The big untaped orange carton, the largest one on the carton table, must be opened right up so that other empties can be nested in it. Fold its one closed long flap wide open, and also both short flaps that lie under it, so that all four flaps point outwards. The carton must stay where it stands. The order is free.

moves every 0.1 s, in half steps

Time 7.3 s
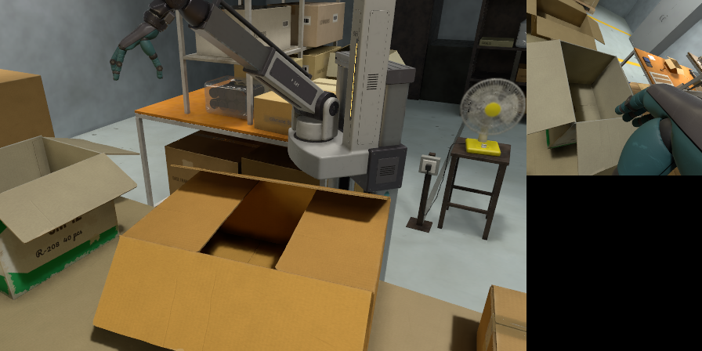C525 R413556528500600500404500474093t515490622i521603619m504605623r487605619l472601598e454521554

R498500501
R512498492501496497500
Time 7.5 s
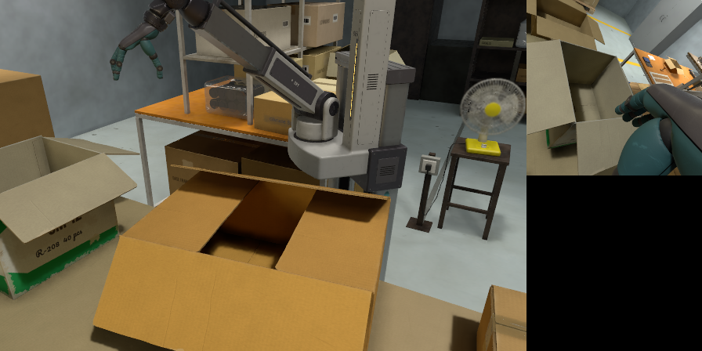C525 R414556528500600500404500473093t515490622i521603619m504605623r487605619l472601598e454521554

R534496479503490496500
R561494461506484495500
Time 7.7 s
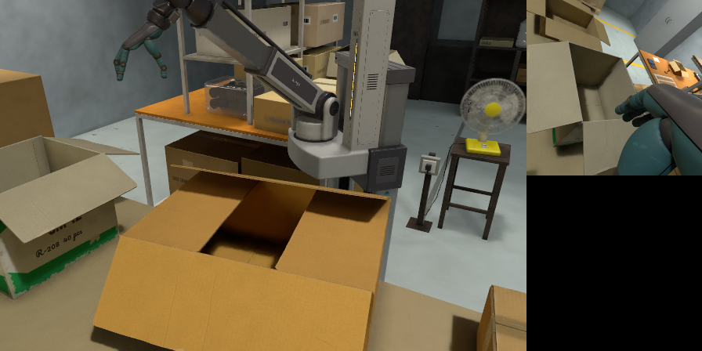C525 R418556525501600502405502469093t515490622i521603619m504605623r487605619l472601598e456520553

R581494447507478492500
R588494439508476489500
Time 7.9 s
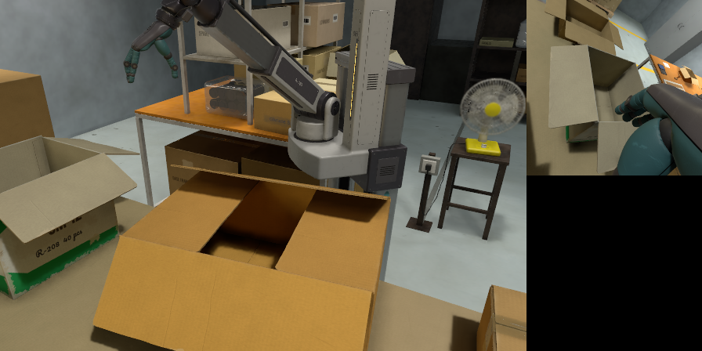C525 R428555519504600505408505461093t515490622i521603619m504605623r487605619l472602598e462519548

R593496439508474489500
R592496438508474489500
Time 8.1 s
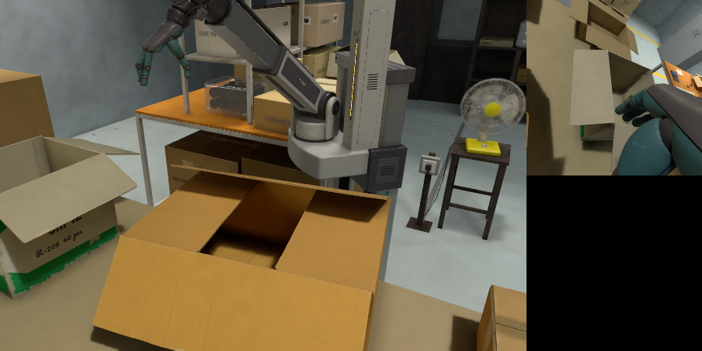C525 R438555512506599509412510453093t515490622i521603619m504605623r487605619l472602598e468517543

R594498437508474489500
R591500436508474489500
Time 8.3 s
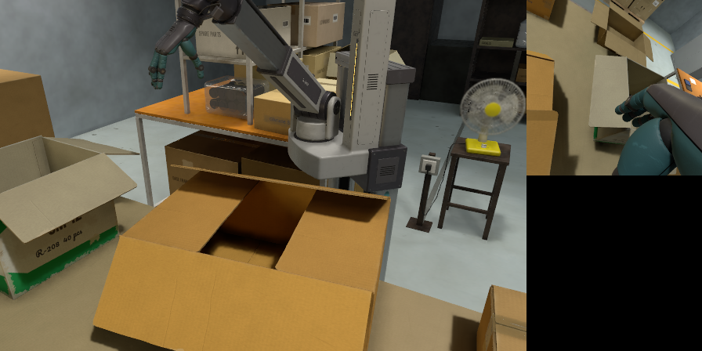C525 R448555506509599513417514446093t515490622i521603619m504605623r487605619l472602598e474516537

R593504435507474488500
R590506434507476488500
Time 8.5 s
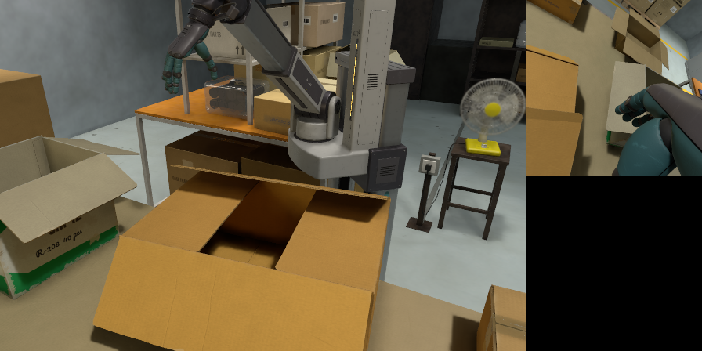C525 R458555499511598517423519439093t515490622i521603619m504605623r487605619l472602598e480516530

R590508434510474488500
R588512435510474488500
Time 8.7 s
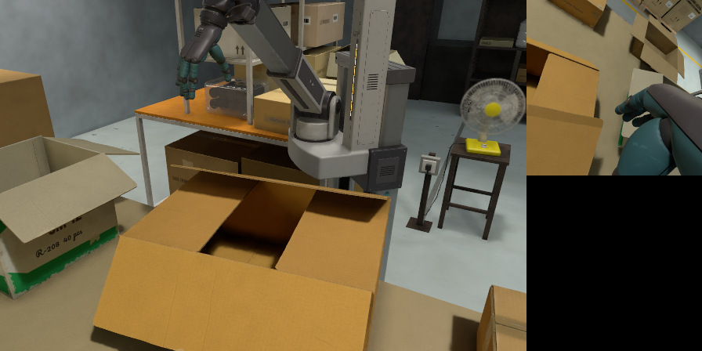C525 R468556492513597522430524433093t515490622i521603619m504605623r487605619l472602598e486515523

R589516432507476488500
R589522432507476488500
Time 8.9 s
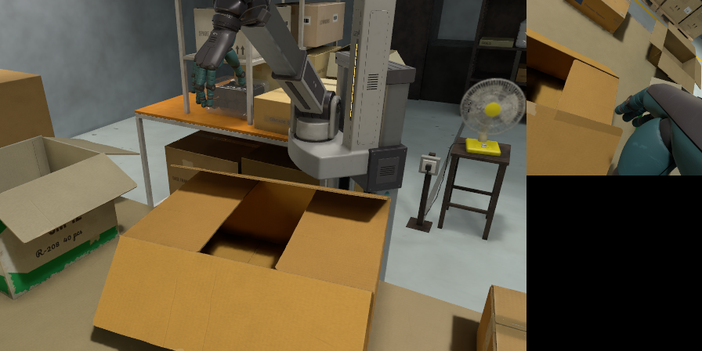C525 R478558484515595526437529428093t515490622i521603619m504605623r487605619l472602598e491516516

R585526432508476489500
R583532433508474489500
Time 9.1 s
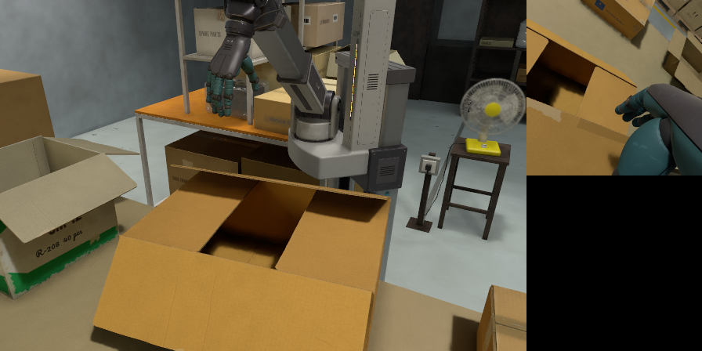C525 R487561477515594530445534424093t515490622i521603619m504605623r487605619l472602598e497517508

R580540432510474488500
R572550434510476488500
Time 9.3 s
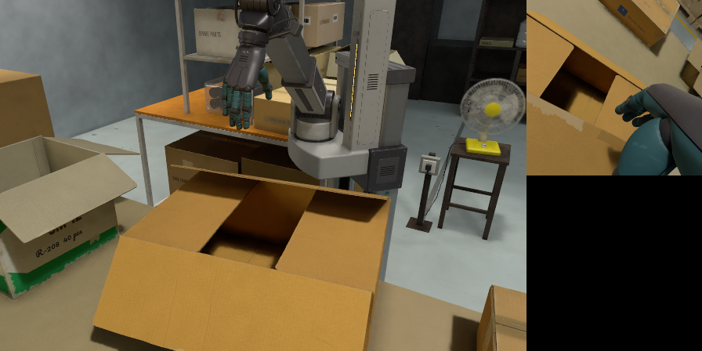C525 R496566470516592536454539420093t515490622i521603619m504605623r487605619l472602598e502520500

R562562436508476489500
R548566448506478490500
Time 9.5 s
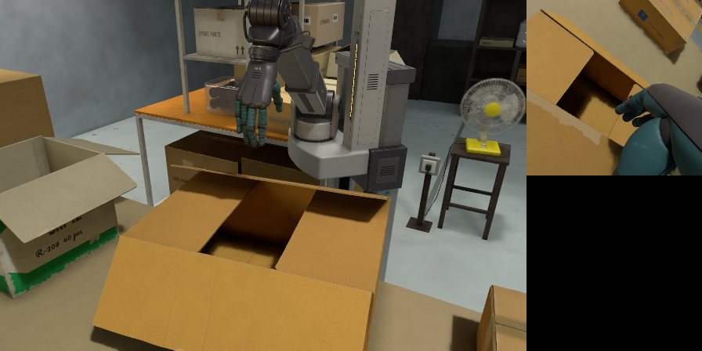C525 R503573464515590540463543418093t515490622i521603619m504605623r487605619l472602598e506525492

R529562464505484491500
R511544481504490494500
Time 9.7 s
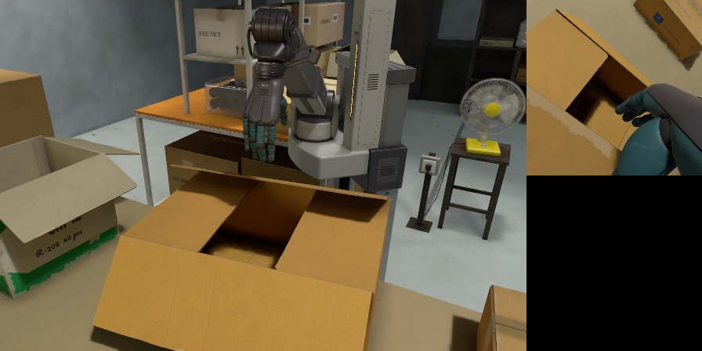C525 R506579460516589543468546417093t515490622i521603619m504605623r487605619l472602598e508531487

hold
R496502502
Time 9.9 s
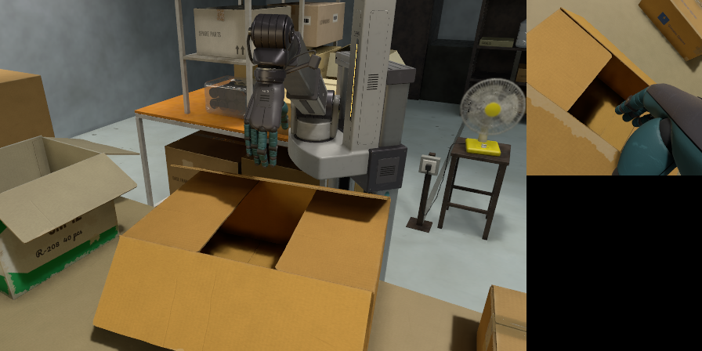C525 R506580460516589544469546417093t515490622i521603619m504605623r487605619l472602598e508533486

hold
hold
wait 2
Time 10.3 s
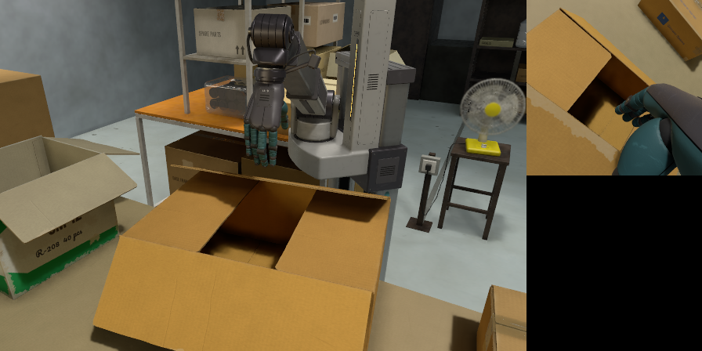C525 R506580460516589543469546417093t515490622i521603619m504605623r487605619l472602598e508533486

R493498503
hold
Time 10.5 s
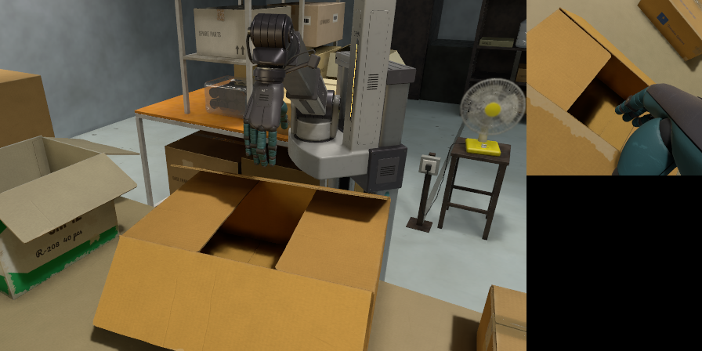C525 R505580460516589543469546417093t515490622i521603619m504605623r487605619l472602598e507533486

hold
hold
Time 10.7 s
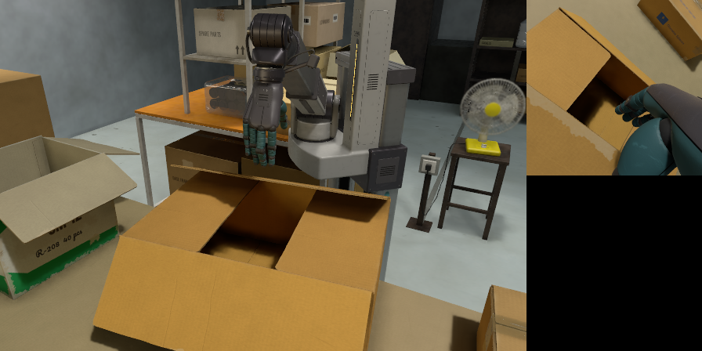C525 R505580460516589543469546417093t515490622i521603619m504605623r487605619l472602598e507533486

R497524504504500498500
R499554507507500497500
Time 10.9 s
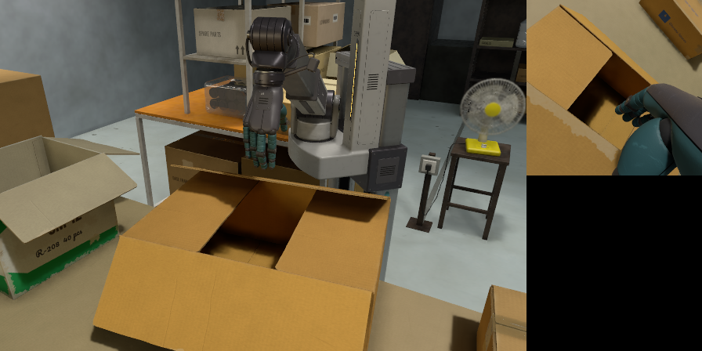C525 R505584461517588545469548418093t515490622i521603619m504605623r487605619l472602598e507535486

R500582509509498496500
R501596511511498495500
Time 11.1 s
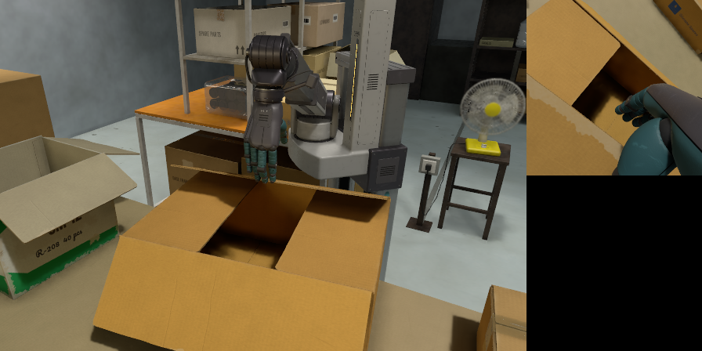C525 R506593462517586548471551419093t515490622i521603619m504605623r487605619l472602598e507542485

R501594515513500494500
R502578519513500496500
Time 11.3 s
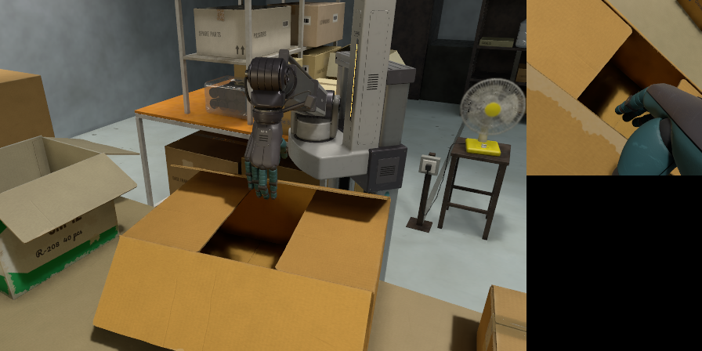C525 R506602463519583552472556422093t515490622i521603619m504605623r487605619l472602598e506551484

R507544528510500497500
R511508537507500497500
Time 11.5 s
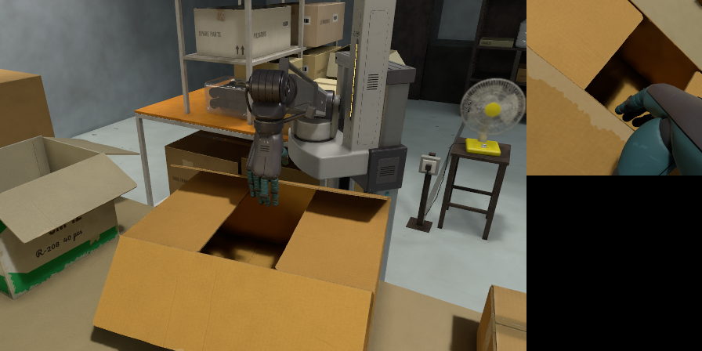C525 R508606466520581555472559424093t515490622i521603619m504605623r487605619l472602598e507557485

R510464539
R510432539500500500500
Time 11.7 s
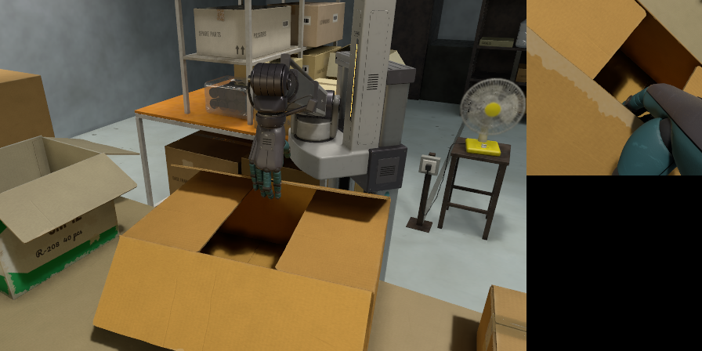C525 R509601470521580556473560424093t515490622i521603619m504605623r487605619l472602598e507554488

R516416548494500501500
R523414558487502502500
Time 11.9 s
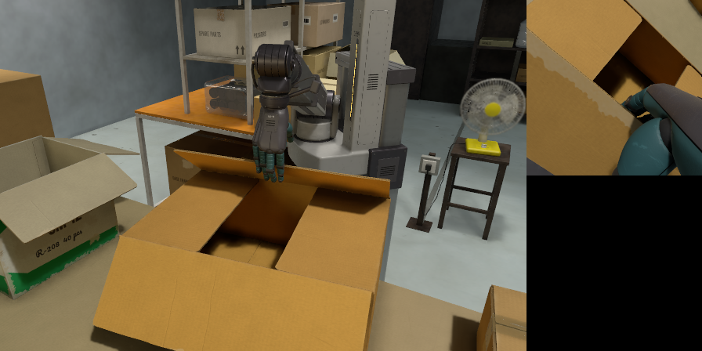C525 R511593475520582553472557423093t515490622i521604619m504605623r487605619l472602598e509547493

R530420570483502502500
R536432578483504502500
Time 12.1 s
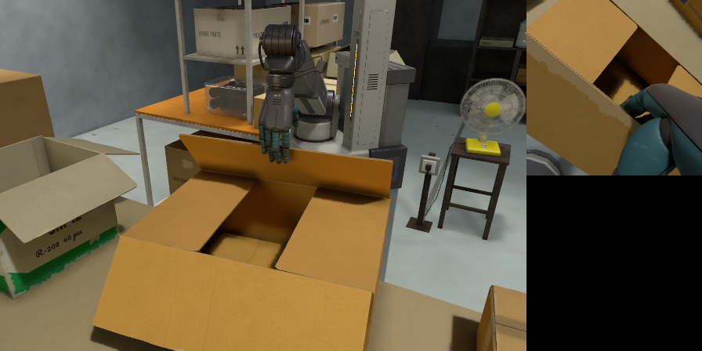C525 R515585483520586547471551419093t515490622i521604619m504605623r487605619l472602598e513540503

R541448585484504499500
R544462590486502498500
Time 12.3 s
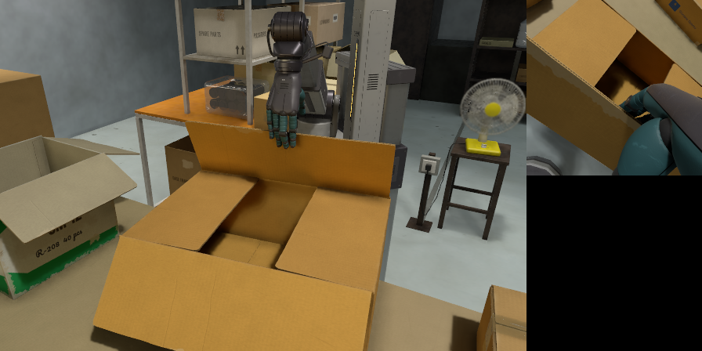C525 R520580491521589542470546417093t515490622i521604619m504605623r487605619l472602598e517536514

R544476596488502497500
R545488598489502496500
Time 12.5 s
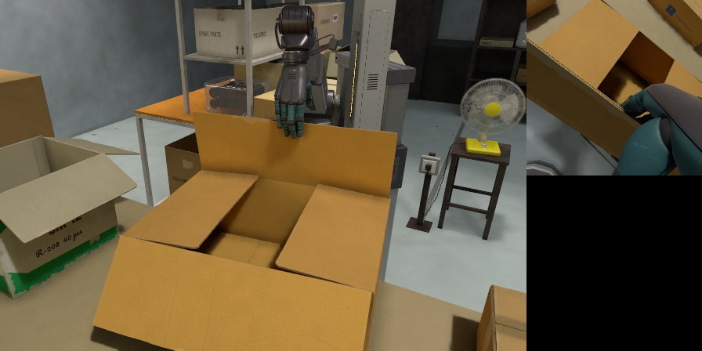C525 R525578501521590537469542415093t515490622i521604619m504605623r487605619l472602598e522534526

R544504596493504495500
R544520594497504495500
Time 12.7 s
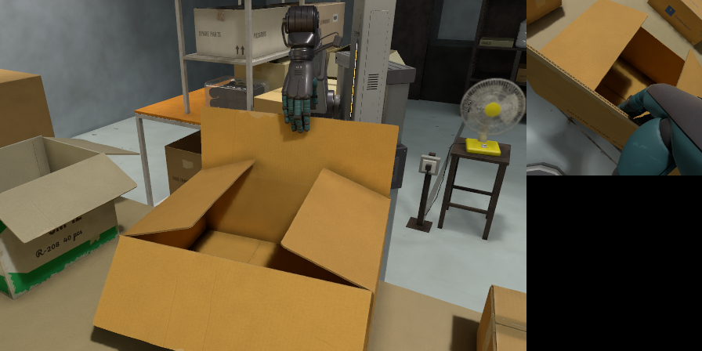C525 R530579511523591534469540414093t515490622i521604619m504606623r487605619l472602598e526536538

R542538591501502493500
R538550584502502490500
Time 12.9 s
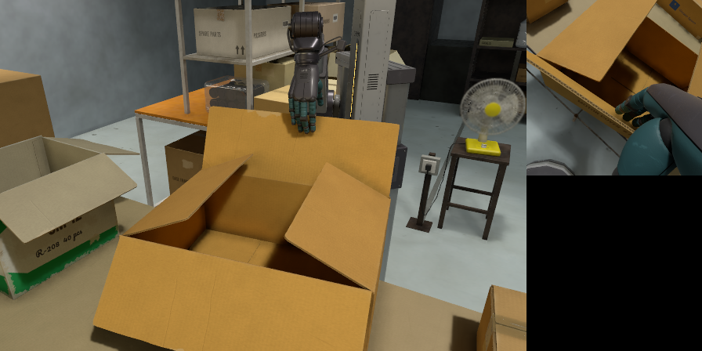C525 R535583520526590534469541414093t515490622i521604619m504606623r487605619l472602598e529540547

R534566570506504488500
R529582555511504486500m500499500
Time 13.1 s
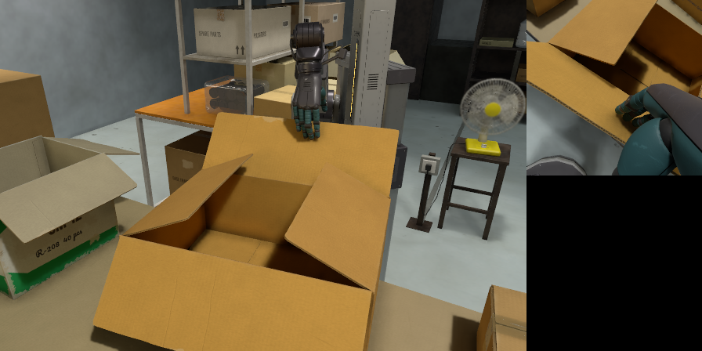C525 R539591527530589535469544416093t515490622i521604619m504606623r487605619l472602598e531547555

R520594532516504483500
R512596512521506483500
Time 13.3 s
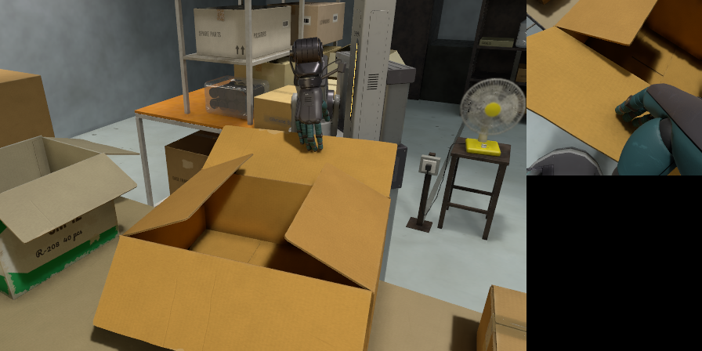C525 R541601530536584540471551419093t515490622i521604619m504605623r487605619l472602598e531556557

R503580496522506485500
R497556488518504487500
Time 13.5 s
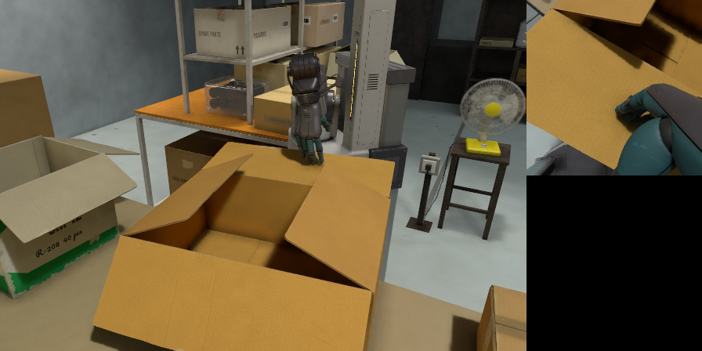C525 R542609530541579546472559424093t515490622i521604619m504604623r487605619l472602598e530563553

R496528491510502493500
R496508497
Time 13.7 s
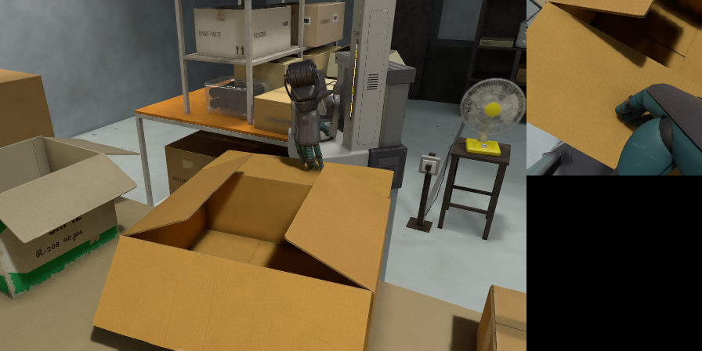C525 R542611529543576548473562426093t515490622i521604619m504604623r487605619l472602598e528566550

hold
hold
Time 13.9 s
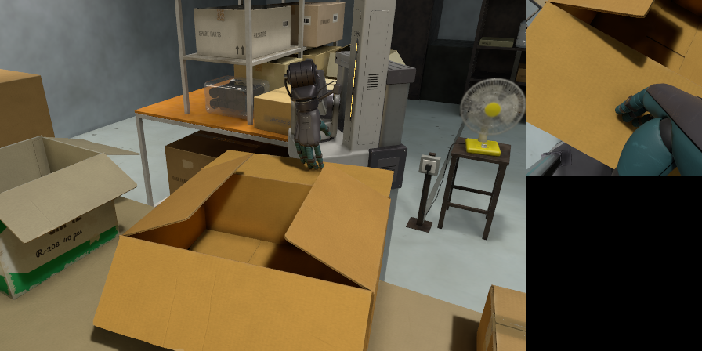C525 R542611529543576548473562426093t515490622i521604619m504604623r487605619l472602598e528566550

R484488481493500499500
R469476459486502498500
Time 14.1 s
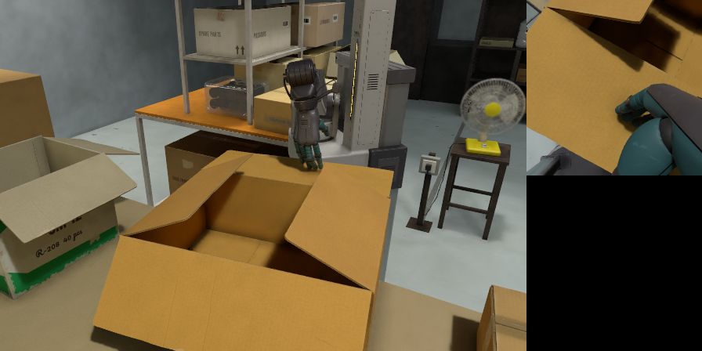C525 R540610526543578546473559424093t515490622i521604619m504604623r487605619l472602598e528566550

R454464438479504497500
R448458425474504497500
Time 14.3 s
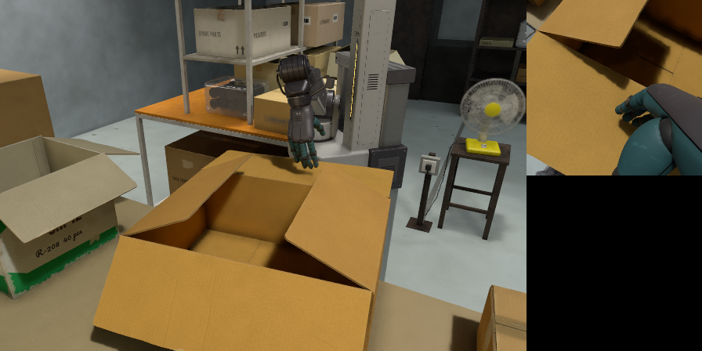C525 R535606519545581539473554420093t515490622i521604619m504604623r487605619l472602598e524563547

R445456418471504496500
R444458416471504496500
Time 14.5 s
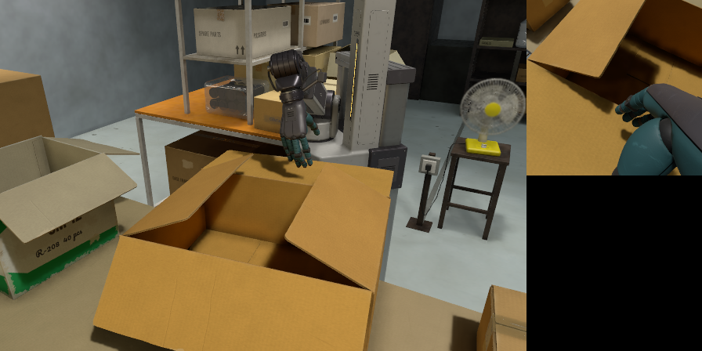C525 R530601509546583530473546415093t515490622i521604619m504605623r487605619l472602598e519559543

R444462416471506496500
R446464413471506496500
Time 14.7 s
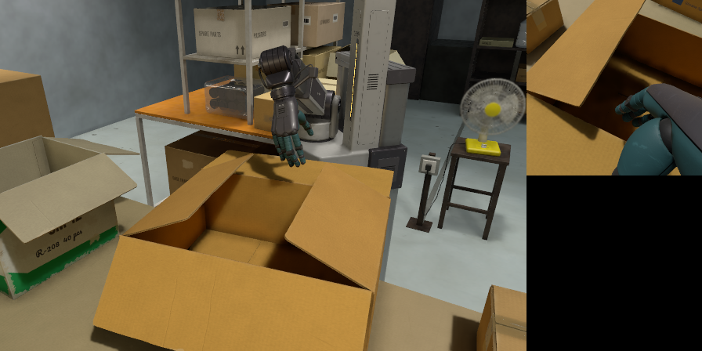C525 R524597500548585521471538412093t515490622i521604619m504605623r487605619l472602598e513557539

R448468412471506496500
R449472409471506496500
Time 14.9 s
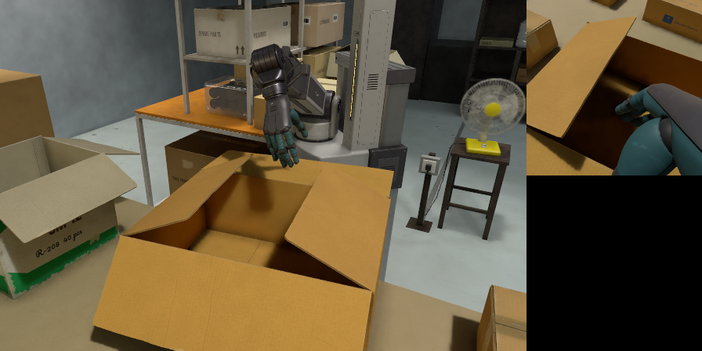C525 R519594490549586512470529409093t515490622i521604619m504605623r487605619l472602598e508555534

R453480407471506496500
R457488403471504494500
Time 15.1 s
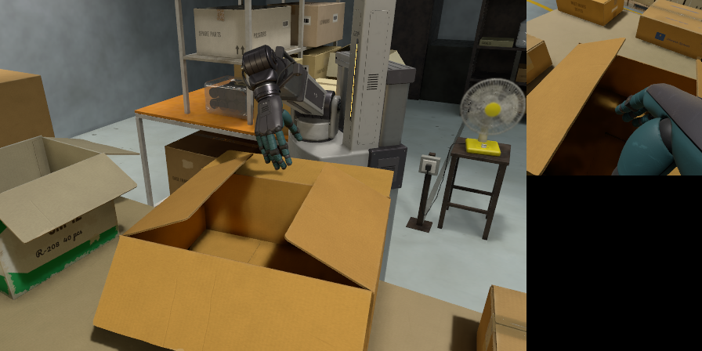C525 R515592480551586502469521407093t515490622i521604619m504605623r487605619l472602598e504555529

R465502401471504494500
R473518404471506496500
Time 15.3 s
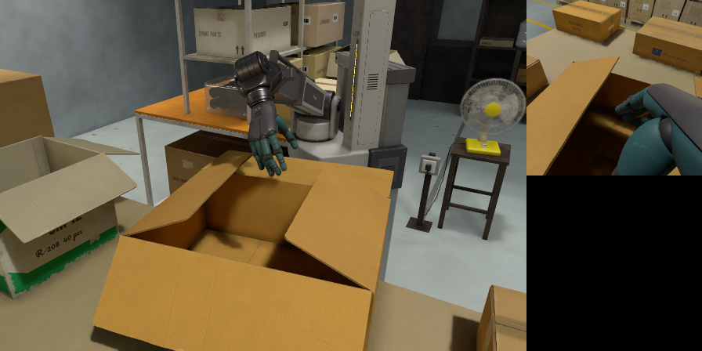C525 R512593469553585493469512406093t515490622i521604619m504605623r487605619l472602598e500557523

R496544419473506495500
R517566438476506496500
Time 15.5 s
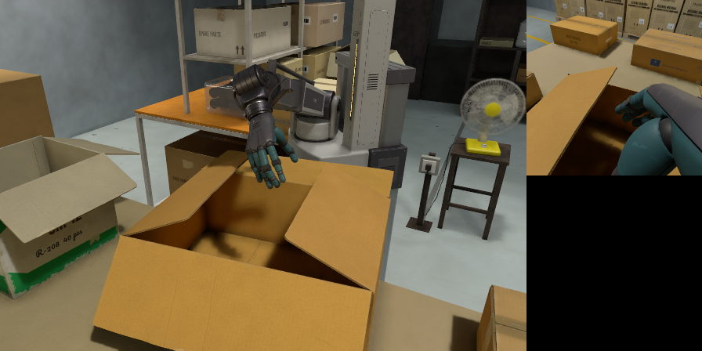C525 R512598460554583485467504406093t515490622i521604619m504605623r487605619l472602598e499563519

R535584458483504497500
R546588476
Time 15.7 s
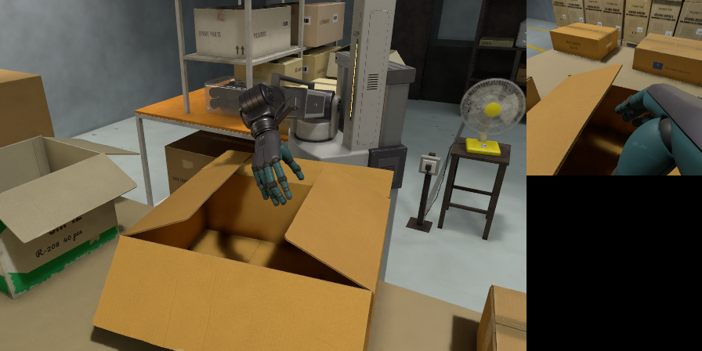C525 R516607456554582481466500406093t515490622i521604619m504605623r487605619l472602598e502572517

R551580482
R552558484
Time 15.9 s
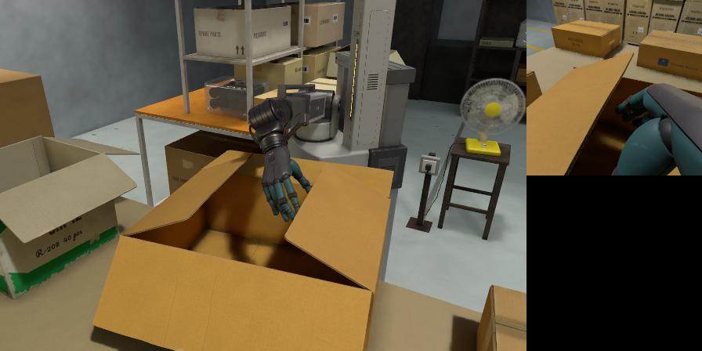C525 R522615454554582480466500406093t515490622i521604619m504605623r487605619l472602598e507580516

R548522485
R545486487
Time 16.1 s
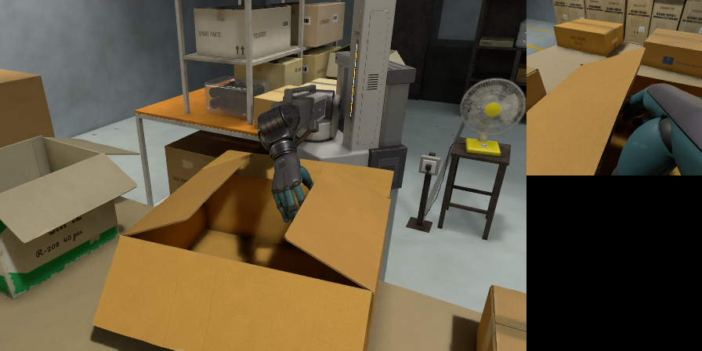C525 R527616452554582480466500406093t515490622i521604619m504605623r487605619l472602598e511583514

R542452486501500502500
R541428484
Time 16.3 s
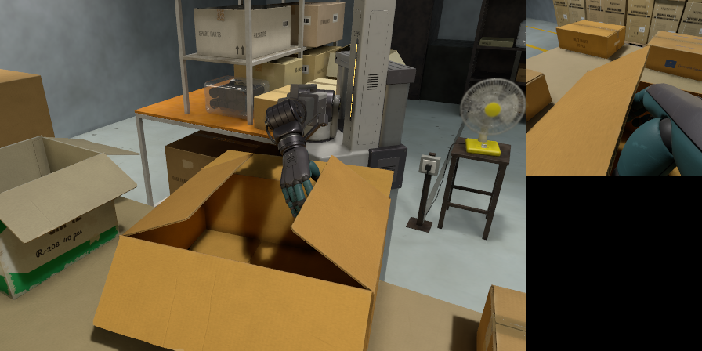C525 R532611450553582481466500406093t515490622i521604619m504605623r487605619l472602598e516579513

R549414483503500505500
R563416478503500512500
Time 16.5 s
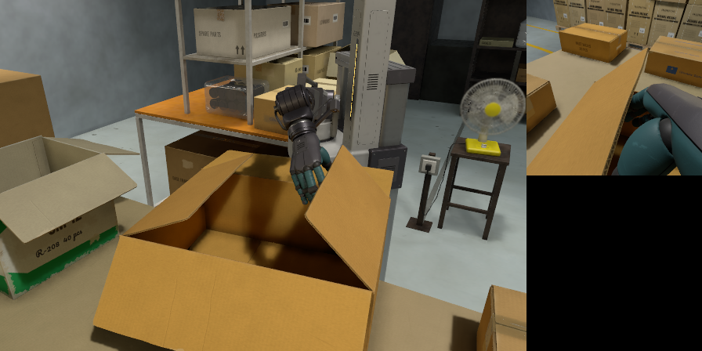C525 R538602448551584482466500406093t515490622i521604619m504605623r487605619l472602598e520571510

R578430473505500515500
R587446469506500517500
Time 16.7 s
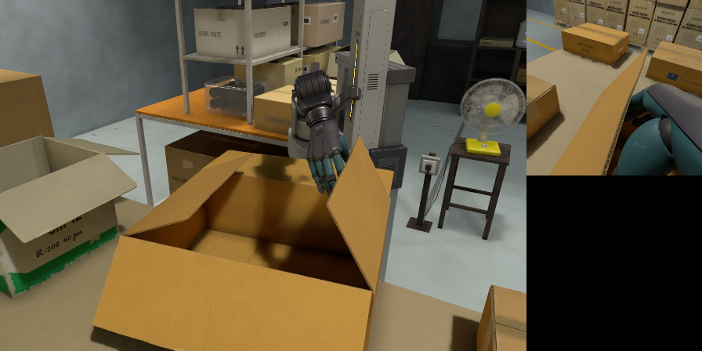C525 R546595445546587483466500406093t515490622i521604619m504605623r487605619l472602598e529563507

R596466464507500519500
R602486464509500522500
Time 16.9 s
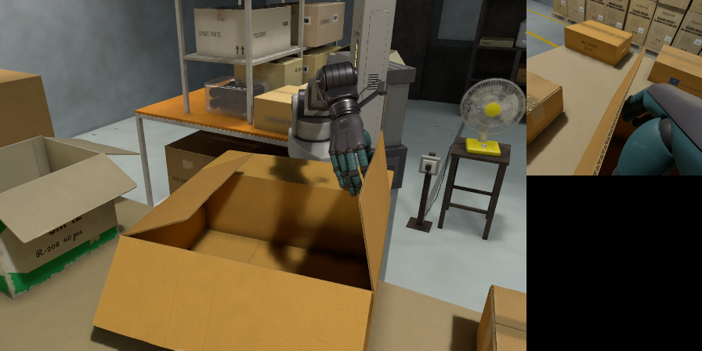C525 R556592441539591486466500406093t515490622i521604619m504605623r487605619l472602598e540557502

R602508464508500525500
R599526465509498527500
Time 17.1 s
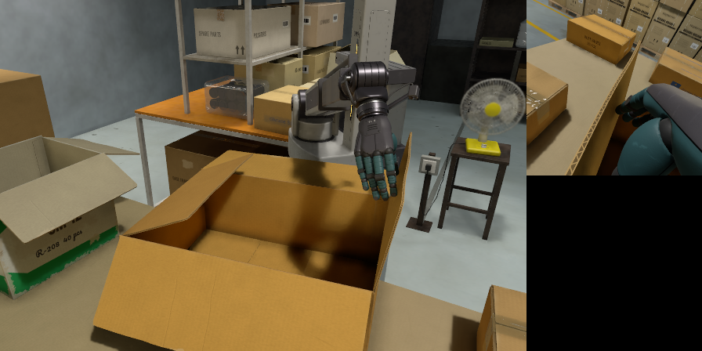C525 R567594438530595489466500406093t515490622i521604619m504605623r487605619l472602598e553556496

R591544467509498529500
R581556470511500532500
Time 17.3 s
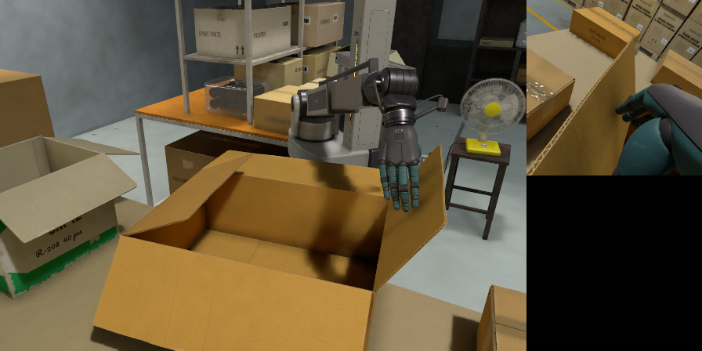C525 R576599434519598493466500406093t515490622i521604619m504605623r487605619l472602598e565558491

R568564476512500534500
R556566482512500534500
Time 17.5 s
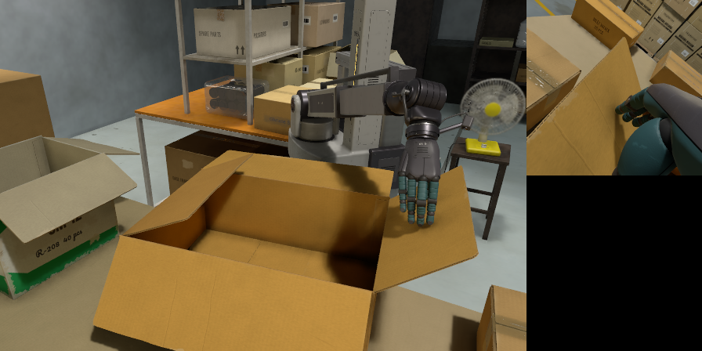C525 R583607432507600497466500406093t515490622i521604619m504605623r487605619l472602598e577562486

R544568485513500536500
R534566488512500534500
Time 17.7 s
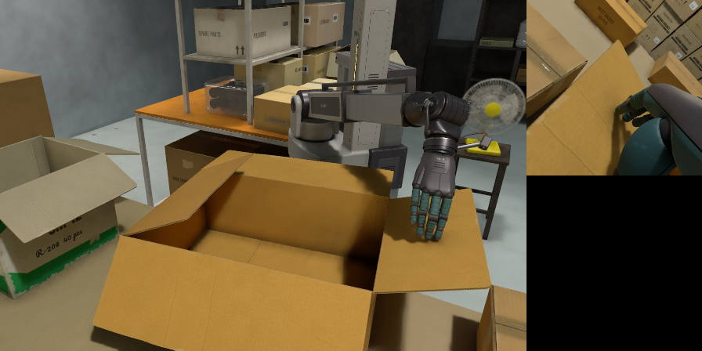C525 R587614430494600502466500406093t515490622i521604619m504605623r487605619l472602598e587568482

R521556492509500529500
R512542497509500522500
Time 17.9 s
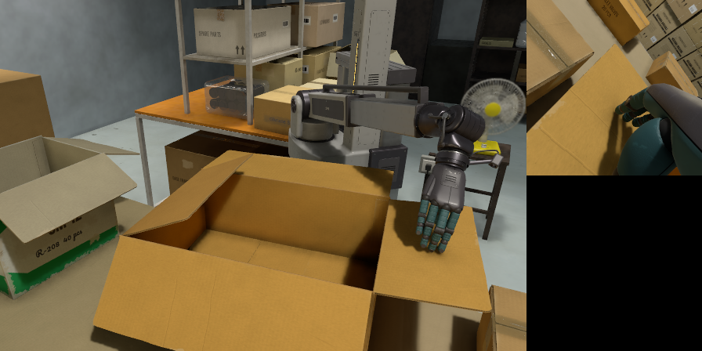C525 R589620430484599505466500406093t515490622i521604619m504605623r487605619l472602598e594573479

R503520501
R501506502502500504500
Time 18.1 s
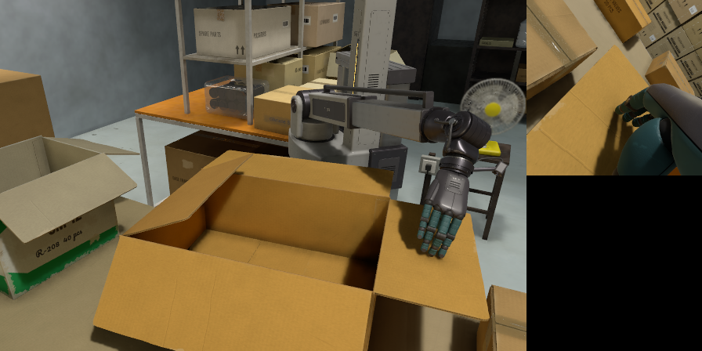C525 R589621430481598507466500406093t515490622i521604619m504605623r487605619l472602598e597576478

hold
hold
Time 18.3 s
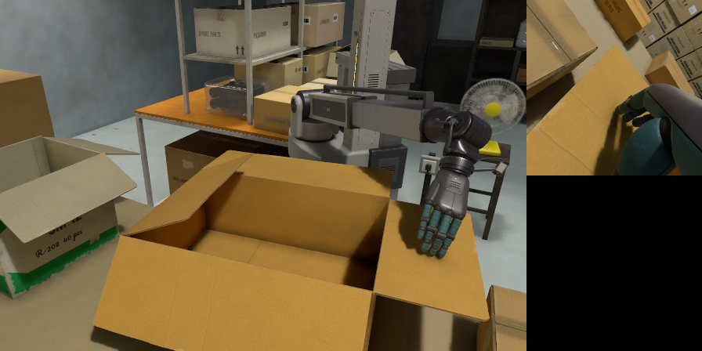C525 R590622430480598507466500406093t515490622i521604619m504605623r487605619l472602598e597576478

R473488509502500504500
R449476518503500510500
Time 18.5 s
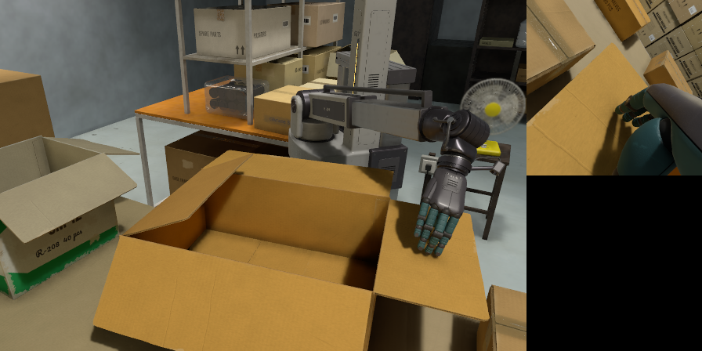C525 R586620431478597508466500406093t515490622i521604619m504605623r487605619l472602598e596575478

R423470529504500513500
R407470534506500517500
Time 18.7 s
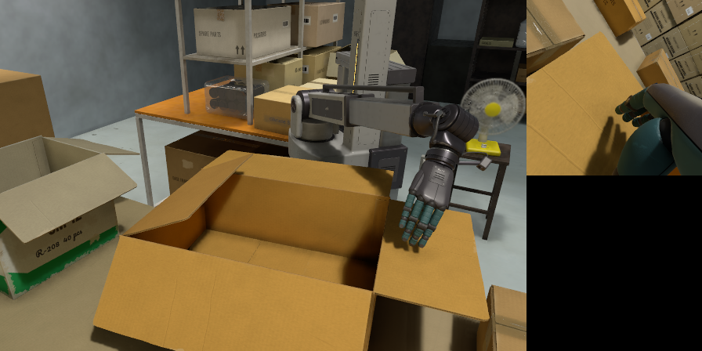C525 R578617434473596510466500406093t515490622i521604619m504605623r487605619l472602598e591573480

R398474536506500517500
R398480538507500519500
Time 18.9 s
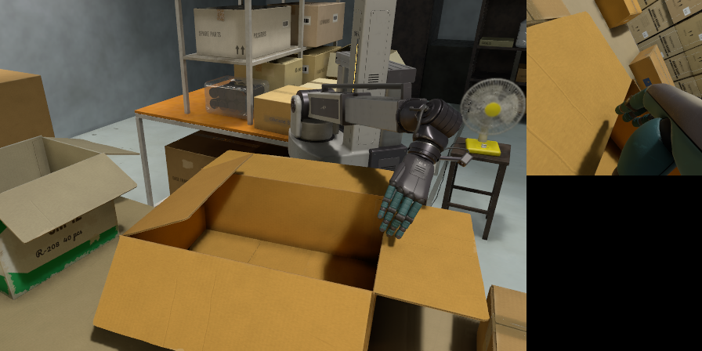C525 R567615438467594512466500406093t515490622i521604619m504605623r487605619l472602598e585572483

R396490537507500519500
R396496537507500519500
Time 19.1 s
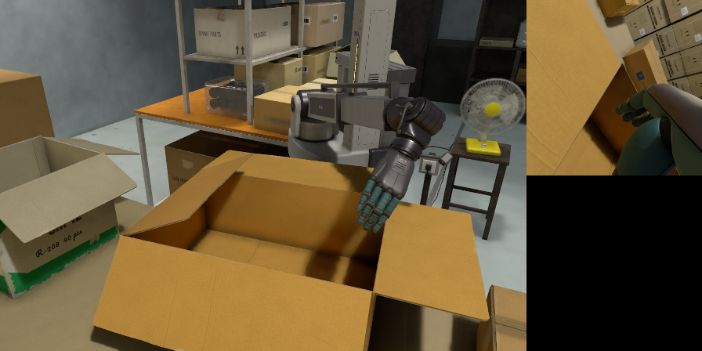C525 R556614441461591514466500406093t515490622i521604619m504605623r487605619l472602598e578572486

R396500537507500519500
R396504537507500519500
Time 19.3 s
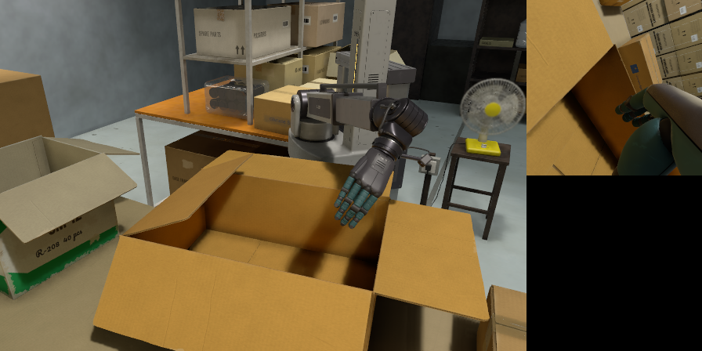C525 R545614445455588516466500406093t515490622i521604619m504605623r487605619l472602598e571573489

R396508537507500519500
R396510537507500519500
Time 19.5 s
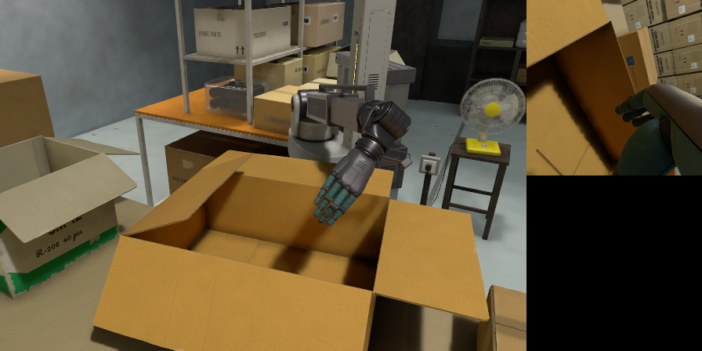C525 R534615449449584518466500406093t515490622i521604619m504605623r487605619l472602598e564575492

R396512537507500519500
R398516536507500519500
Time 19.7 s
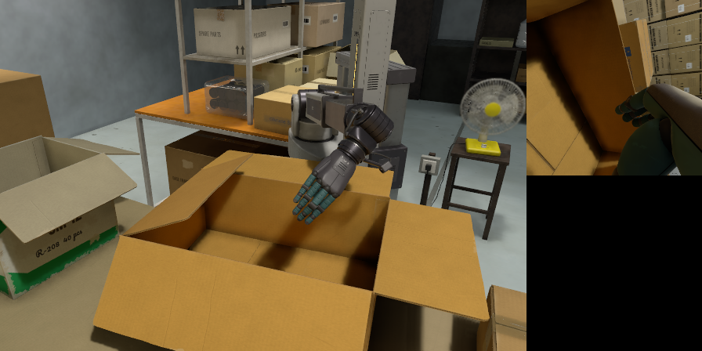C525 R523616453444580520467500406093t515490622i521604619m504605623r487605619l472602598e557578495

R397520539507500519500
R398520536506500517500
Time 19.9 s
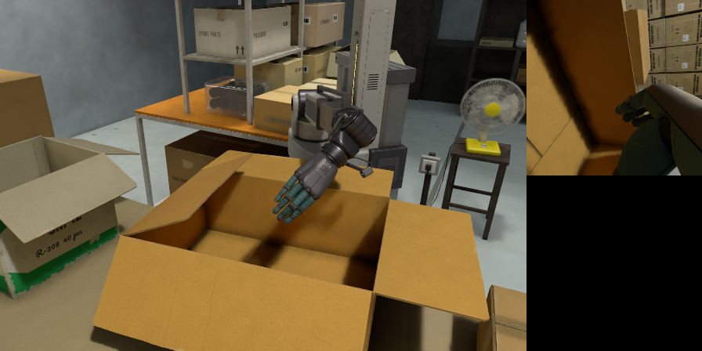C525 R513619457439576522467500406093t515490622i521604619m504605623r487605619l472602598e550581498

R396520537505500515500
R396520537503500512500
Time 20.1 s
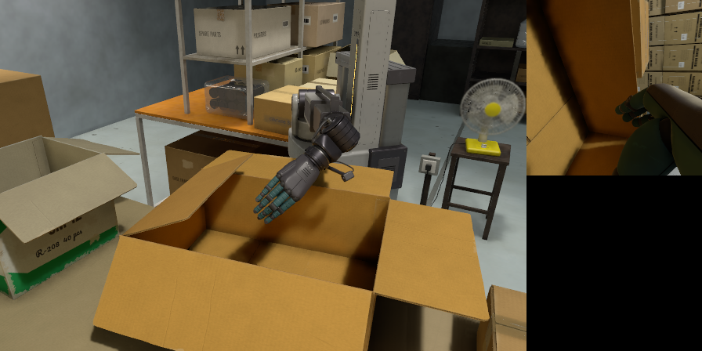C525 R502621461435572523467500406093t515490622i521604619m504605623r487605619l472602598e543585501

R397522539
R398520538
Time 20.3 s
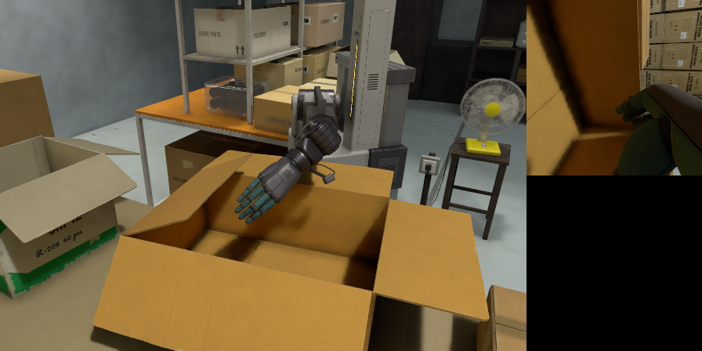C525 R491623465434571524467500406093t515490622i521604619m504605623r487605619l472602598e535587505

R410512535
R423500529
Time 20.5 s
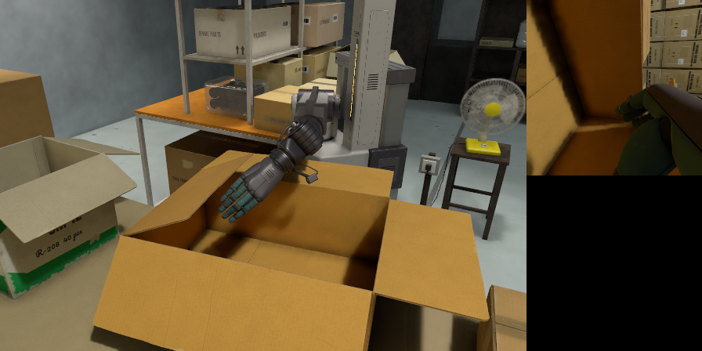C525 R482624468434571524467500406093t515490622i521604619m504605623r487605619l472602598e527589508

R440482523
R451462517
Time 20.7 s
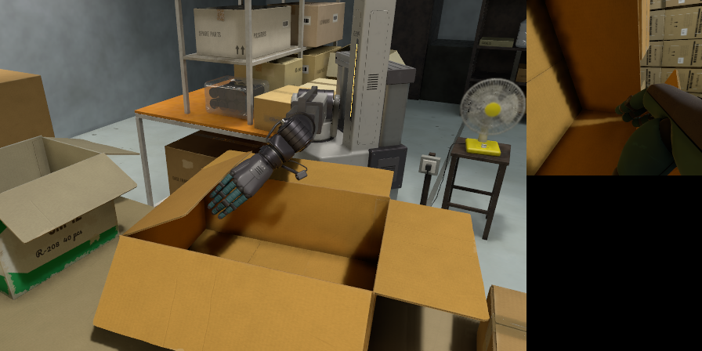C525 R476622470434571524467500406093t515490622i521604619m504605623r487605619l472602598e521588510

R455436517499500498500
R453420518498500496500
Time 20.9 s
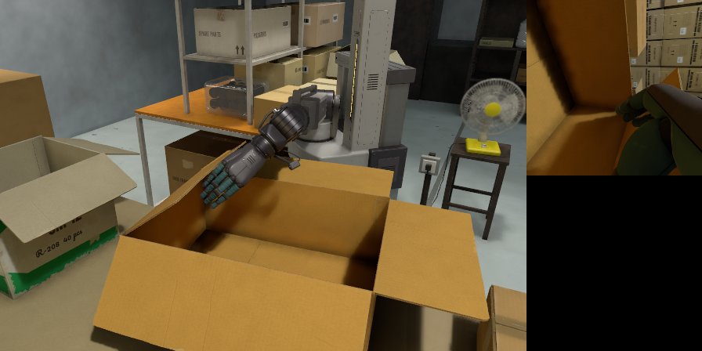C525 R472614472434572523467500406093t515490622i521604619m504605623r487605619l472602598e517583511

R442414522495500489500
R430418525494500483500
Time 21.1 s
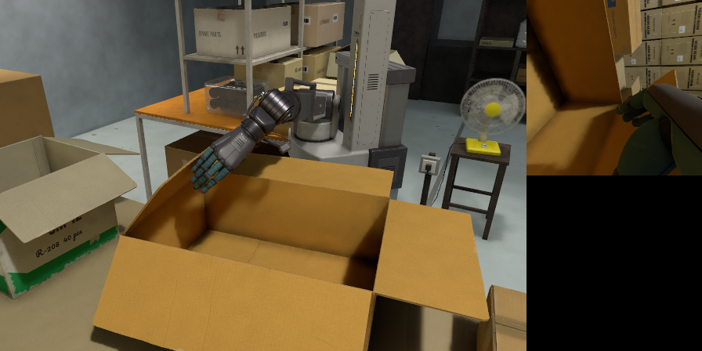C525 R466606474438575522467500406093t515490622i521604619m504605623r487605619l472602598e512574513

R416432532493500481500
R404450536492500479500
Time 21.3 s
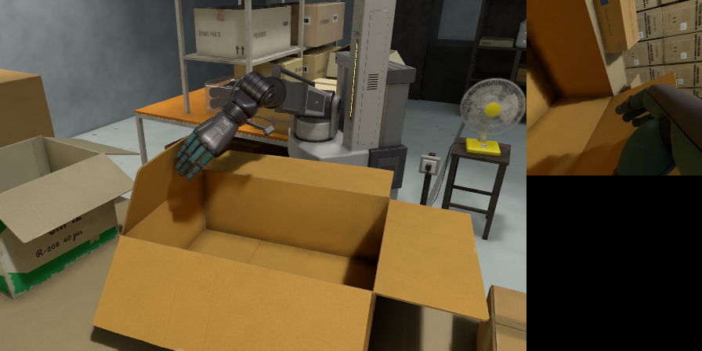C525 R457599477443580520467500406093t515490622i521604619m504605623r487605619l472602598e502566517

R396472537491502478500
R390492540491502478500
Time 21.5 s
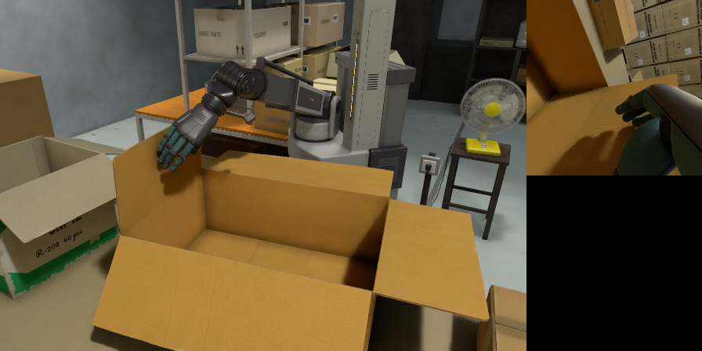C525 R446597481451585518466500406093t515490622i521604619m504605623r487605619l472602598e490561520

R394514538491500478500
R397534539490500474500
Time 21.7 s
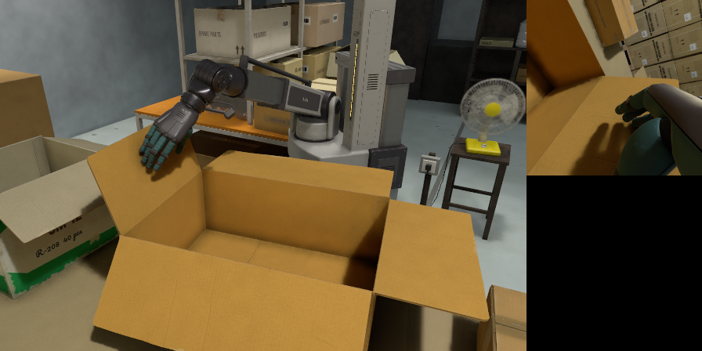C525 R436599484458590515467500406093t515490622i521604619m504605623r488606619l472602598e478561524

R406554535490500469500
R417568531490500469500
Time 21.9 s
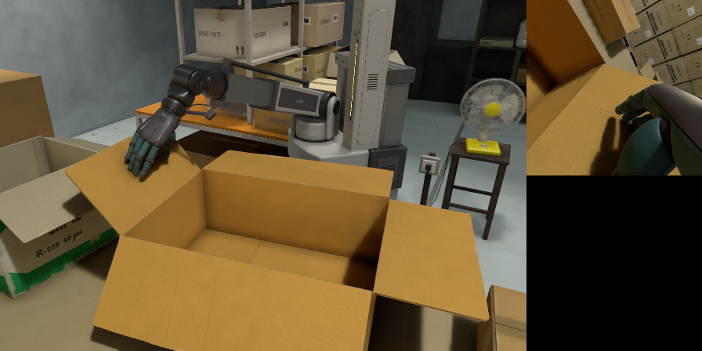C525 R427606488468594511467500406093t515490622i521604619m504605623r488606619l472602598e466563529

R438566523490500474500
R457552516492500479500
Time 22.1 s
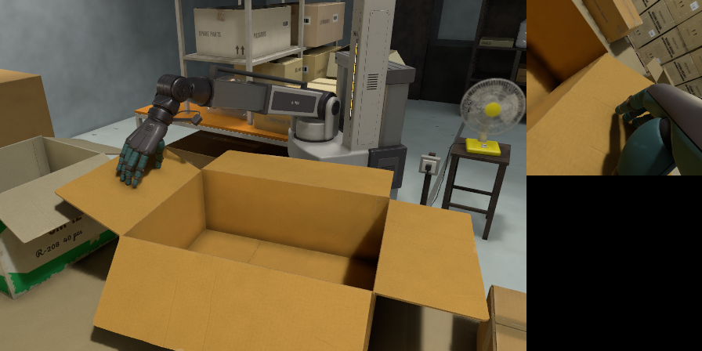C525 R421613490477597508467500406093t515490622i521604619m504605623r488606619l472602598e456569532

R478528510494502487500m500501500
R493510503
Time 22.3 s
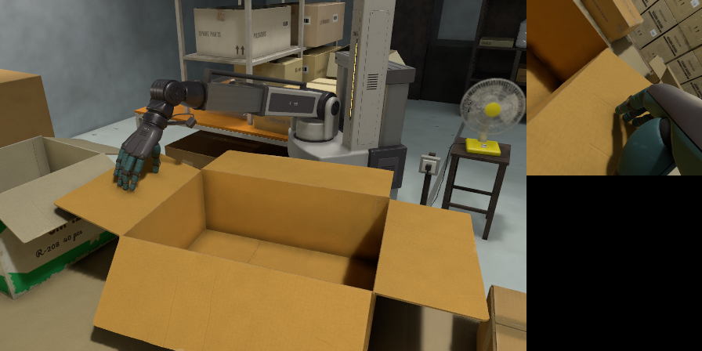C525 R420615490481598506466499406093t515490622i521604619m504605623r488606619l472602598e451571533

R499500503500500500500
hold
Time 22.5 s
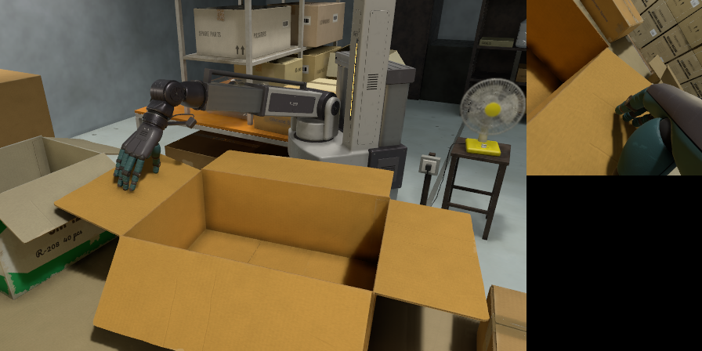C525 R420615490481598507466500406093t515490622i521604619m504605623r488606619l472602598e451571533

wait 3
R500500500
hold
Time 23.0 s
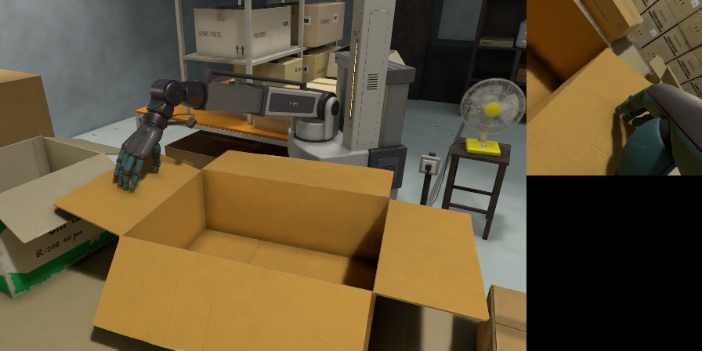C525 R420615490480598507466500406093t515490622i521604619m504605623r488606619l472602598e452571533

hold
R499500503
hold
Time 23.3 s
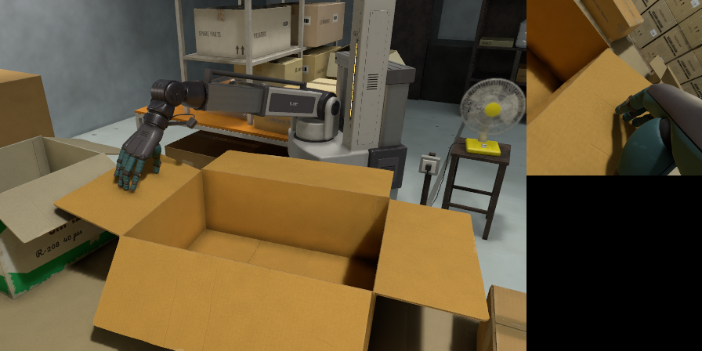C525 R420615490480598507466500406093t515490622i521604619m504605623r488606619l472602598e452571533

hold
R506474499498500496500
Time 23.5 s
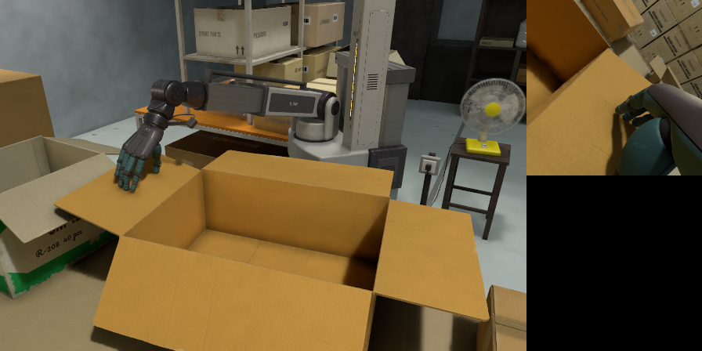C525 R420615490481598507466500406093t515490622i521604619m504605623r488606619l472602598e452572533

R517444498499500494500
R533420500497500490500
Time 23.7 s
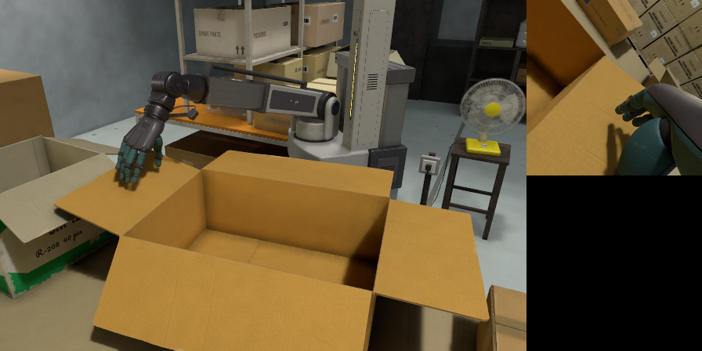C525 R423608490483598506466500406093t515490622i521604619m504605623r488606619l472602598e452567533

R544408499497500488500
R554402501496500487500
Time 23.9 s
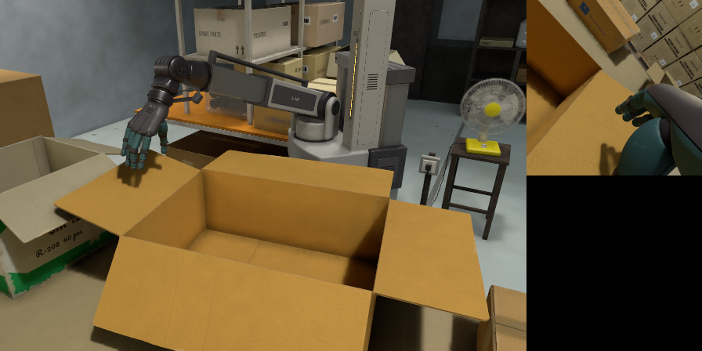C525 R428598489487599505466500406093t515490622i521604619m504605623r488606619l472602598e455558533

R555408500497500488500
R548422499497500490500
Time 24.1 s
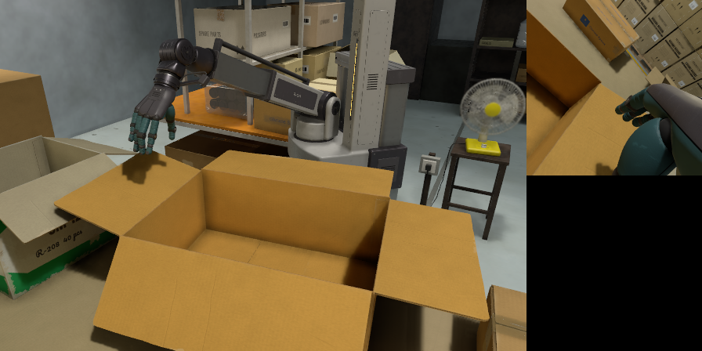C525 R435588489491600503466500406093t515490622i521604619m504605623r488606619l472602598e458550534

R533442500497502493500
R516468501497500495500
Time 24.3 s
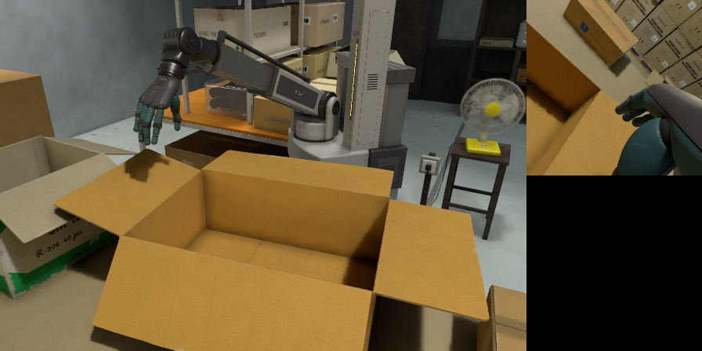C525 R438583489493600502466500406093t515490622i521604619m504605623r488606619l472602598e461544534

hold
hold
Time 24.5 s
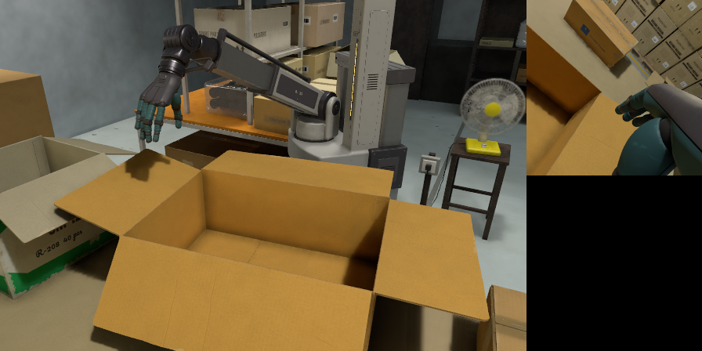C525 R438583489494600502466500406093t515490622i521604619m504605623r488606619l472602598e461543534

hold
hold
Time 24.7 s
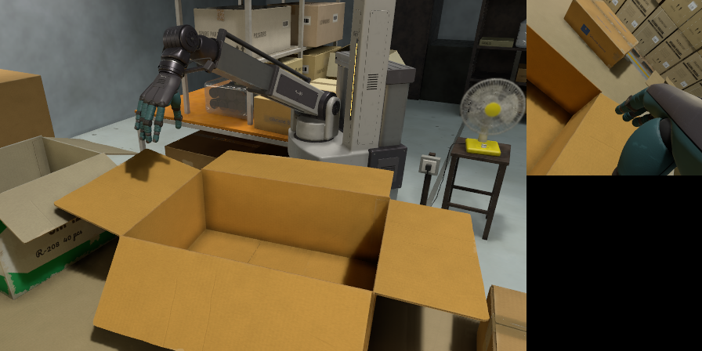C525 R438583489494600502466500406093t515490622i521604619m504605623r488606619l472602598e461543534

hold
hold
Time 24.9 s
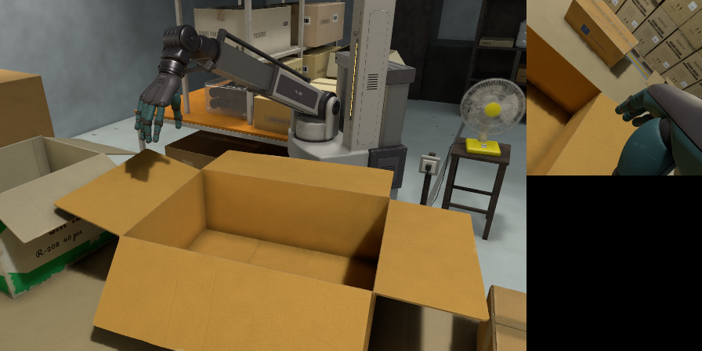C525 R438583489494600502466500406093t515490622i521604619m504605623r488606619l472602598e461543534

hold
hold
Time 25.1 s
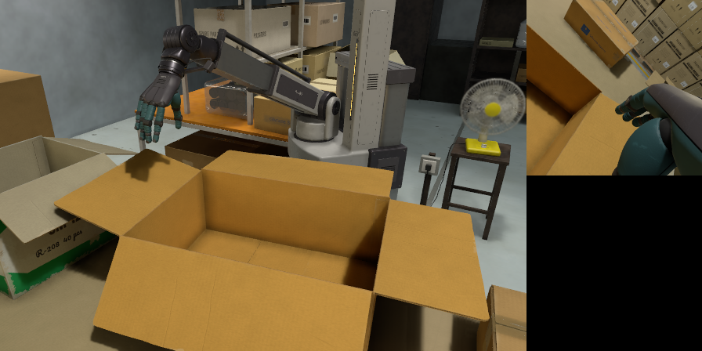C525 R438583489494600502466500406093t515490622i521604619m504605623r488606619l472602598e461543534

done
